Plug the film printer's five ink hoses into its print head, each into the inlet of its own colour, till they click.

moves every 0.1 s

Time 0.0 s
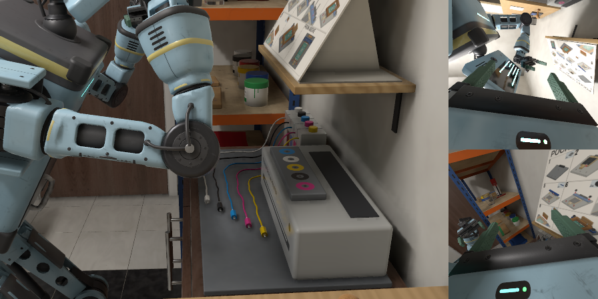C521 R495512524547507588588508453110e483576444 L448537591522507403597485521110e401602650

hold
B498497498
B494490493
B489482486
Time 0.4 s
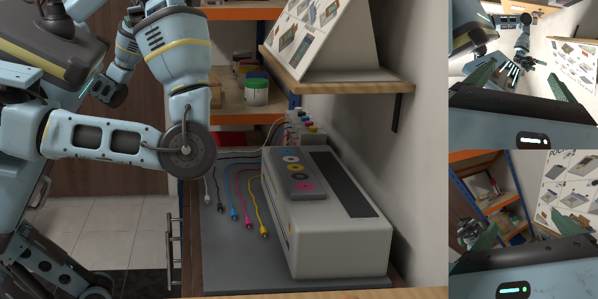C521 R494512520548507587587508452110e482576441 L448537588521507402597485520110e401602648

B485476481
B483474479
B485476481
B489483486
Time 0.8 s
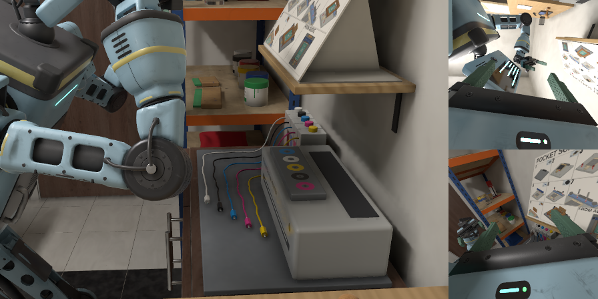C521 R487511501553507585584508447110e472576424 L445537571515507401598485514110e403602635

B494492493
hold
hold
hold
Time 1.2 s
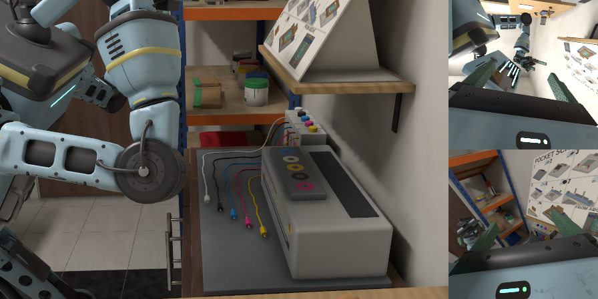C521 R487512500554507584584508446110e469576421 L445537570515507401598485513110e404602633

hold
hold
hold
hold
R500500496 L504505496501501501460
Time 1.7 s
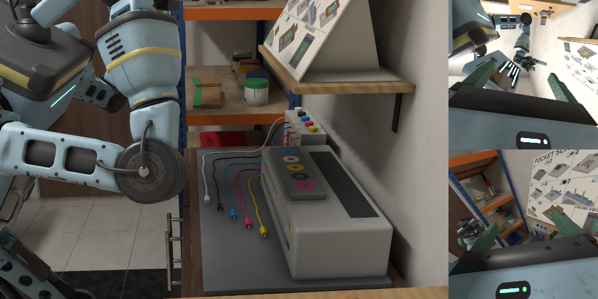C521 R487512500554507584584508446110e469576421 L445537570515507401598485513110e404602633

R500500491 L509510490503501501460
R501500484 L515518482505502502460
R501500477 L521526475507502503460
R501500471 L527535469509502504460
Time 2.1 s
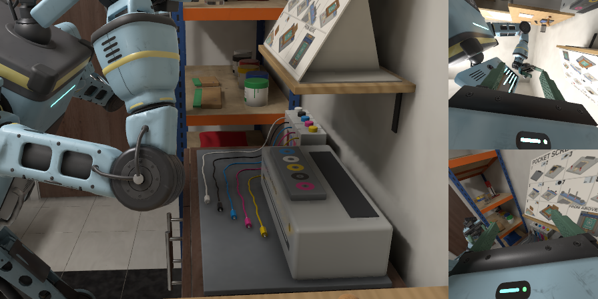C521 R487511493554507584584508446110e468577416 L452544563511514402599488510066e405600634

R500500467 L531540466510502505460
R500500466 L532542465510502505471
R501500466 L531544465510501504500e525495494
R501501470 L530544466510500504500e530504487
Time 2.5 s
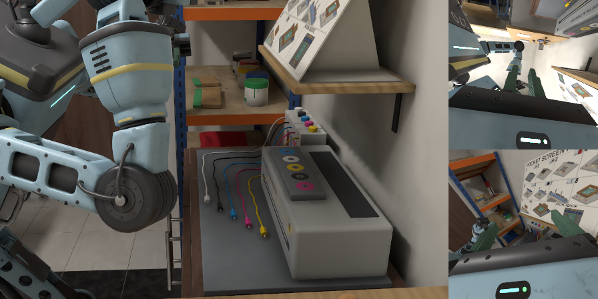C521 R487511478554507584584508446110e465580406 L465562547507529405600493505022e412595633

R500500474 L530545466511500504500
R500500482 L530545466512499504500
R501500489 L530545465512499503500
R501500495 L530545466512499503500
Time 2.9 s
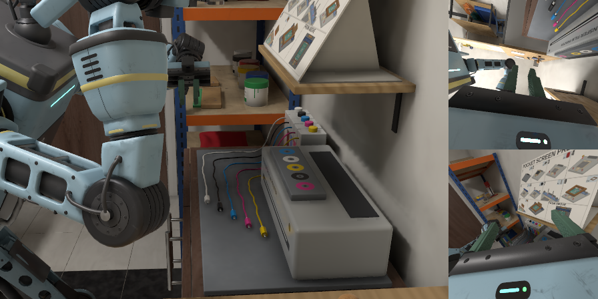C521 R487512470554507584584508446110e463581401 L478582532504545411600498504022e427599624

L530546466513499503500
L529546466514499502500
L528546466515499501500
L527547467516499501500
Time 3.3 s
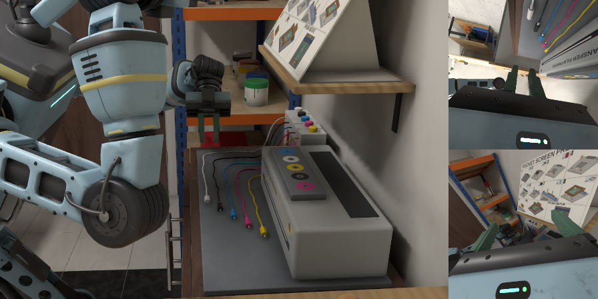C521 R487512470554507584584508446110e462581401 L490602517503563422600501505022e441602611

L526548467516498501500
L522543471515498500500
L517537475514499499500
L511527483510499499500
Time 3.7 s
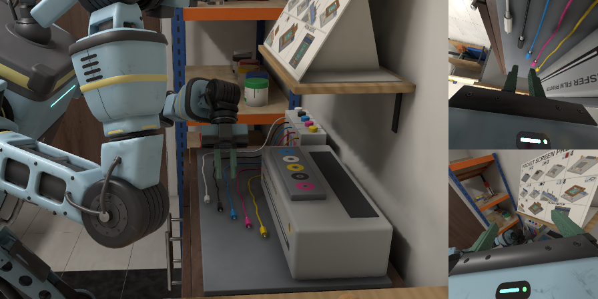C521 R487512470554507584584508446110e462581401 L500621505503578438600501506022e451603595

L506517489506499500500
L503508495
L502502498501500500500
hold
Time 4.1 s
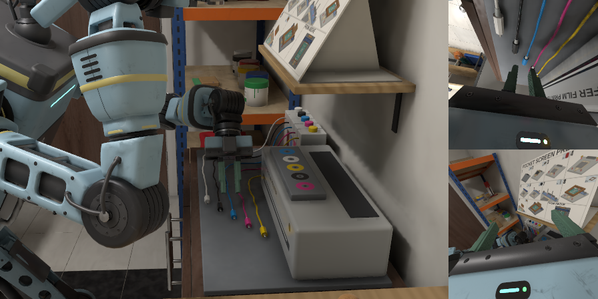C521 R487512470554507584584508446110e462581401 L502625502504582443600500507022e453603591

hold
L500502498
L501505496
L502509492
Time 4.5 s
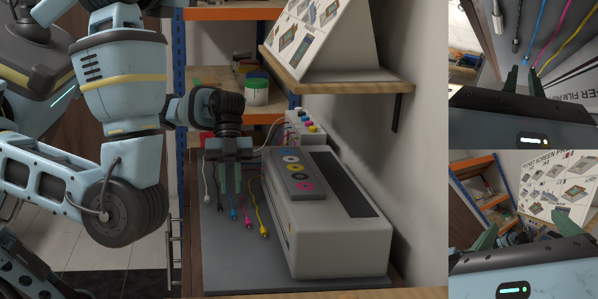C521 R487512470554507584584508446110e462581401 L502626501504582443600500507022e454603591

L503511489500500499500
L502512489
L502511490
L502508494
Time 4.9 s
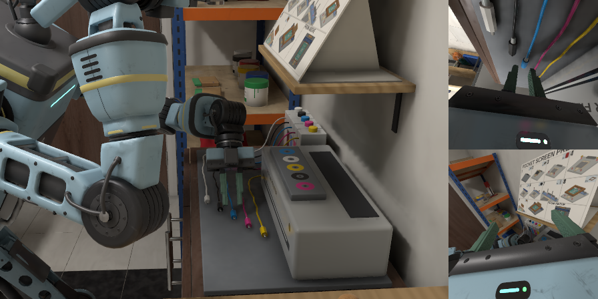C521 R487512470554507584584508446110e462581401 L503631496504582443600500507022e454605587

L500505497
hold
hold
hold
L501500500
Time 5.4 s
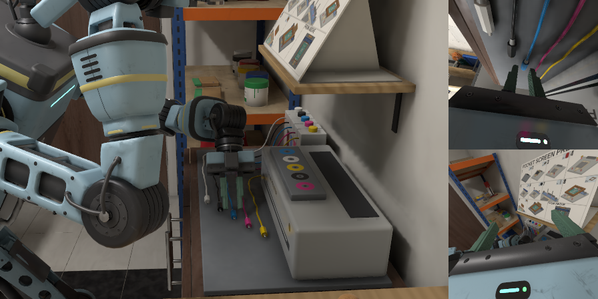C521 R487512470554507584584508446110e462581401 L503633495504582443600500507022e454606586

L501502500
L500504500
L499505500
L500505500
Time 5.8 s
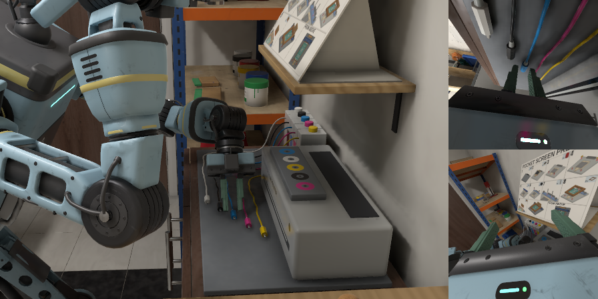C521 R487512470554507584584508446110e462581401 L503634495504582443600500507022e454606586

L500505500
L500505500
L500505500
L500505500
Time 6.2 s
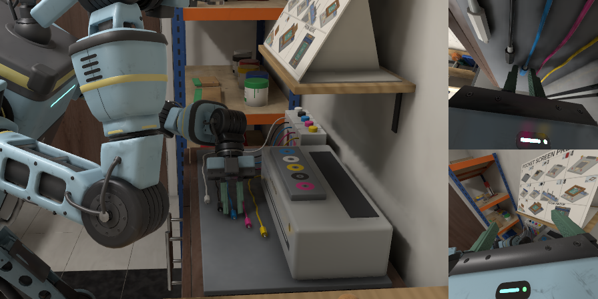C521 R487512470554507584584508446110e462581401 L503636495504582443600500507022e453607586

L500504500
L500500500
hold
hold
hold
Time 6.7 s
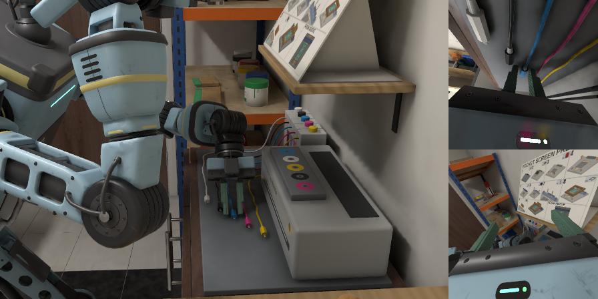C521 R487512470554507584584508446110e462581401 L503636495504582443600500507022e453607586

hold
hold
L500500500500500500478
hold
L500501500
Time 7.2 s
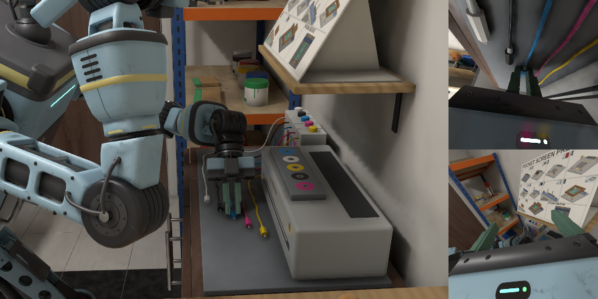C521 R487512470554507584584508446110e462581401 L503636495504582443600500507012e453607586

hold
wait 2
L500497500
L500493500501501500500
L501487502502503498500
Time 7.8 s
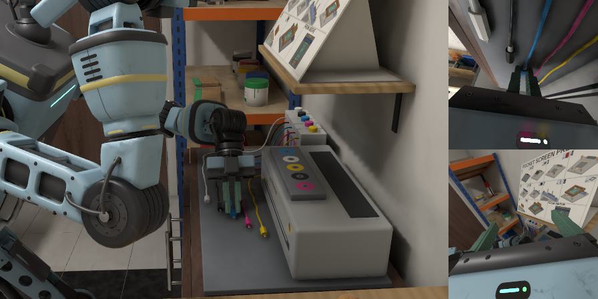C521 R487512470554507584584508446110e462581401 L503635496504582443600500506012e453607586

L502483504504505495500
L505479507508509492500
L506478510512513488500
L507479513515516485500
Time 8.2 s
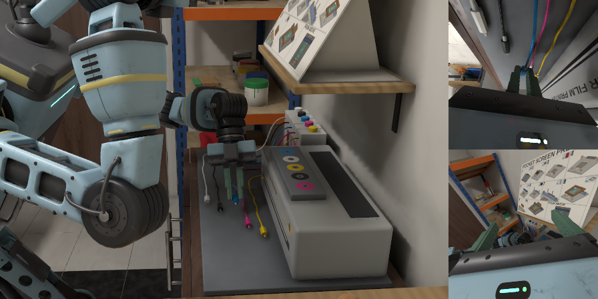C521 R487512470554507584584508446110e462581401 L505626498507587452599487492014e458599586

L509480515516517483500
L510479516517518483500
L510478516518519483500
L510478515517518483500
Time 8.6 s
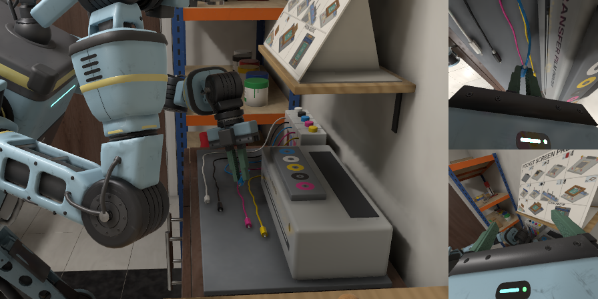C521 R487512470554507584584508446110e462581401 L509617505520594471586469460012e462588587

L510479515517518483500
L510478515517519482500
L510477514517519482500
L510477513517518483500
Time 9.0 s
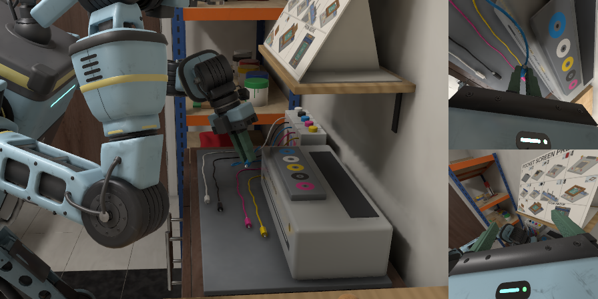C521 R487512470554507584584508446110e462581401 L513607512540591487561463430012e464578589

L510477513517518483500
L511477513517518483500
L513478512517519482500
L518482510517519482500
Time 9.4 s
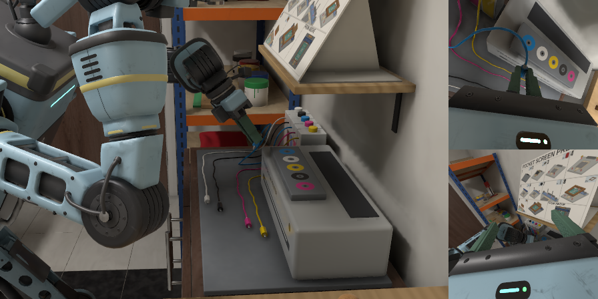C521 R487512470554507584584508446110e462581401 L518597517560580495529472409012e463569593

L524487508517518483500
L528493505516517483500
L529499503514516484500
L525503501511513488500
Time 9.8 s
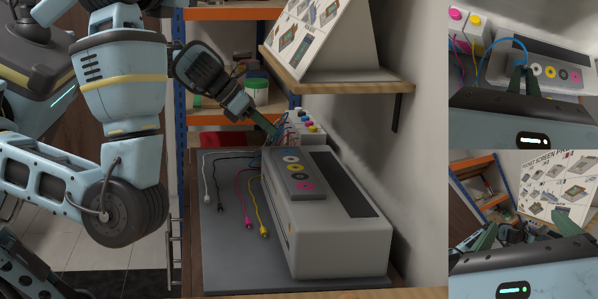C521 R487512470554507584584508446110e462581401 L530594520577564494499492400012e462566596

L519504501508509492500
L510504500505505495500
L504504500
L500503500
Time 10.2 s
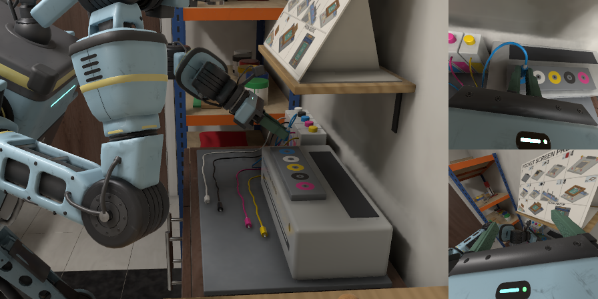C521 R487512470554507584584508446110e462581401 L535595520581558492490501400012e462567596

hold
hold
hold
L501502500
L502505500500501500500
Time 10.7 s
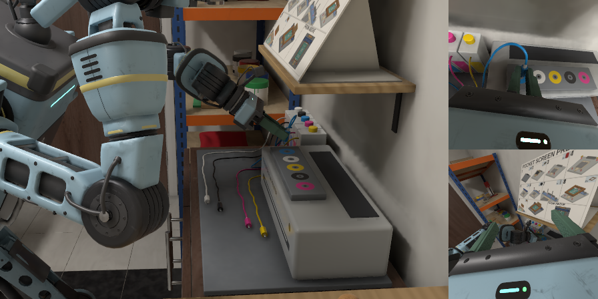C521 R487512470554507584584508446110e462581401 L535596520581558492490501400012e462568596

L502508499
L502509500
L501510500
L501510500
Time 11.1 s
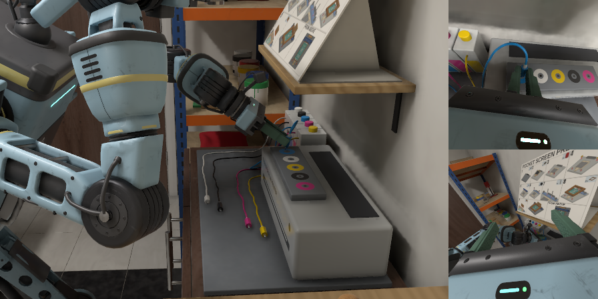C521 R487512470554507584584508446110e462581401 L536600520581558492489501401012e462570596

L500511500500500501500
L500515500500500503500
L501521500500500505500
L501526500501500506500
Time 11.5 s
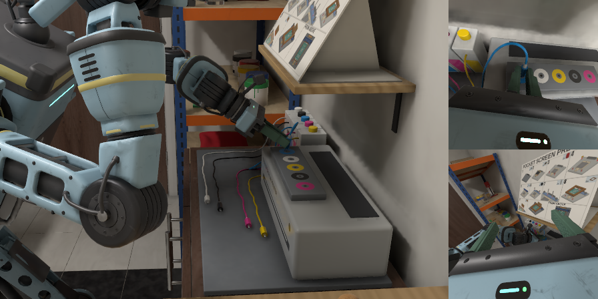C521 R486511470554507584584508446110e462581401 L536601520582557491490500401012e462570596

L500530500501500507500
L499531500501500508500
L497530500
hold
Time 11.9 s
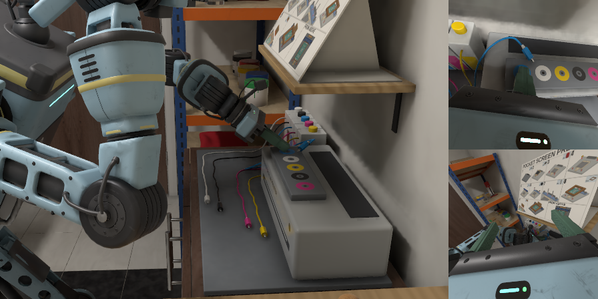C521 R486511470554507584584508446110e462581401 L536604519581559491489500401000e462572596

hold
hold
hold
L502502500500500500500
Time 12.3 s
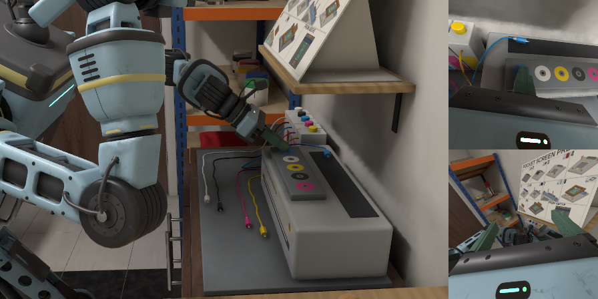C521 R486511469554507584584508446110e462581401 L536604519580559491489500401000e462572596

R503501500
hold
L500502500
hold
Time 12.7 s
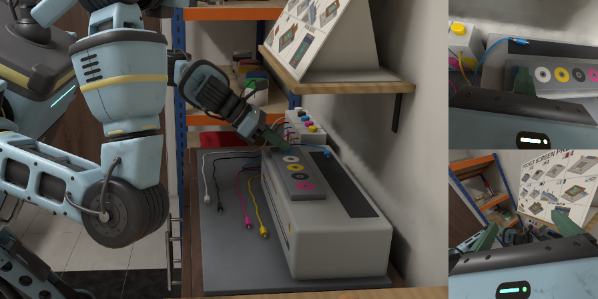C521 R487512469554507584584508446110e462581401 L537604519581558491489500401000e462572596

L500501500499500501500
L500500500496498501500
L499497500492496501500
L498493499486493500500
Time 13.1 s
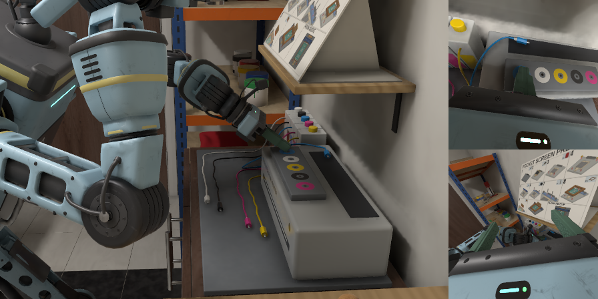C521 R487512469554507584584508446110e462581401 L537603519581558490492493401000e462573596

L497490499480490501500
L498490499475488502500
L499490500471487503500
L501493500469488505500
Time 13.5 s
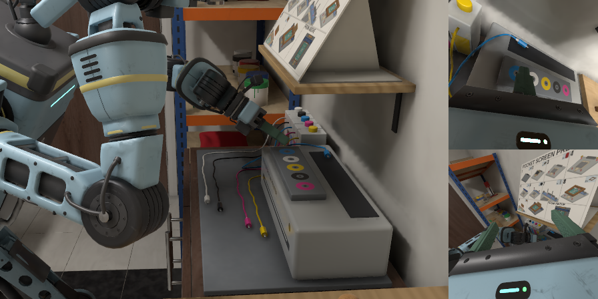C521 R487512469554507584584508446110e462581401 L536599519581556483510458410000e460578599

L503496501469489506500
L504499503469490507500
L504500503470490508500
L504500503470491508500
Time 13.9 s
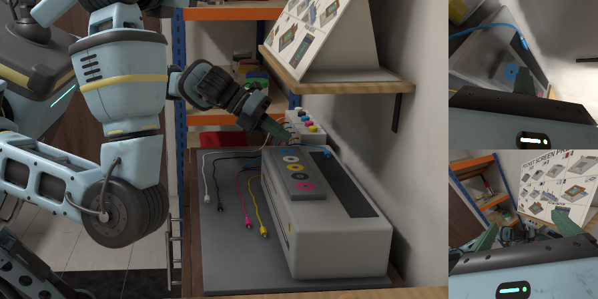C521 R487512470554507584584508446110e462581401 L537598520579553471529425441000e456586602

L505499502469491508500
L505499502469491509500
L506499502470491510536
L508500503471492512500
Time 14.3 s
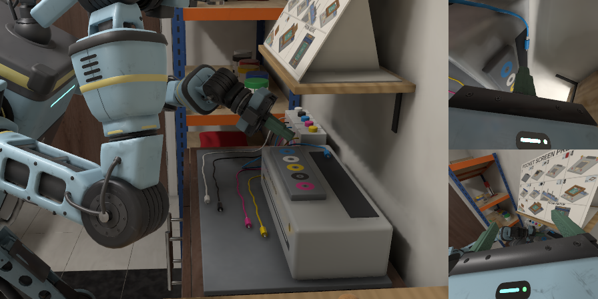C521 R487512469554507584584508446110e462581401 L540598521577548458546412485000e452594603

L509501502471494514500
L511502502472496516500
L512502503473497518500
L513501503473497519500
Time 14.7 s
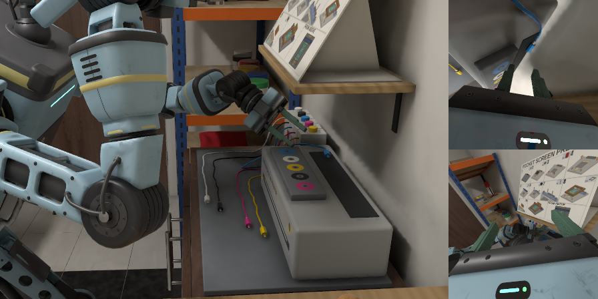C521 R487512469554507584584508446110e462581401 L544599522570545444565428524036e450598602

L513502502474497519500
L515503502477498519500
L517504503482499520500
L520506503486501521500
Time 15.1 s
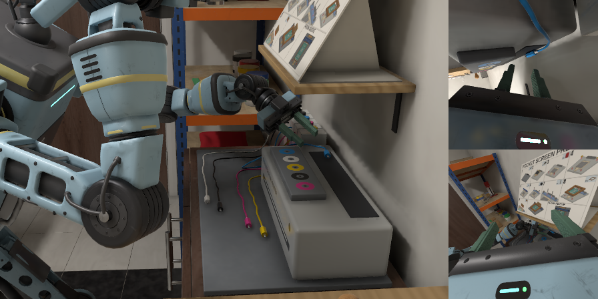C521 R487512470554507584584508446110e462581401 L550600523559542431581463546036e453599597

L521507504489502520500
L519506503492503518500
L516505503495503516500
L511504502497502511500
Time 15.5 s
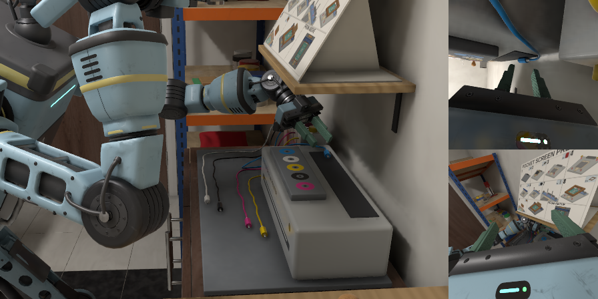C521 R487512470554507584584508446110e462581401 L558602524542546422589494545036e461592585

L507502502498501507500
hold
hold
L500501500
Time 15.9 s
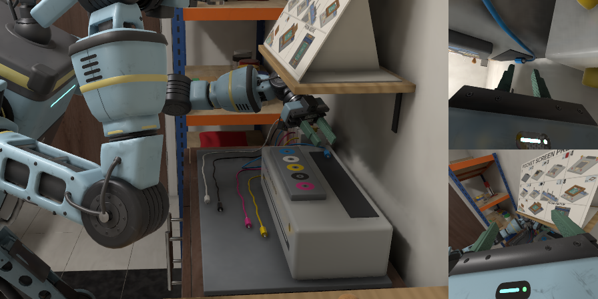C521 R487512470554507584584508446110e462581401 L560603524538547421590500544036e463588582

hold
hold
L500502498502501501500
L500503495503502502500
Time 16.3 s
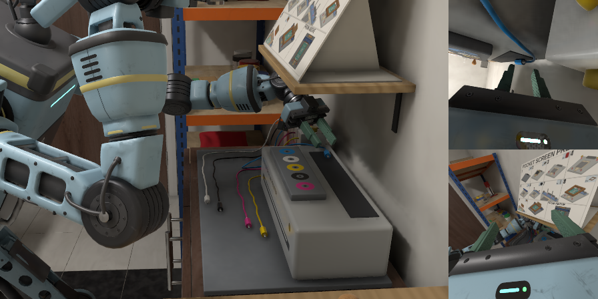C521 R487512470554507584584508446110e462581401 L560603523537549421590500543036e464588581

L499504491505504502500
L499506489507505503500
L500506489507504503500
L501505491506503502500
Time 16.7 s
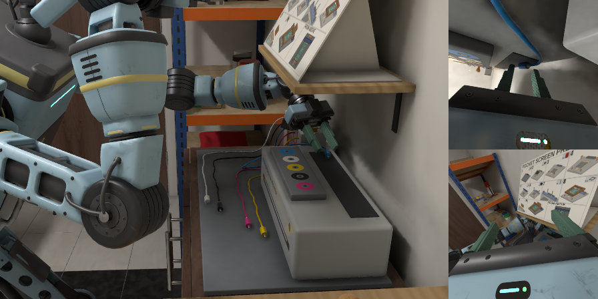C521 R487512469554507584584508446110e462581401 L560605519531556423593500538036e467582575

L501505495505502502500
L501503497
hold
hold
hold
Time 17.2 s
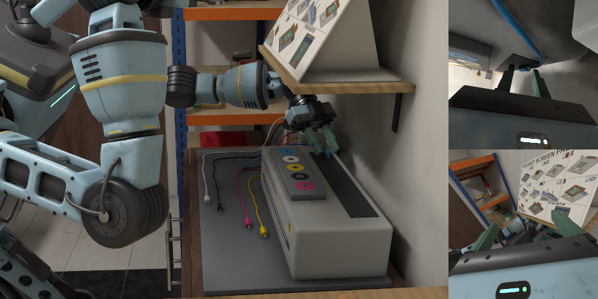C521 R487512470554507584584508446110e462581401 L560607518529560425593500536036e468579571

L500501500
L500502500
L500503500
L500504500
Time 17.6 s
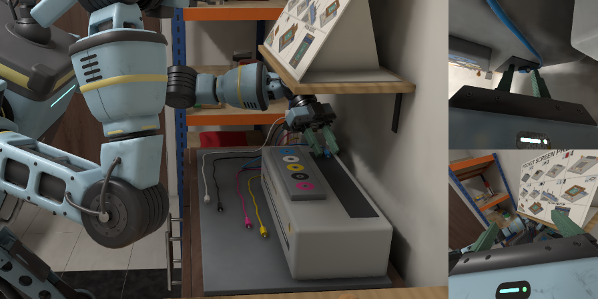C521 R487512470554507584584508446110e462581401 L560608518529560425593500536036e468580571

L500504500
L500500500
hold
hold
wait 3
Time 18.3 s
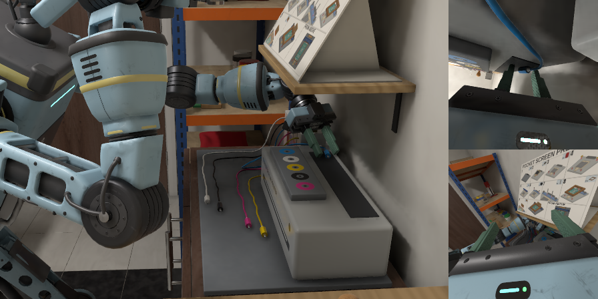C521 R487512469554507584584508446110e462581401 L560608518529560425593500536036e468580571

L500500500500500500487
hold
hold
hold
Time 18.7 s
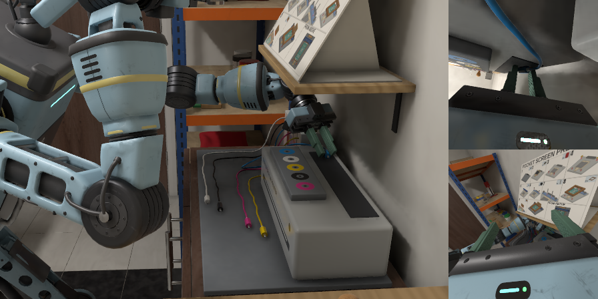C521 R487512469554507584584508446110e462581401 L560608518529560425593500536023e468580571

L500500500500500500494
hold
L500500500500500500491
L500500500500500500491
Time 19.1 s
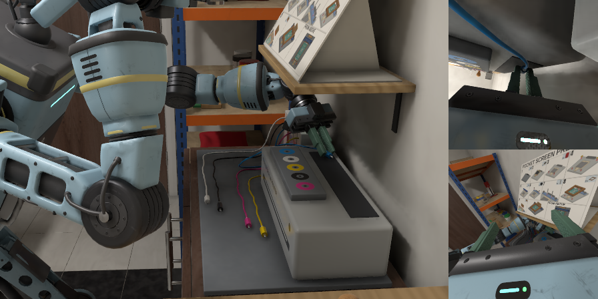C521 R487512469554507584584508446110e462581401 L560608518529560425593500536013e468580571

L500500500500500500494
L500500500500500500494
L500500500500500500494
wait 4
L499498501499499499500
L498495501497499497500
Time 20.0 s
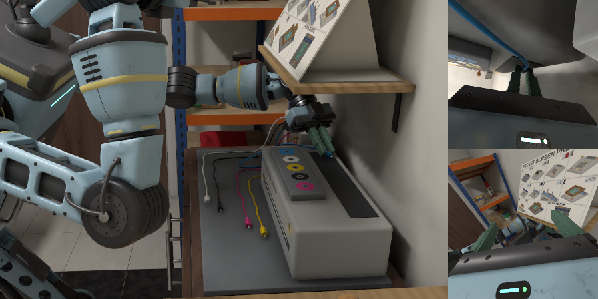C521 R487512469554507584584508446110e462581401 L560608518529560425593500536012e468581572

L495491503495498494500
L491488504494496491500
L487488504497495486500
L485488503500495483500
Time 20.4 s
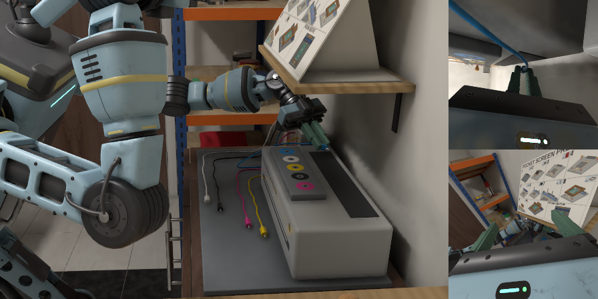C521 R487512470554507584584508446110e462581401 L557603520542551424590489542012e462591585

L482488502504496480500
L480490501511497477500
L479492500517499476500
L481494498522502478500
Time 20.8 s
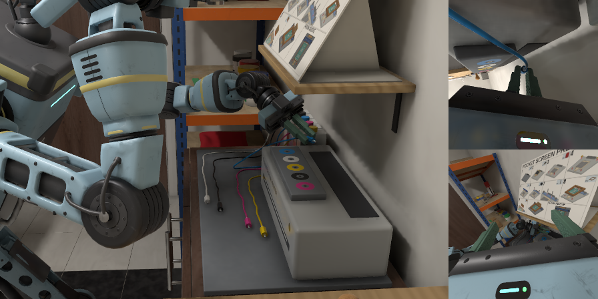C521 R487512470554507584584508446110e462581401 L550599521559544433580459543012e453596598

L484496498526504481500
L486498498529504482500
L487498498529505483500
L487498499529506484500
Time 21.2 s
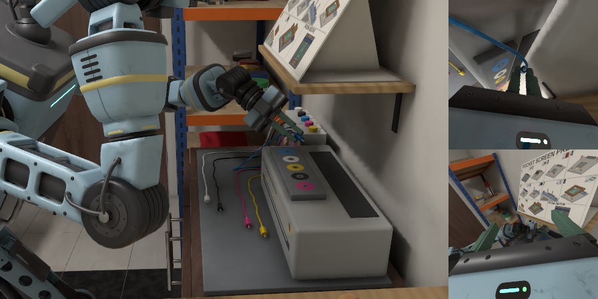C521 R487512469554507584584508446110e462581401 L542598520571550450562422511012e453593602

L488497499530508486500
L490498499530510490500
L491498499530513493500
L492499499530515495500
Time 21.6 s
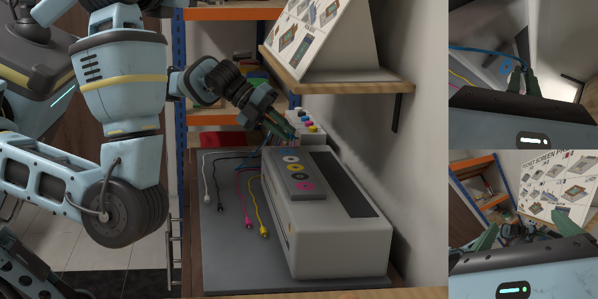C521 R487512469554507584584508446110e462581401 L538596520573557463546418465012e455585603

L493499499530515496500
L493499499530515497500
L494498500531515497500
L494498500531516497500
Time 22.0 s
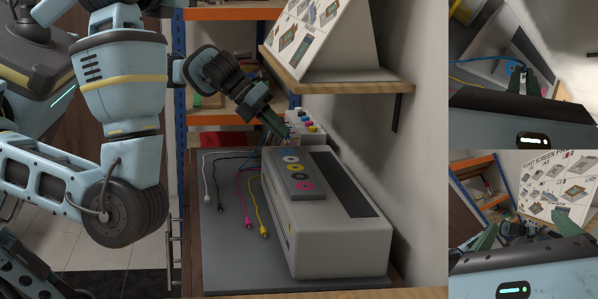C521 R487512470554507584584508446110e462581401 L535596520569567475528442424012e459574600

L496499500530517499500
L498502500529517500500
L501503500526517501500
L503505500523517503500
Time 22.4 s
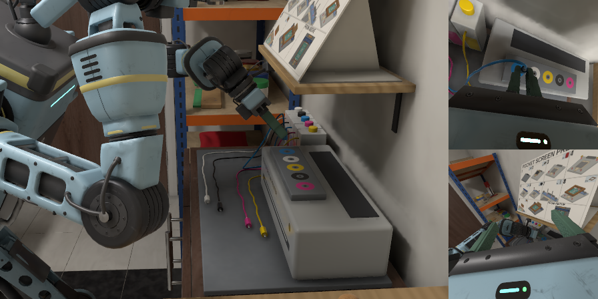C521 R487512469554507584584508446110e462581401 L534596520565575488505480402012e463565595

L504504500517514504500
L503503501511509503500
L502502500506505501500
L501501500503502500500
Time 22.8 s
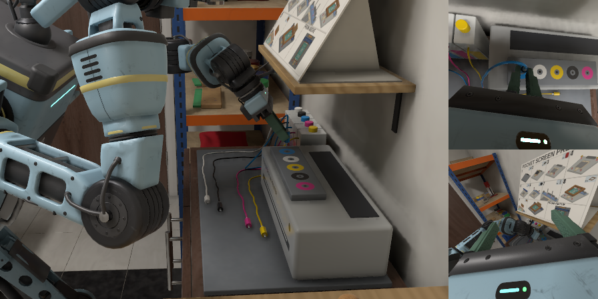C521 R487512469554507584584508446110e462581401 L535597520560580493490498400012e464562591

hold
hold
hold
L500502500
L500505500
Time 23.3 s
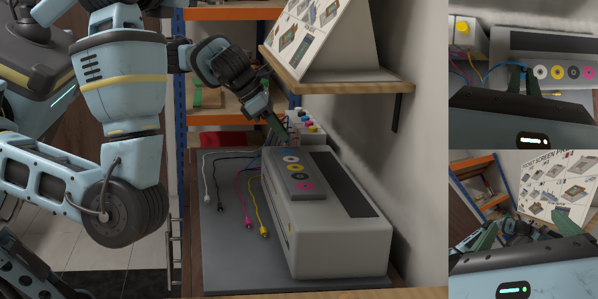C521 R487512469554507584584508446110e462581401 L535597520560580494489500401012e464562591

L501507500500500501500
L501508499
L500509499
L500508500
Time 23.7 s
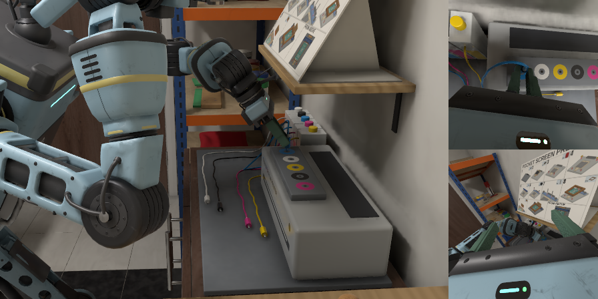C521 R487512469554507584584508446110e462581401 L535601520560580494489500401012e465564590

L500508500500500501500
L500511500500500502500
L500512500
L500513500500500503500
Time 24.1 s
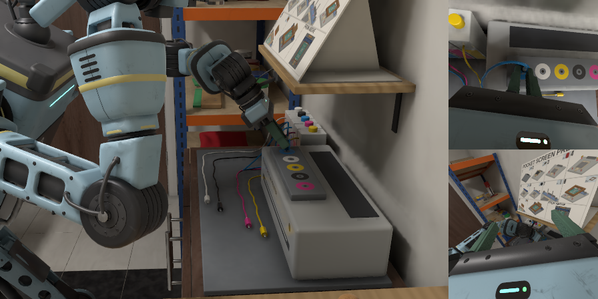C521 R487512470554507584584508446110e462581401 L535602520560580493489500401012e465564591

L500513500
hold
hold
L500515500501500504500
L500518501
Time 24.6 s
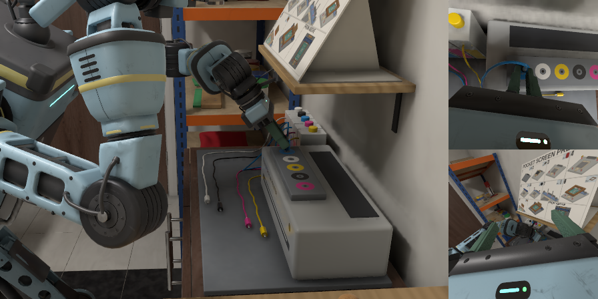C521 R487512470554507584584508446110e462581401 L535602519560580493490499401012e465565590

hold
L500518501
hold
hold
L500519501501500505500
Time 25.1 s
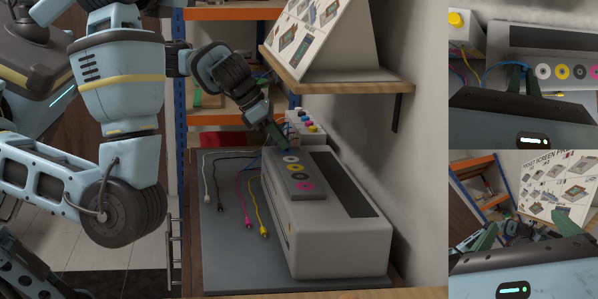C521 R487512469554507584584508446110e462581401 L535603519560580493489499401012e465565590

L500520501
L500520501501500505500
hold
hold
hold
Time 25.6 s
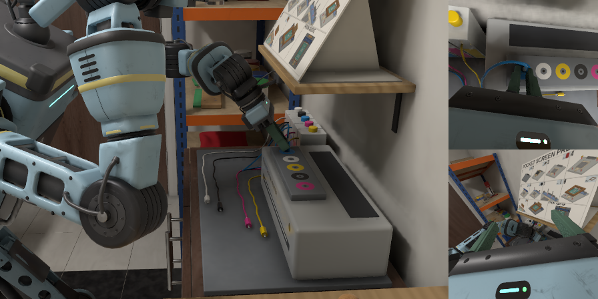C521 R487512469554507584584508446110e462581401 L535603519559581493489499401012e465565590

hold
hold
L500512501501500503500
L499508501500500502500
L500503501500500501500
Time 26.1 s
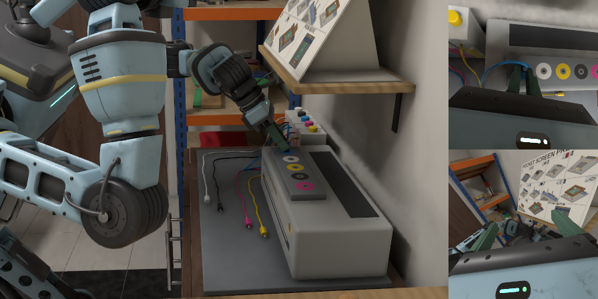C521 R487512469554507584584508446110e462581401 L535603519559580493489499401012e465565590

L500500500500500500500
L500499500
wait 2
L500499500500500499512
hold
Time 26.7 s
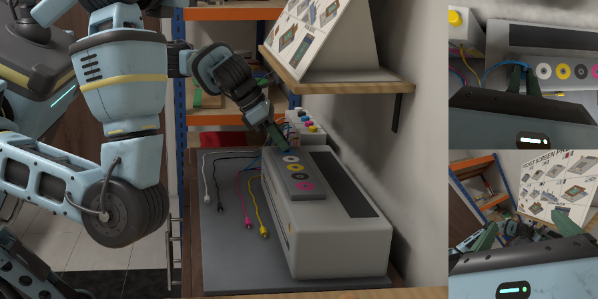C521 R487512469554507584584508446110e462581401 L535603519559580493489499401019e465565591

hold
hold
L499499500
L496496500
L492492501500499501500
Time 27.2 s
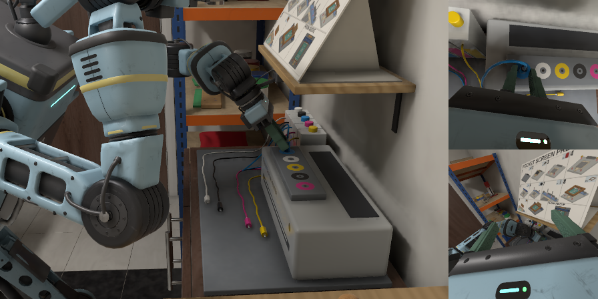C521 R487512470554507584584508446110e462581401 L535602519560580493489499401024e464565591

L487489502499497502500
L481490503496494504497
L474496505493489508500
L469502505490485511500
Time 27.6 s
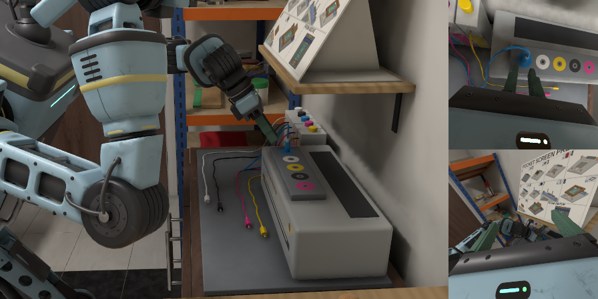C521 R487512469554507584584508446110e462581401 L526599521555583494499493400021e463563594

L466508505487481513500
L465512506486479515500
L464514506486478516500
L464513505486478516500
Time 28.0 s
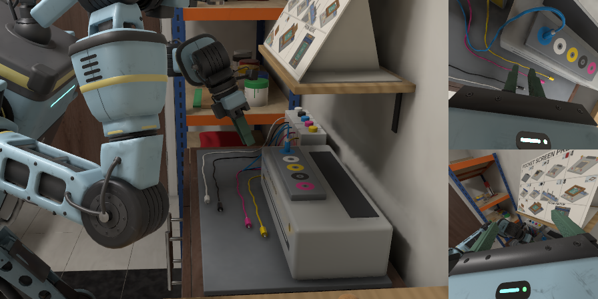C521 R487512469554507584584508446110e462581401 L513602523541591491527478406021e461567599

L463513505485478516500
L463512505485478516500
L464512504485478515500
L464512503485478516500e484512521
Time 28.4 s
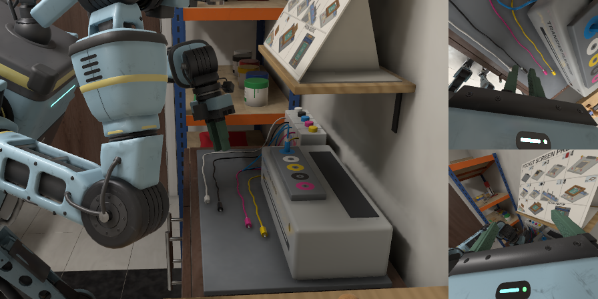C521 R487512469554507584584508446110e462581401 L497607525524595481562470427021e455574607

L464511504486478516500
L465511504486478516500
L466511503485478516500
L472512502486479515500
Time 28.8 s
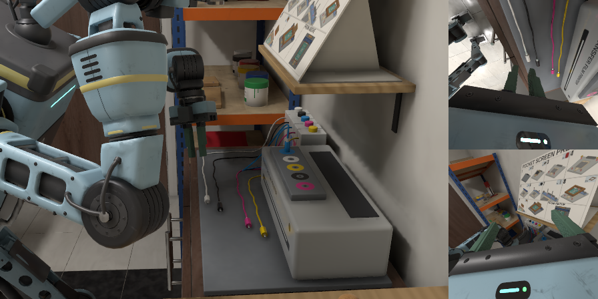C521 R487512469554507584584508446110e462581401 L480613527510593464590477464021e446580617

L483513500487481513500
L497515498488482512500
L511518496490484511500
L520519494491487509500
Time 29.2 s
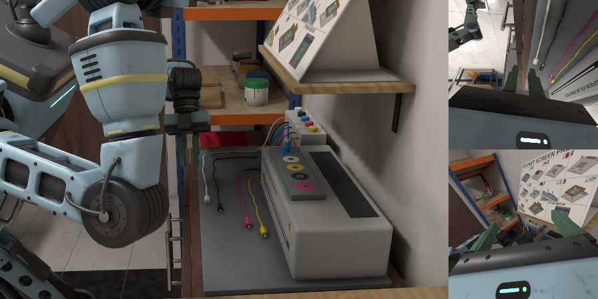C521 R487512470554507584584508446110e462581401 L478620526505586450599490493021e439586621

L522517493493490507500
L519513495495492506500
L514509497496494504500
L508505498
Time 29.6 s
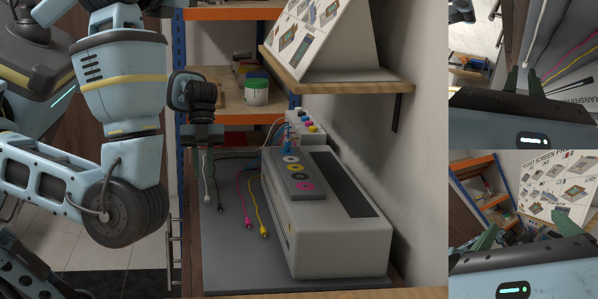C521 R487512469554507584584508446110e462581401 L486626524504582443600500506021e440591619

L503502499499499500500
hold
hold
hold
L500503498
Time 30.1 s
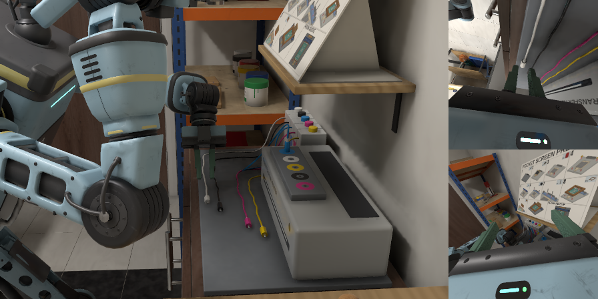C521 R487512469554507584584508446110e462581401 L487626524504582442600500507021e440591618

L500506494500501500500
L501510489
L502513486501502500500
L501515485
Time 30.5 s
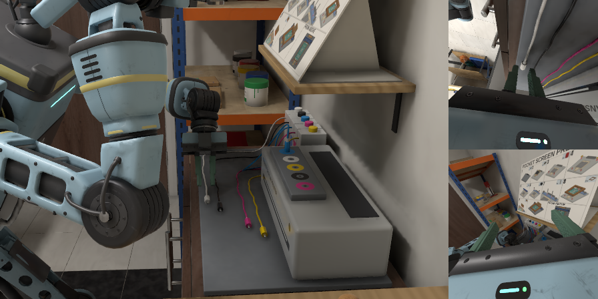C521 R487512470554507584584508446110e462581401 L487630519503582443600500505021e442594615

L501514487500502500500
L500512491
L500509494
L501506496
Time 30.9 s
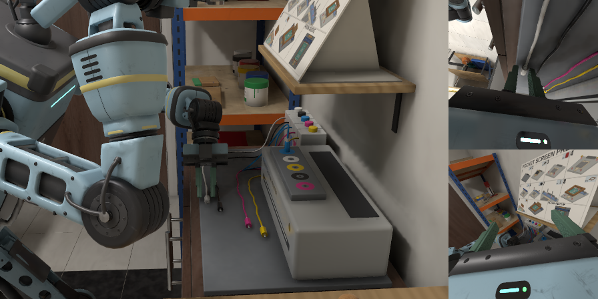C521 R487512470554507584584508446110e462581401 L487636515502582443600500503021e444597612

L500504497
hold
hold
L500501500500500500479
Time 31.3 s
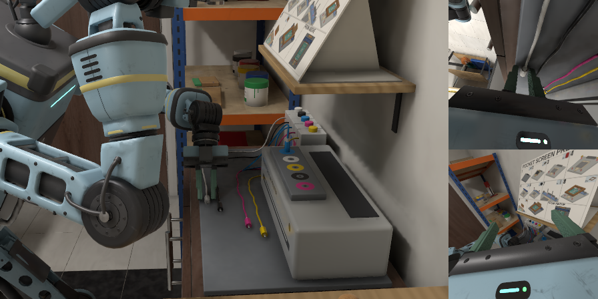C521 R487512470554507584584508446110e462581401 L487636515502582443600500504021e444597611

hold
hold
hold
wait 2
L500498500
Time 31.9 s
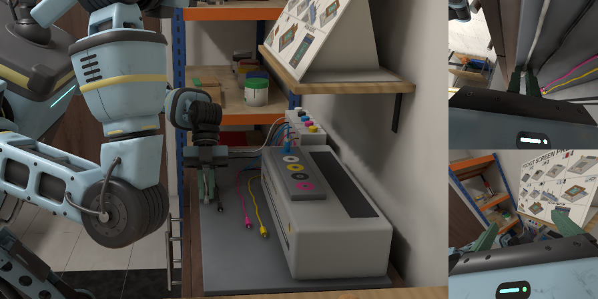C521 R487512469554507584584508446110e462581401 L487636515502582443600500504012e444597611

L500494500501500500500
L502487499502502498500
L505482498504505495500e510486496
L509479498508509491500
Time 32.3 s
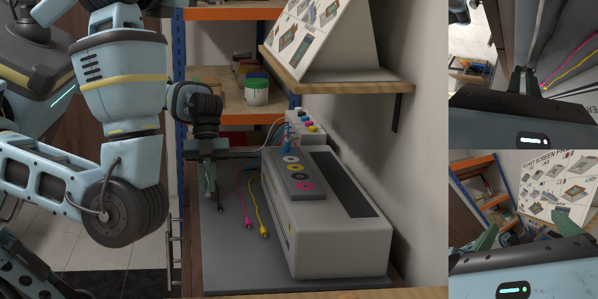C521 R487512470554507584584508446110e462581401 L489630514504584447600494498012e447594610

L513479498512513488500
L517480497515515485500
L520479496516517483500
L520480496517518482500
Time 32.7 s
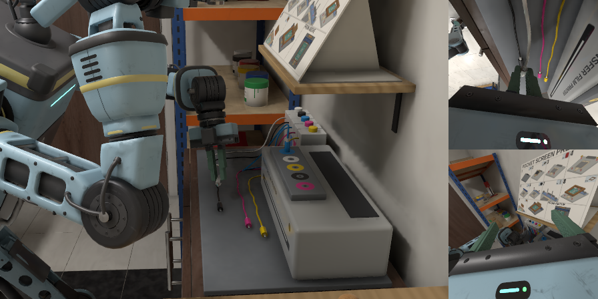C521 R487512469554507584584508446110e462581401 L496621513513592464593475471012e455585603

L520479497517518482500
L521479497517518482500
L521478496516518482500
L521478495516519482500
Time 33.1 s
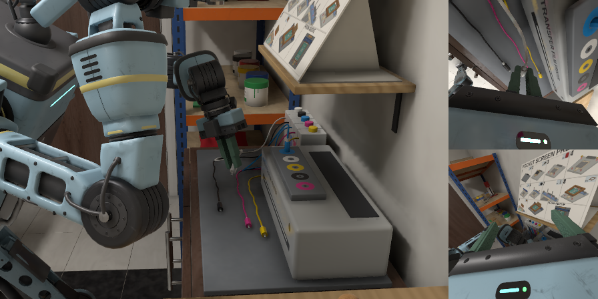C521 R487512470554507584584508446110e462581401 L505612511531593482572464440012e462574594

L521477495517519482500
L521477495517518482500
L521477495516518482500
L522477494516518482500
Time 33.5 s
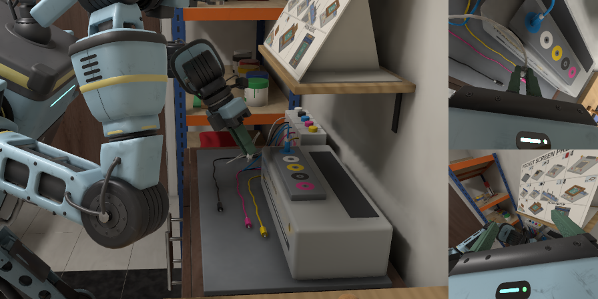C521 R487512469554507584584508446110e462581401 L515601509552585493541467415012e465565588

L523478495517518482500
L526482496517519482500
L529488497516518482500
L531494499515517483500
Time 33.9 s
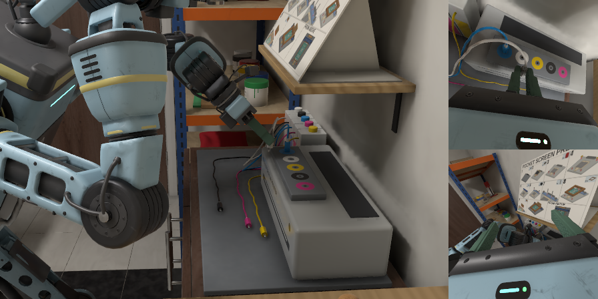C521 R487512469554507584584508446110e462581401 L526595507572570495509484402012e466558585

L531498500514516484500
L525502501511513488500
L517505501508509491500
L510505501504505495500
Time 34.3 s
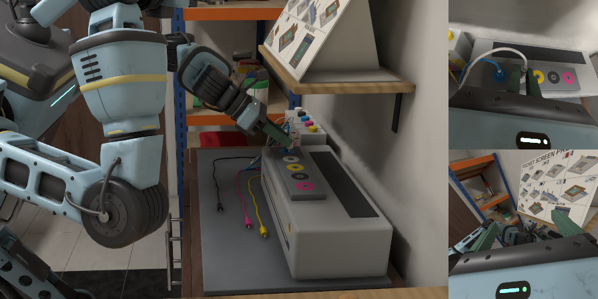C521 R487512470554507584584508446110e462581401 L536596507581558492490499400012e466558585

L504504500502502498500
hold
hold
hold
L500503500
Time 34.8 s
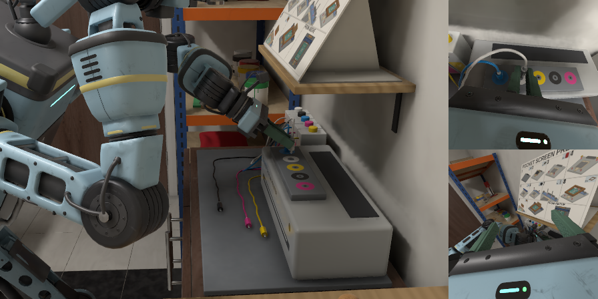C521 R487512469554507584584508446110e462581401 L537596507582557492490501401012e466559585

L500505500
L500507501
L500508501
L500508500
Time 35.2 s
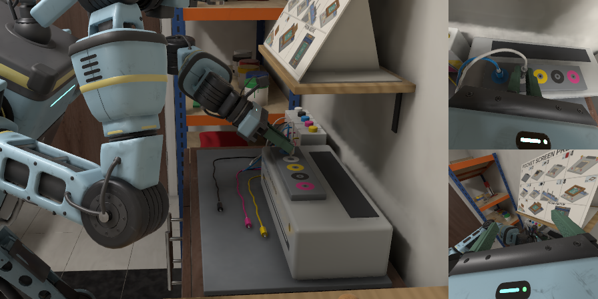C521 R487512469554507584584508446110e462581401 L537599508582557492490500401012e466561585

L500508500
L500509500500500501500
L500511500
L500512500500500503500
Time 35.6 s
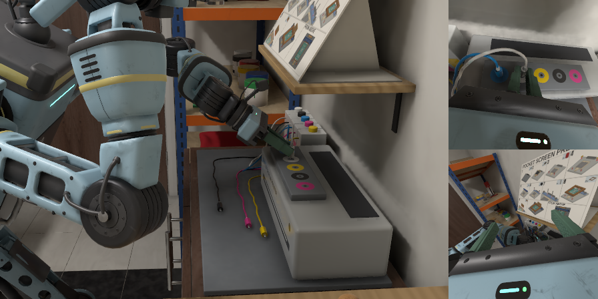C521 R487512470554507584584508446110e462581401 L537601508582556492490500401012e466562585

L500513500
L500513500
hold
hold
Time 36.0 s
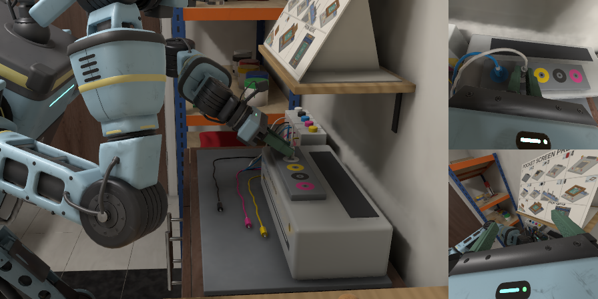C521 R487512470554507584584508446110e462581401 L537601508582556492490500401012e466562585

L501517500501501505500
L501521501501501506500
L500519501
L500518501
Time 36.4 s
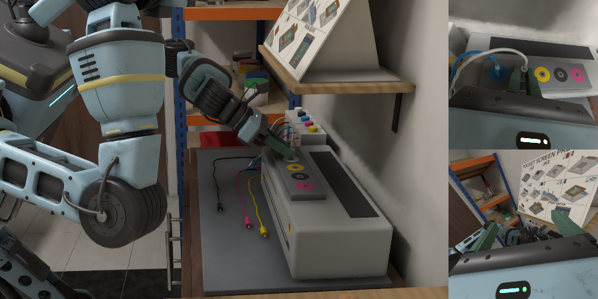C521 R487511469554507584584508446110e462581401 L537602508581557491489500401012e466563585

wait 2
L500513501501500504500
L500508501501500502500
L500503500501500501500
L500500500500500500500e500495500
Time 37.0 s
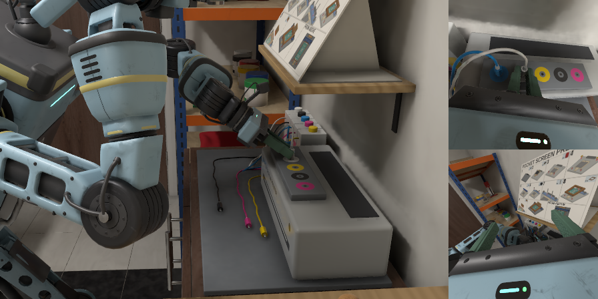C521 R487512469554507584584508446110e462581401 L537602508581557491489500401012e466562585

L500499500
hold
hold
hold
L500499500500500500519
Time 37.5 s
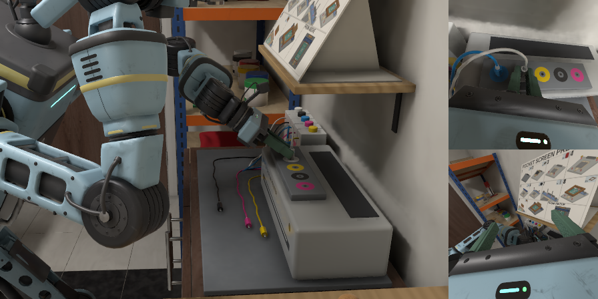C521 R487512469554507584584508446110e462581401 L537602508581557491489500401012e466561585

hold
hold
hold
L499500500
L496498500
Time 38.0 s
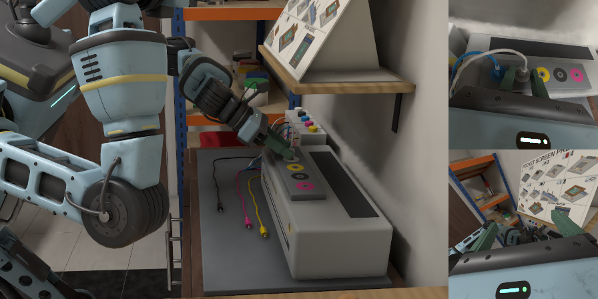C521 R487512470554507584584508446110e462581401 L537602508581557491489500401031e466561585

L493495501500499500500
L488493501498498501500
L485492500496496503500
L484495498492492506500
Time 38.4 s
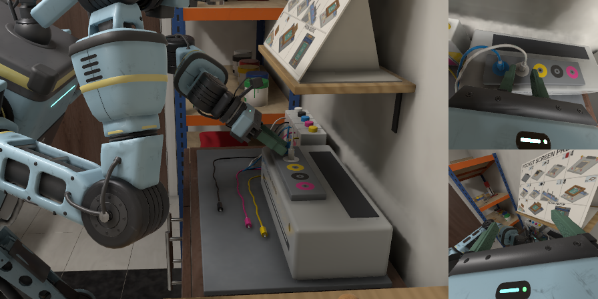C521 R487512470554507584584508446110e462581401 L532599508581559492492496400031e466560586

L484499497487488509500
L486504495482484511500
L490507493479482513500
L491509492479481514500
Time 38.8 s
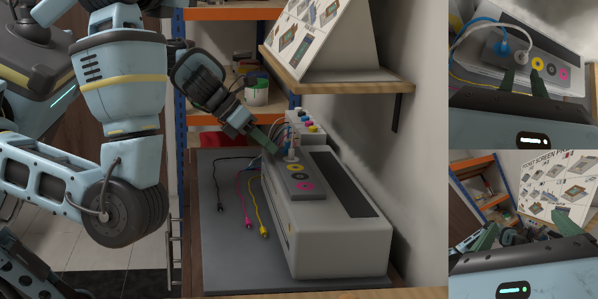C521 R487512470554507584584508446110e462581401 L526600506572569493517472405031e467563585

L490508492479481514500
L490508492478480515500
L490508492478481515500
L490508491478481514500
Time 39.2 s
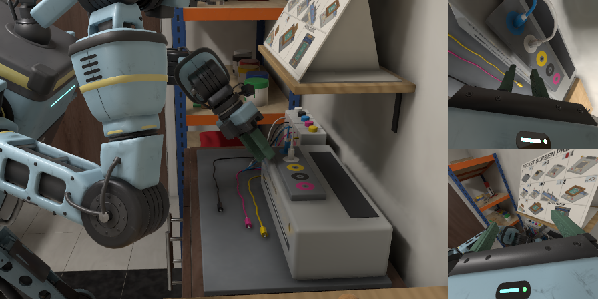C521 R487512469554507584584508446110e462581401 L522604502558580487551452428031e467570583

L490507490478481514500
L490507490478481514500
L491506491478481514500
L491506491478481514500
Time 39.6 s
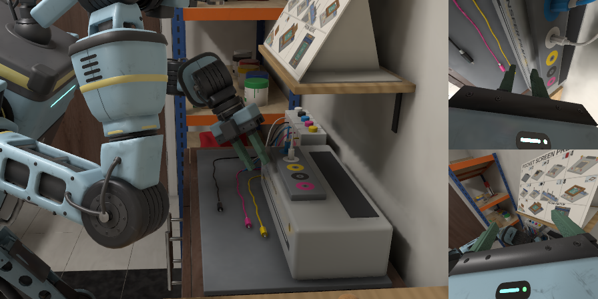C521 R487512469554507584584508446110e462581401 L517607498546585474577448465031e466578583

L490506490479481514500
L490507490478481514500
L491507490478481514500
L494509489479481514500
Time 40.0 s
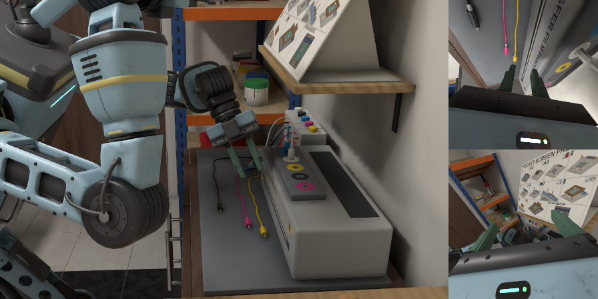C521 R487512469554507584584508446110e462581401 L513610494537583459592461505031e463587584

L496513488480482513500
L500520487481484512500
L503526487482485511500
L505528488485486510500
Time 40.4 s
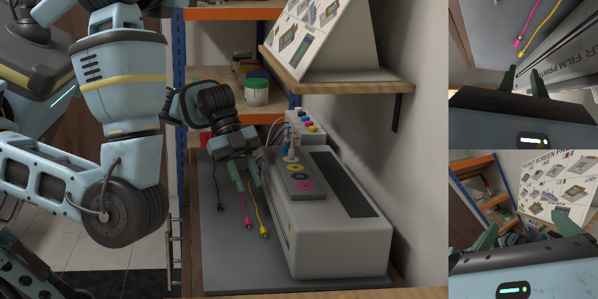C521 R487512469554507584584508446110e462581401 L513617489535577446592482534031e458599584

L505525489487489508500
L504519492491493505500
L502513495495495503500
hold
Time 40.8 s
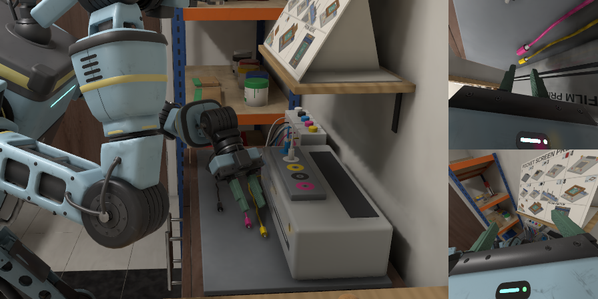C521 R487512470554507584584508446110e462581401 L515627484535571439587500550031e455607581

L500501499499499500500
hold
hold
L502502498500501500500
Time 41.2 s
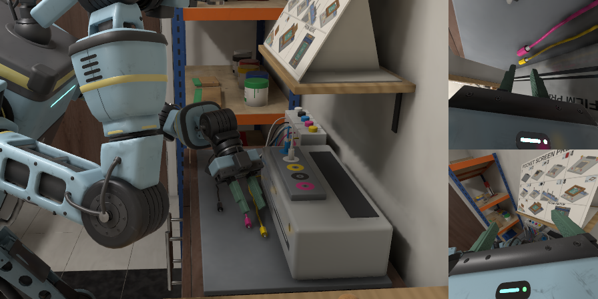C521 R487512470554507584584508446110e462581401 L515627484536570439586500551031e454608581

L503505495
L505509490500501500500
L507512487500502500500
L508512487
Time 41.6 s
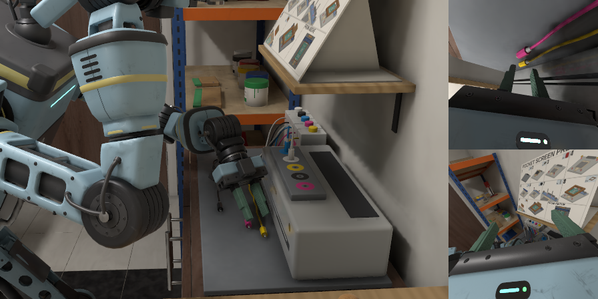C521 R487512470554507584584508446110e462581401 L517631480534570438587500549031e455608577

L507511489
L505510492
L503509495501500500500
L503507496
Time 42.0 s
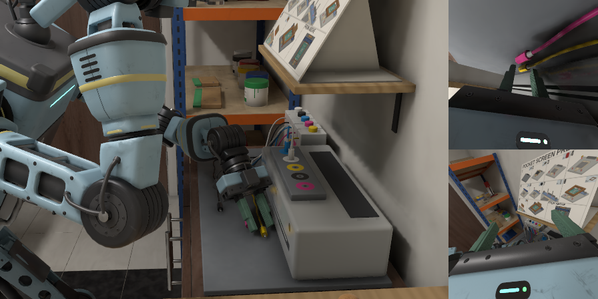C521 R487512470554507584584508446110e462581401 L519635477535571438587500549031e456609573

L503504498500501501469
hold
L502503499500501501500
hold
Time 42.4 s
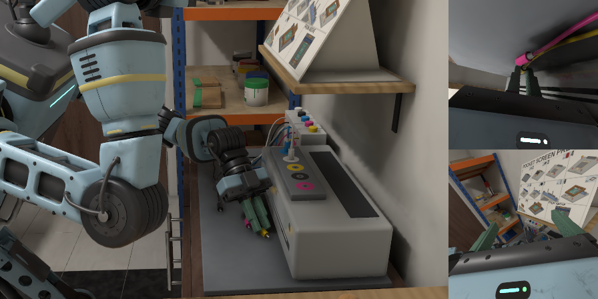C521 R487512470554507584584508446110e462581401 L519635476535570438587499549012e455609573

L502503499
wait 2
L500501499
L496498499
L489492498
L484485498
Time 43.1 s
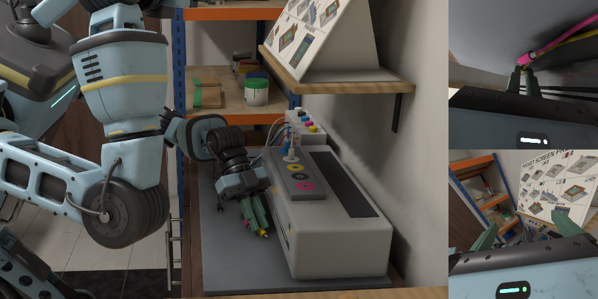C521 R487512469554507584584508446110e462581401 L518635476534571438588500548012e456609573

L482481499502502499500
L482481501504504498500
L486482503508508495500
L491483505512513492500
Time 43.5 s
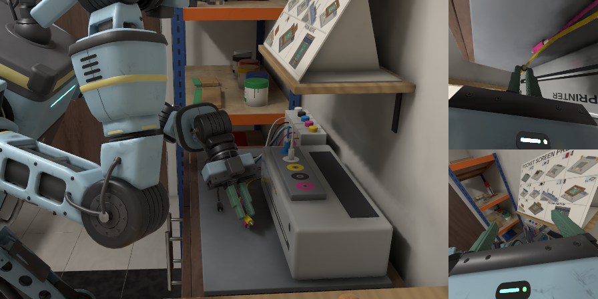C521 R487512469554507584584508446110e462581401 L510626476533573441590493542012e457606576

L495483507516517490500
L499484509519520488500
L501485509520521487500
L502485509520521487500
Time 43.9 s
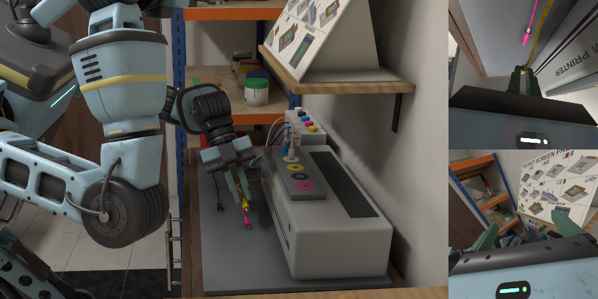C521 R487512470554507584584508446110e462581401 L509619480531582452595469510012e463594576

L502484510521522487500
L502484510521522487500
L502484510520521487500
L502484510520521487500
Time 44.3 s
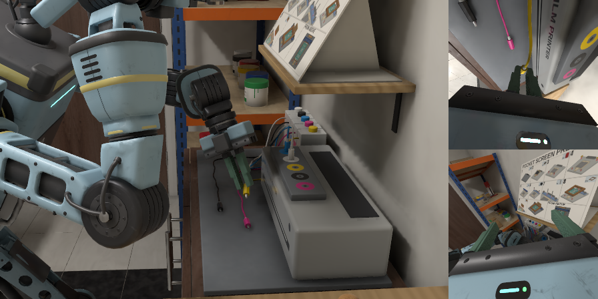C521 R487512469554507584584508446110e462581401 L509612484535588468583455468012e467581574

L502483510520521486500
L503483510520521486500
L503483510520521487500
L503483509520521487500
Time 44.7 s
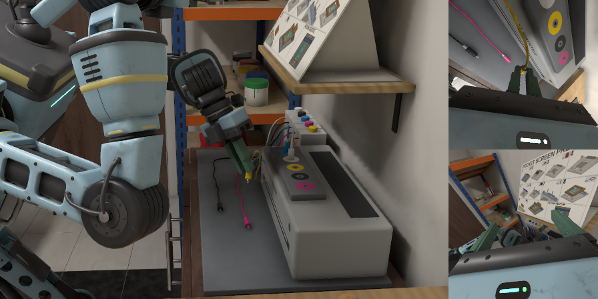C521 R487512469554507584584508446110e462581401 L510605488544588480561455435012e469570573

L503482509521522487500
L504482509521522487500
L506484508519520487500
L511486507518519488500
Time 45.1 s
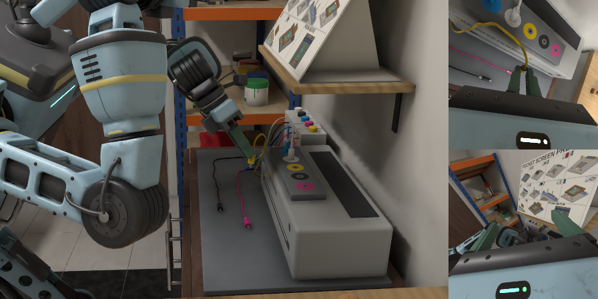C521 R487512469554507584584508446110e462581401 L512597492557581491523473407012e469560574

L520490507516517490500
L528494506513514491500
L536499504510511493500
L540503503508509494500
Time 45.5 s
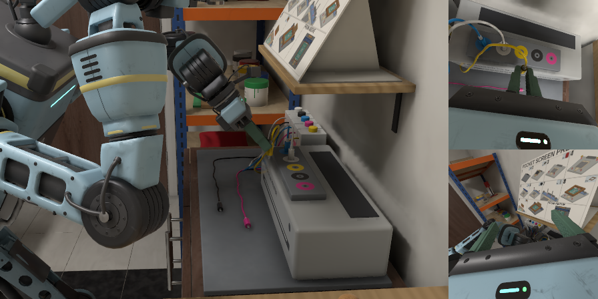C521 R487512470554507584584508446110e462581401 L524594495566575493499492400012e469555573

L536504503506507495500
L529505502505506496500
L519504501503504497500
L511503500502502498500
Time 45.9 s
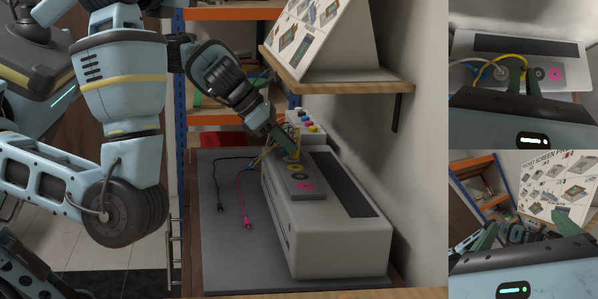C521 R487512470554507584584508446110e462581401 L537596496570572493490500400012e469557571

L504501500
hold
hold
L499501500
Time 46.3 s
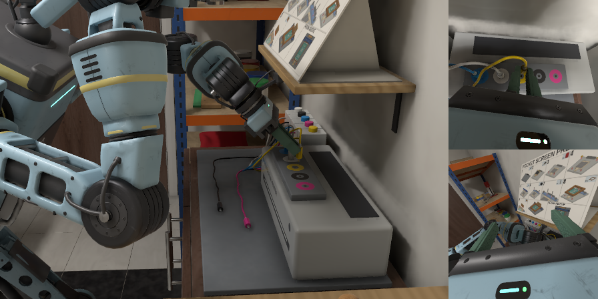C521 R487512469554507584584508446110e462581401 L538596496570571493490501401012e469557571

L497503500499500500500
L496506500
L497507500499500499500
L498508500
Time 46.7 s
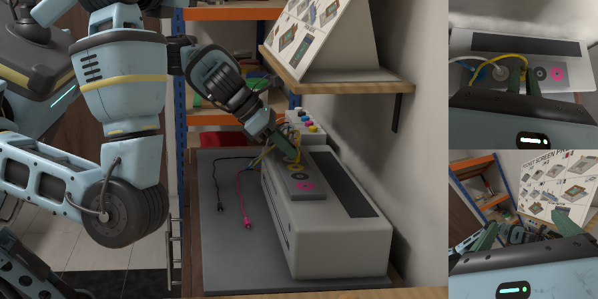C521 R487512469554507584584508446110e462581401 L537598495571570492489499401012e469558572

L499508500
L500509500500500501500
L500510500
L501512500501500502500
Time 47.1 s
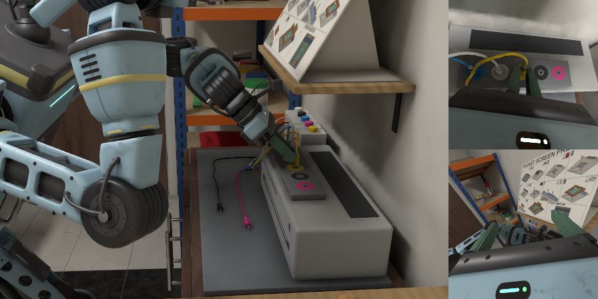C521 R487512470554507584584508446110e462581401 L537600495571570492490499401012e469559572

L501514500501500503500
hold
hold
L501517500501500505500
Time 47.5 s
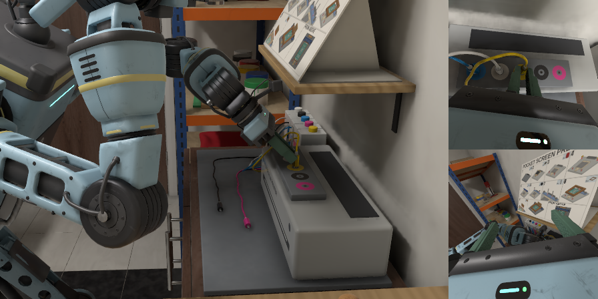C521 R487512470554507584584508446110e462581401 L537601495571570492490500401012e469560572

L501521501
L500521501501500505500
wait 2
L500512501501500504500
L500507501500500502500
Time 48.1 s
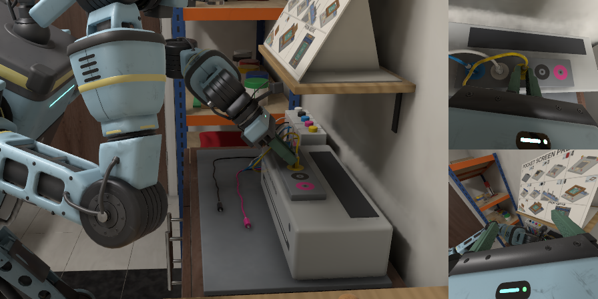C521 R487512469554507584584508446110e462581401 L537602495570571492490499401012e469560572

L500503500500500501500
L500499500501500500500
L500498500
hold
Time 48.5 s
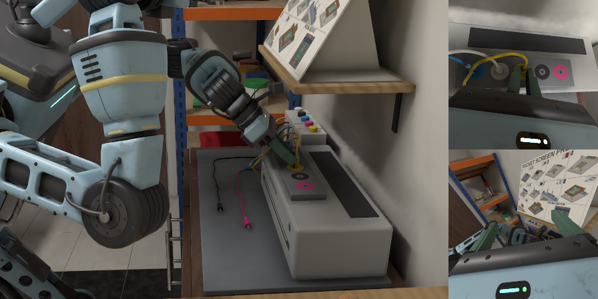C521 R487512469554507584584508446110e462581401 L537602495570571493490500401012e469560572

hold
L500498500500500500512
hold
hold
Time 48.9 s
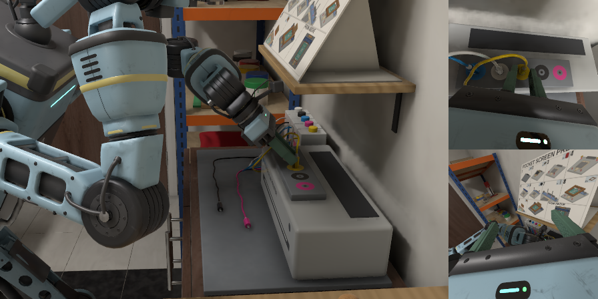C521 R487512470554507584584508446110e462581401 L537601495570571492490500401024e469560572

hold
L498500500
L496497500
L491493502499499501500
L486491503498498502500
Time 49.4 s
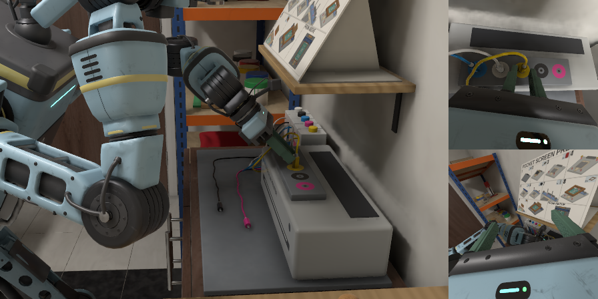C521 R487512469554507584584508446110e462581401 L535600496570571493490499400024e469559573

L482493506495494505497
L479497509492489509500
L478504512489485512500
L478510514486482515500
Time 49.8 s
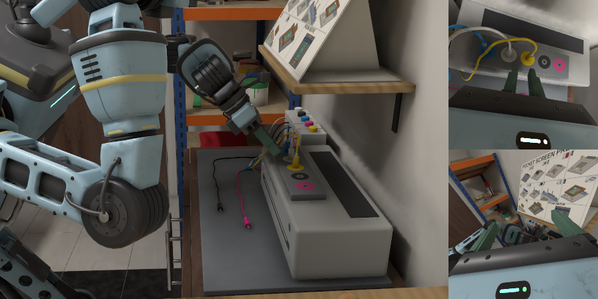C521 R487512469554507584584508446110e462581401 L526598499563578494506487401021e468558577

L478513515484479517500
L477514515484478517500
L477514515484479517500
L477513514483479517500
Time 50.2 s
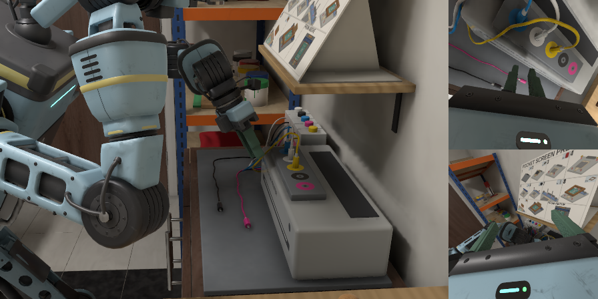C521 R487512469554507584584508446110e462581401 L516604506544589490541470414021e467565584

L477513514483479517500
L478513513484479517500
L478512513484479518500
L478511512484479518500
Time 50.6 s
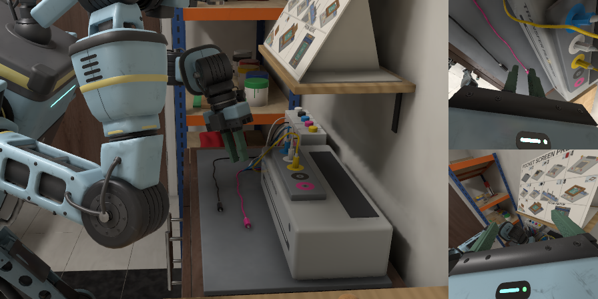C521 R487512469554507584584508446110e462581401 L506609512525594478573467441021e463573594

L478512512484479517500
L479512511484479517500
L481514509483479517500
L485518504484479517500
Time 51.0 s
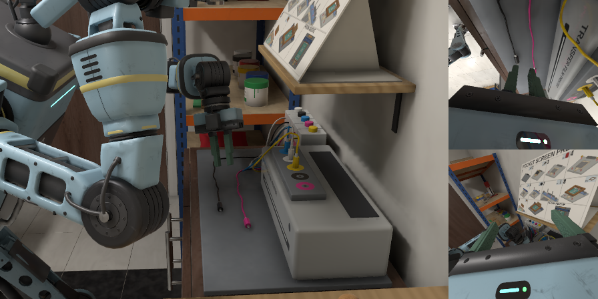C521 R487512469554507584584508446110e462581401 L498614516512592463593476471021e455582605

L489521498485481516500
L494522493487484513500
L498520492490487510500
L500514494493491507500
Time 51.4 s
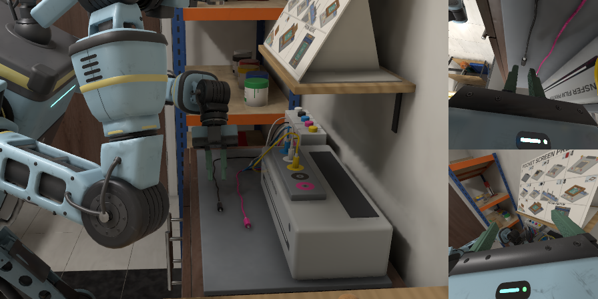C521 R487512469554507584584508446110e462581401 L494624514505584445600496503021e449591608

L500508496496495504500
hold
hold
hold
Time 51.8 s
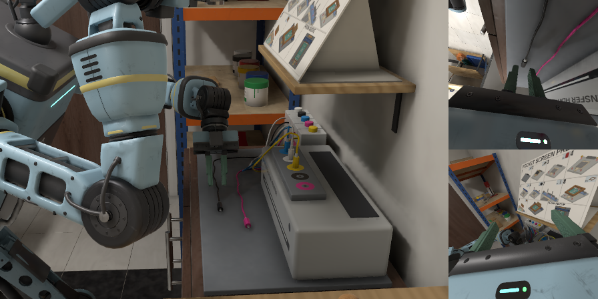C521 R487512469554507584584508446110e462581401 L494626513504582443600500507021e448593608

L501503498
L501506494500501500500
L501510489500502500500
L502513486500502500500e506503489
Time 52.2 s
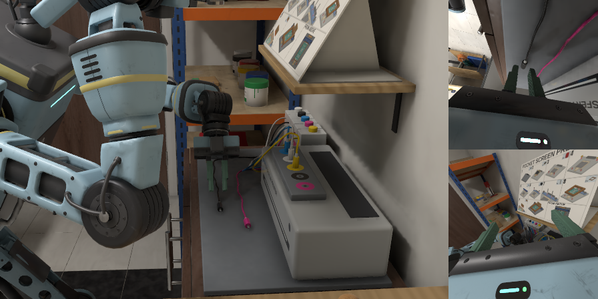C521 R487512470554507584584508446110e462581401 L494629511503582443600500506021e449594606

L502515486500502500500
L502514488
L501512491
L500509494
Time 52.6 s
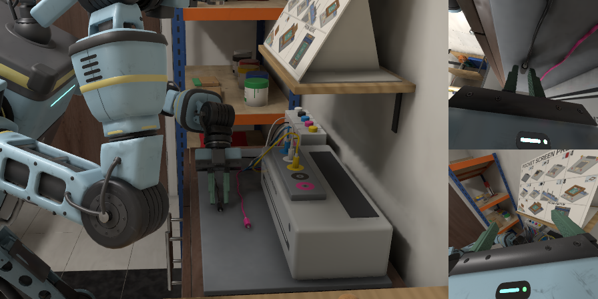C521 R487512469554507584584508446110e462581401 L495635505502582443600500504021e451596602

L500507497
L500504498
hold
L500501499500500500479
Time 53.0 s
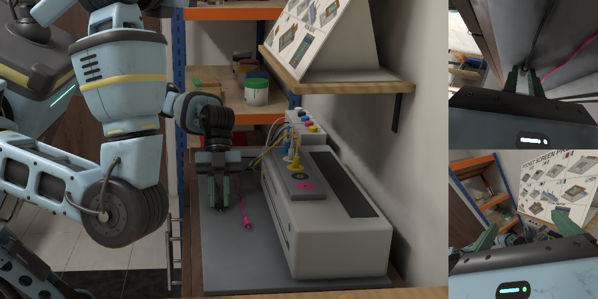C521 R487512470554507584584508446110e462581401 L495636505502582443600500504021e451597601

hold
hold
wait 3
L500498500
L501494500500501499500
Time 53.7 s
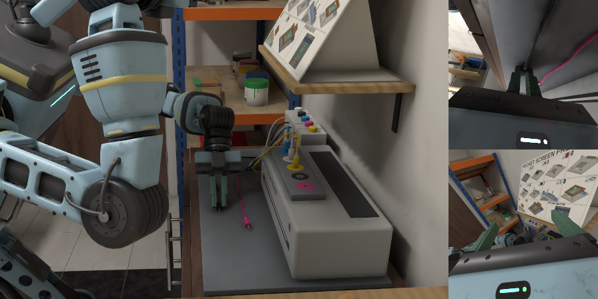C521 R487512469554507584584508446110e462581401 L495636505502582443600500504012e451597601

L503487498502503497500
L504482497505505496500
L507480494508508492500
L511479491511512488500
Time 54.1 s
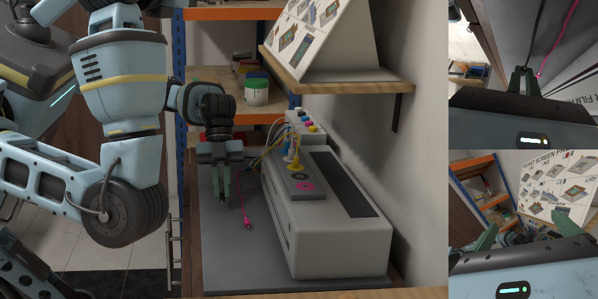C521 R487512470554507584584508446110e462581401 L498628503505586450599490493012e455592598

L514479489514516485500
L515479488517518483500
L516480488517518482500
L517480488517518482500
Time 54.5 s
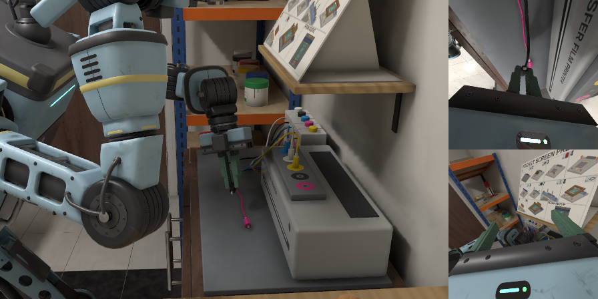C521 R487512469554507584584508446110e462581401 L504619498517593469588471463012e464581587

L517479488517518482500
L517478487517518482500
L518478487516519482500
L518478487516518482500
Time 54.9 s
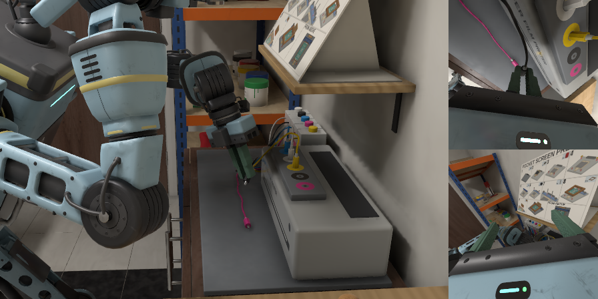C521 R487512469554507584584508446110e462581401 L511610493534593483568464436012e469569575

L517477487517518482500
L518477486517518482500
L518478486516518482500
L519479487516519482500
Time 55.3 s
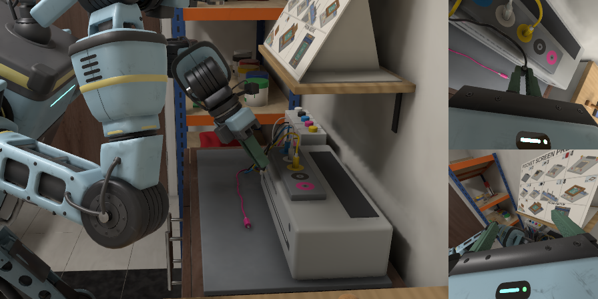C521 R487512469554507584584508446110e462581401 L519601487555584494537469413012e470559565

L523482490517519482500
L528487493516518482500
L530494497515517483500
L530499499514516484500
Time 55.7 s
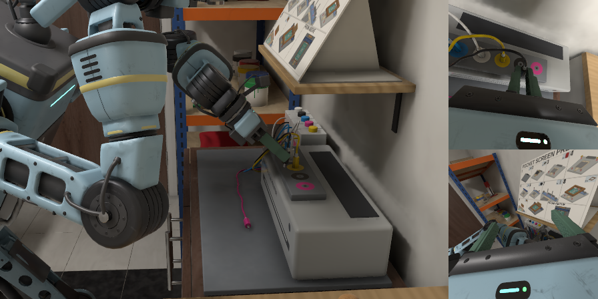C521 R487512469554507584584508446110e462581401 L532595483575566494502489401012e470554561

L525502500511513488500
L518504501508509492500
L510505501504505495500
L504504501502502498500
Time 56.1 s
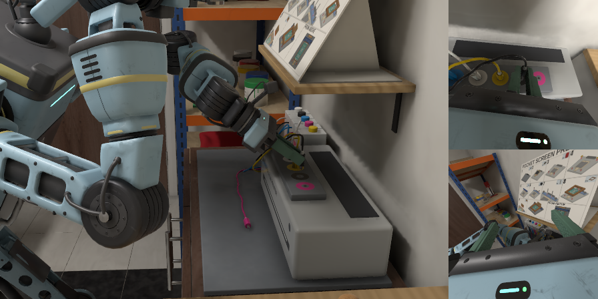C521 R487512469554507584584508446110e462581401 L539596484581558492490500401012e470554561

L501502500
L500501500500500500500
hold
hold
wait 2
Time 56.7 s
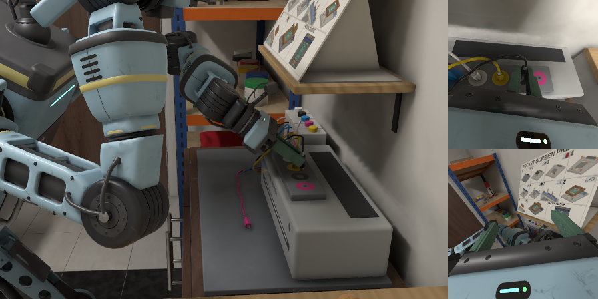C521 R487512469554507584584508446110e462581401 L539597484581558491489500401012e470555561

hold
L500501500
L499503499499500499500
L499506499
L499508500
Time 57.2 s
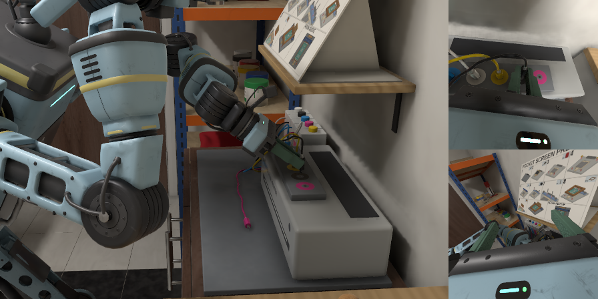C521 R487512469554507584584508446110e462581401 L539599483582557491489500401012e470556561

L500508500
L500508500
L500508500
L500510500500500502500
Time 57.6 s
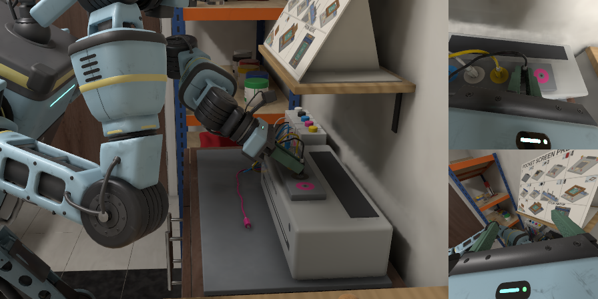C521 R487512470554507584584508446110e462581401 L539601484582556491489500401012e470557561

L500512500
L500513500501500503500
hold
hold
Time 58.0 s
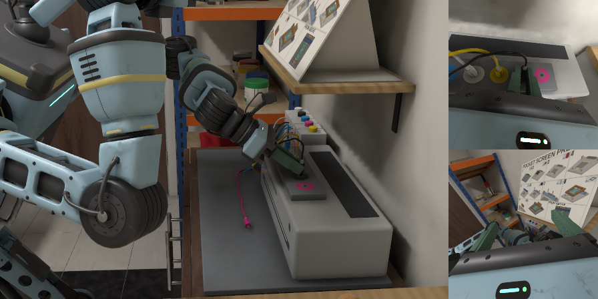C521 R487512470554507584584508446110e462581401 L539601484582556491490500401012e470558561

L501517500501500505500
L501521500
L501521500500500505500
hold
hold
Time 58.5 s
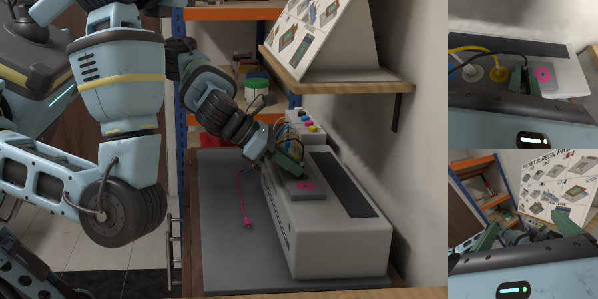C521 R486511470554507584584508446110e462581401 L539603484582557491490500401012e470558561

L501512500501500504500
L500507500501500502500
L500502500500500501500
L500499500500500500500
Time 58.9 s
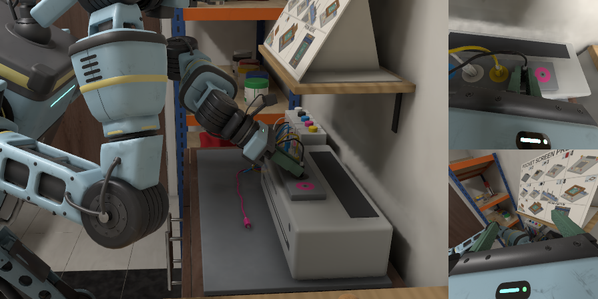C521 R487512469554507584584508446110e462581401 L539603484582557492490500401012e470558561

L500498500
hold
hold
L500498500500500500512
hold
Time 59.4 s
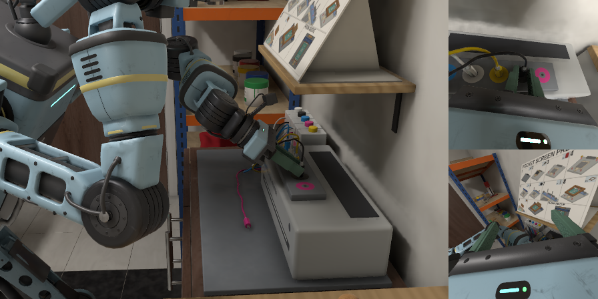C521 R487512469554507584584508446110e462581401 L539602483582557492490500401024e470558561

hold
hold
L498499500
L495497500
L490495502499499501500
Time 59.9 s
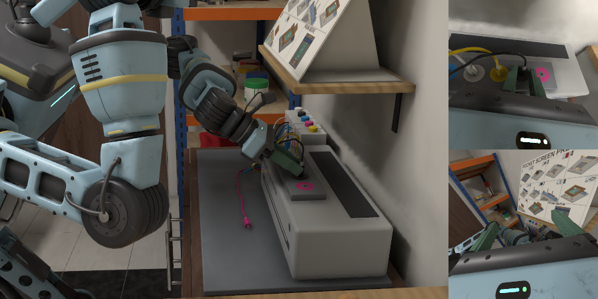C521 R487512469554507584584508446110e462581401 L538601483582557492490500401024e470557561

L484494503497498502500
L481495504495495505497
L478498506491490509500
L478504508487486514500
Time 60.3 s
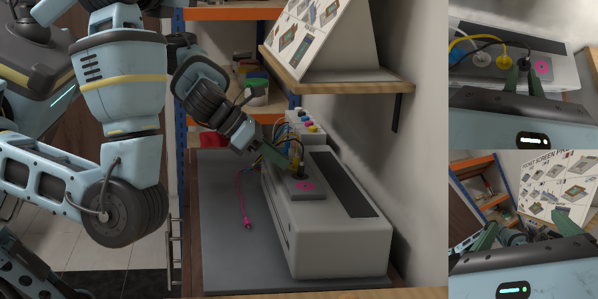C521 R487512469554507584584508446110e462581401 L530599485578562493498491400021e470556564

L478510509485483517500
L479512509484481518500
L479512509483480518500
L479512508482481518500
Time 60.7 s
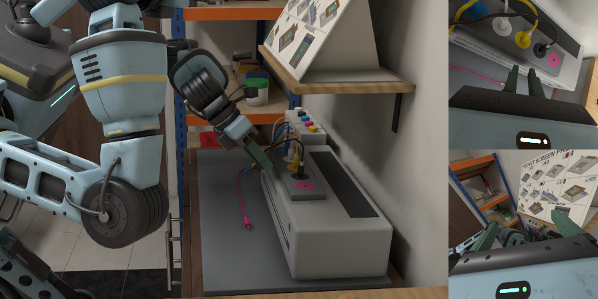C521 R487512469554507584584508446110e462581401 L521603489563577495526473407021e470561568

L479512508482481519500
L479512508482481519500
L478511507482481519500
L479511507483481518500
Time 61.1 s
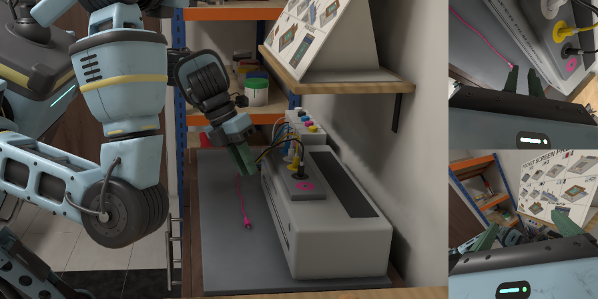C521 R487512469554507584584508446110e462581401 L511609493539591486563462432021e469568575

L479510506483481518500
L479510506482480519500
L479510506482481519500
L484511504483482518500
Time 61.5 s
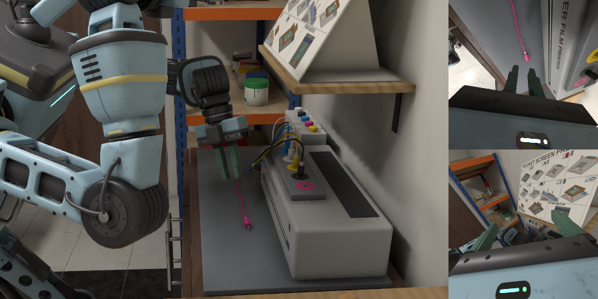C521 R487512469554507584584508446110e462581401 L501613496520593470589470465021e465578584

L491512502484483517500
L502514499486484515500
L513517496487485513500
L520518494488488512500
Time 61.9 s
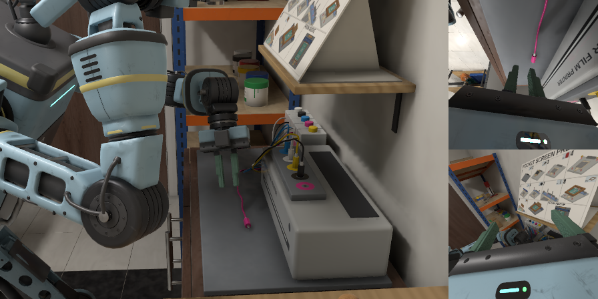C521 R487512470554507584584508446110e462581401 L502619495508588453599487493021e462588588

L523518494490490510500
L520514495493492507500
L514510496496495504500
L508505497497497502500
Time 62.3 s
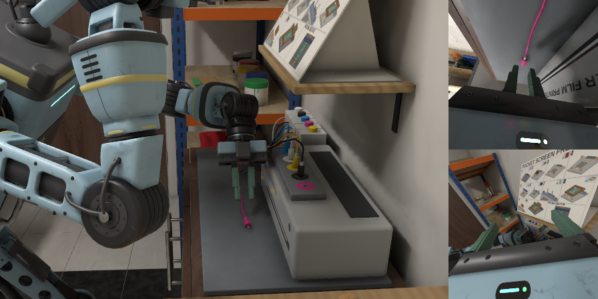C521 R487512470554507584584508446110e462581401 L510626493504583444600499506021e461593585

hold
hold
hold
L500503498
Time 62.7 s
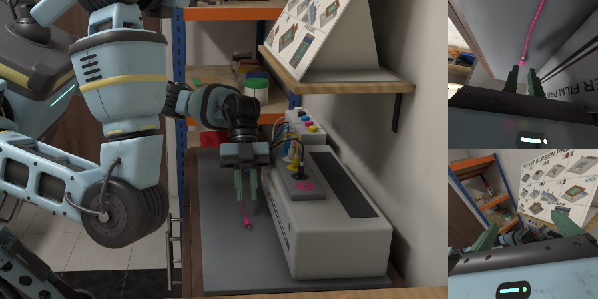C521 R487512470554507584584508446110e462581401 L511626493504582442600500507021e461593584

L500506496
L499511492501501500500
L499514489
L499515489
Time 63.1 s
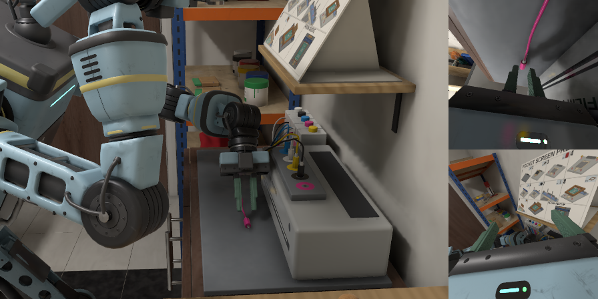C521 R487512470554507584584508446110e462581401 L510630489503582443600500506021e461595581

L499514491
L499512493
L500509495
L501505497
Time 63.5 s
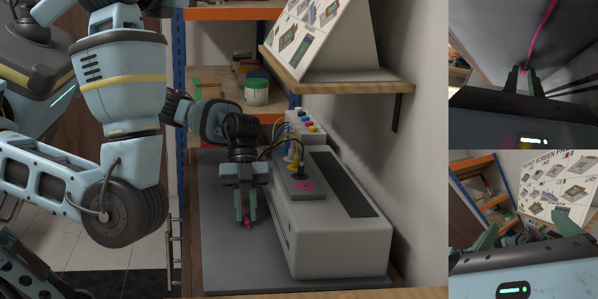C521 R487512469554507584584508446110e462581401 L510636486504582443600500506021e461597578

L500503498
L500502499
hold
L500501500500501500479
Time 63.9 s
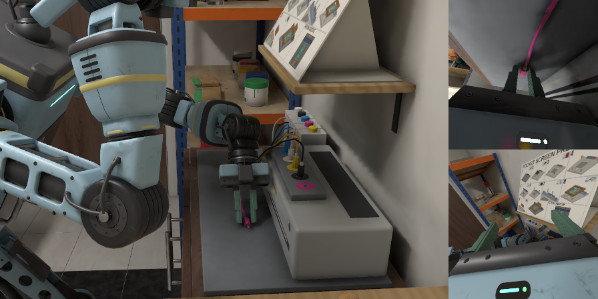C521 R487512470554507584584508446110e462581401 L510636486504582443600500506020e461598578

hold
hold
hold
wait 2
L499498500
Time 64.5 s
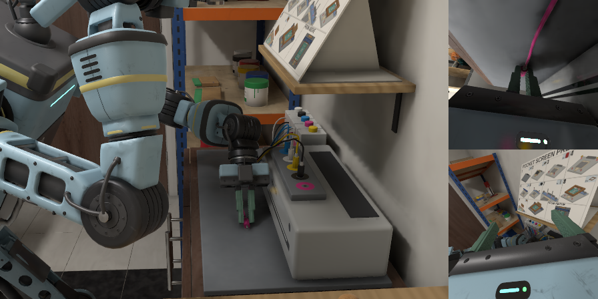C521 R487512469554507584584508446110e462581401 L510636486503582443600500505012e461598578

L498494499
L497488499502502498500
L496483498504504495500
L499480496507508492500
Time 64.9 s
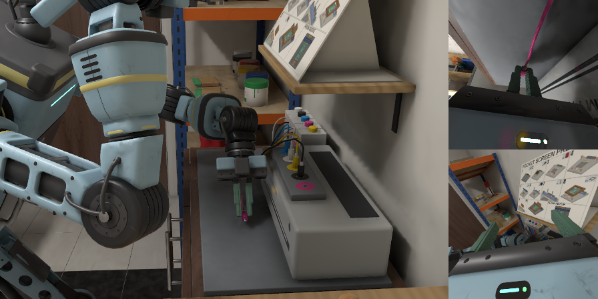C521 R487512470554507584584508446110e462581401 L509631485505584447600495501012e462595578

L502479494511512489500
L505478493514516486500
L508479492516518483500
L509479492517518482500
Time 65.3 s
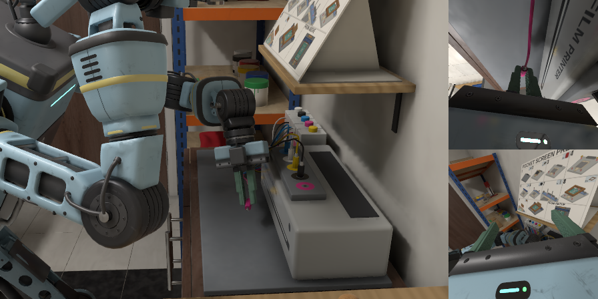C521 R487512469554507584584508446110e462581401 L511622482512591461595478478012e467584571

L510479492518518482500
L510478492518519482500
L510478491517519482500
L511478491517518482500
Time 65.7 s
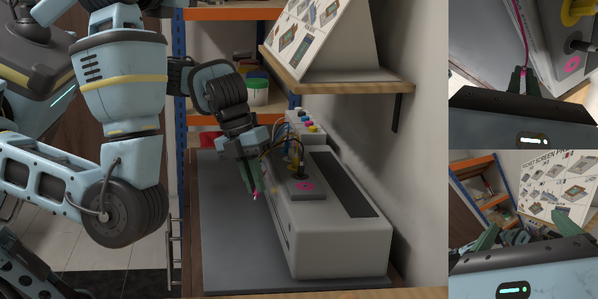C521 R487512469554507584584508446110e462581401 L515613479529593480576464445012e470571561

L511477491517518482500
L510476491517519482500
L511477491517519482500
L512477491517518482500
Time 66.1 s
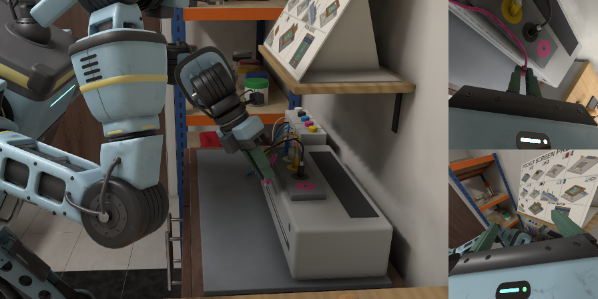C521 R487512470554507584584508446110e462581401 L521602474553585493542467415012e470560553

L513478491517518482500
L518482492517519482500
L523487495516519482500
L528494498515518483500
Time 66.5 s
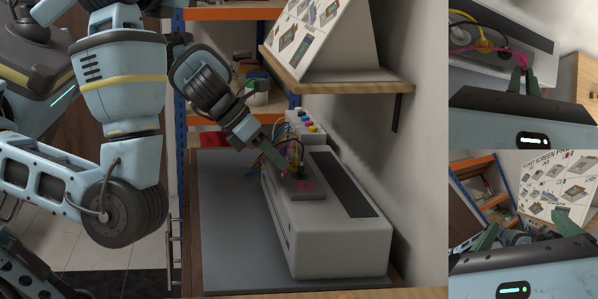C521 R487512469554507584584508446110e462581401 L528595472570571495513481403012e469553549

L529499500515516484500
L525502500512513488500
L518504500508509491500
L510505500504505495500
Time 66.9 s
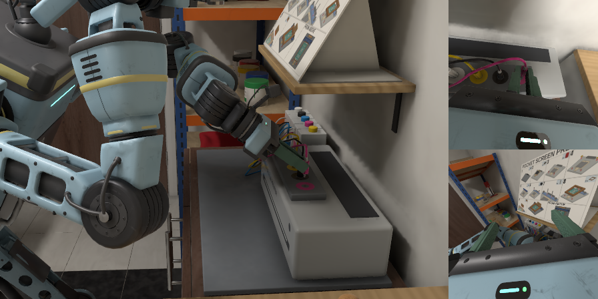C521 R487512469554507584584508446110e462581401 L539596472582557492491499400012e469553549

L504504501502502498500
L501502500
hold
hold
hold
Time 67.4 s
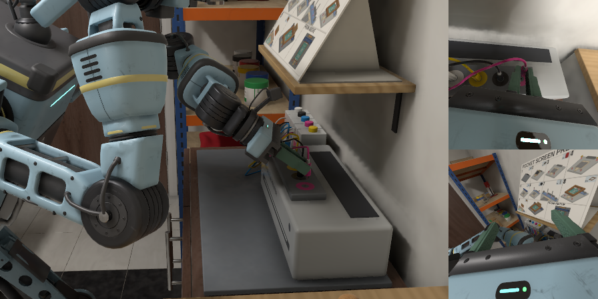C521 R487512469554507584584508446110e462581401 L540596472582556492490500401012e469554549

L499502500
L499504500500500501500
L499507500
L499508499
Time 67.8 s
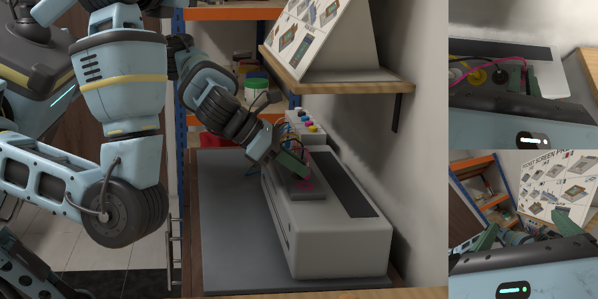C521 R487512470554507584584508446110e462581401 L539599472582557492490500401012e469555549

L499508499
L500508500
L500509500500501501500
L500510500
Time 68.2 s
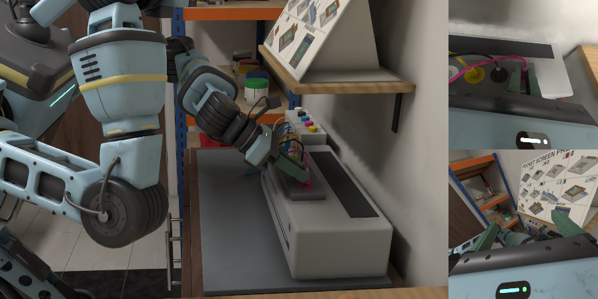C521 R487512470554507584584508446110e462581401 L539601471582557491489500401012e469556548

L500512500500500502500
L500514500500500503500
L500514500501500504500
hold
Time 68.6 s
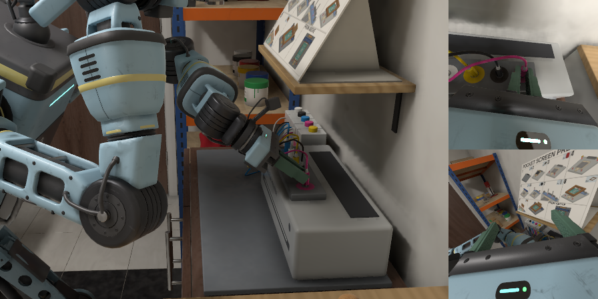C521 R487512470554507584584508446110e462581401 L539601471582557491489500401012e469557548

hold
L501518500500500505500
L501521500500500506500
L501522500
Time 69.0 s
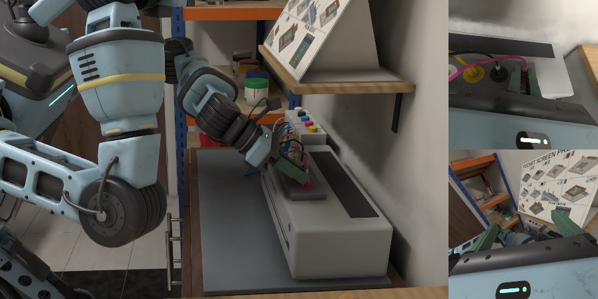C521 R486511470554507584584508446110e462581401 L539602472581557491489499401012e469557548

hold
hold
hold
hold
hold
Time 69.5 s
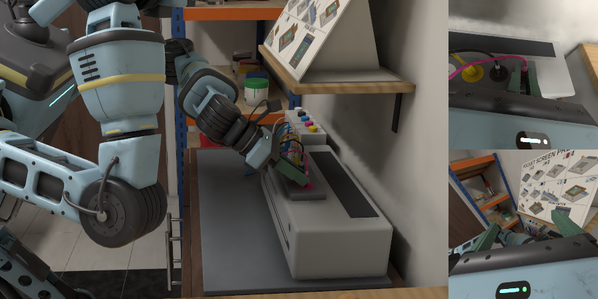C521 R487511470554507584584508446110e462581401 L539603471581558491489499401012e469558548

L500513500501500503500
L500508500501500502500
L500503500501500501500
L500499500500500500500
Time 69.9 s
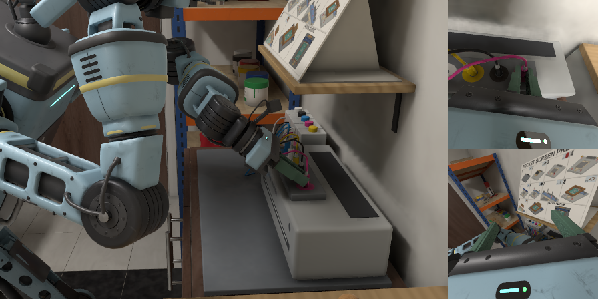C521 R487512469554507584584508446110e462581401 L539603471581557491489500401012e469557548

L500498500
hold
hold
L500498500500500500514
hold
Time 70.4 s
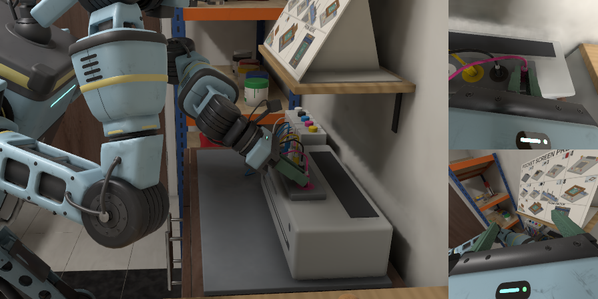C521 R487512469554507584584508446110e462581401 L539602471581558491489500401012e469557548

L499500500
hold
L498500500
L496498501
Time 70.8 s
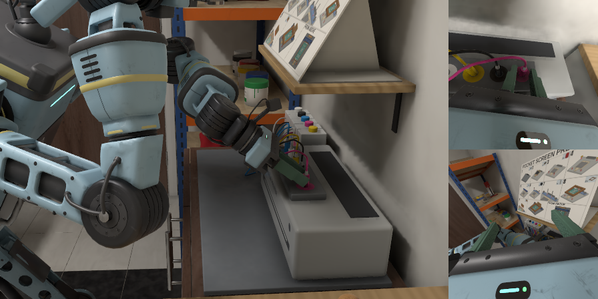C521 R487512469554507584584508446110e462581401 L539602471581558491489500401026e469557548

L491494501
L486490502
L480487502
L475486502
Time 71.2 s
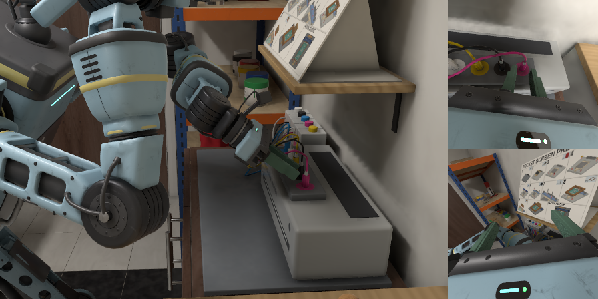C521 R487512469554507584584508446110e462581401 L533598472581557491489500401026e469553551

L472486502500500500534
L470486501
L471488501
L474490501
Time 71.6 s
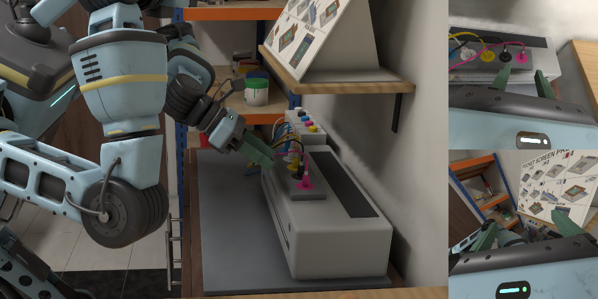C521 R487512469554507584584508446110e462581401 L520592473582557491489500401057e468548554

L479493500
L486495500
L492498500
hold
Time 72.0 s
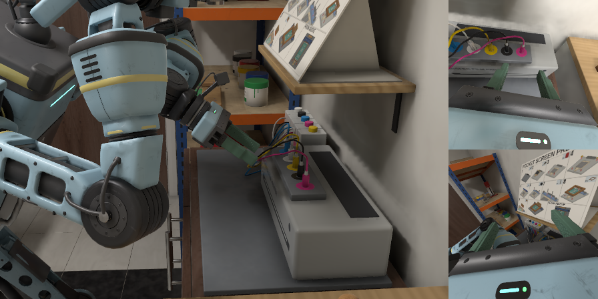C521 R487512469554507584584508446110e462581401 L513589473582557491489500401060e468546555

L500500500
hold
hold
hold
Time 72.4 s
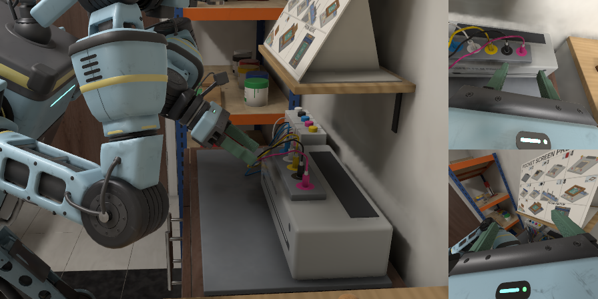C521 R487512469554507584584508446110e462581401 L513589473581557491489500401060e468546555

hold
hold
hold
hold
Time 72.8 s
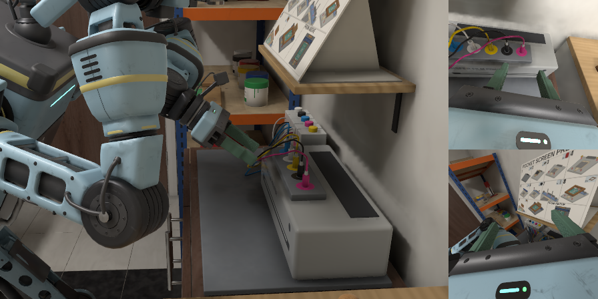C521 R487512469554507584584508446110e462581401 L513589473582557491489500401060e468546555

done
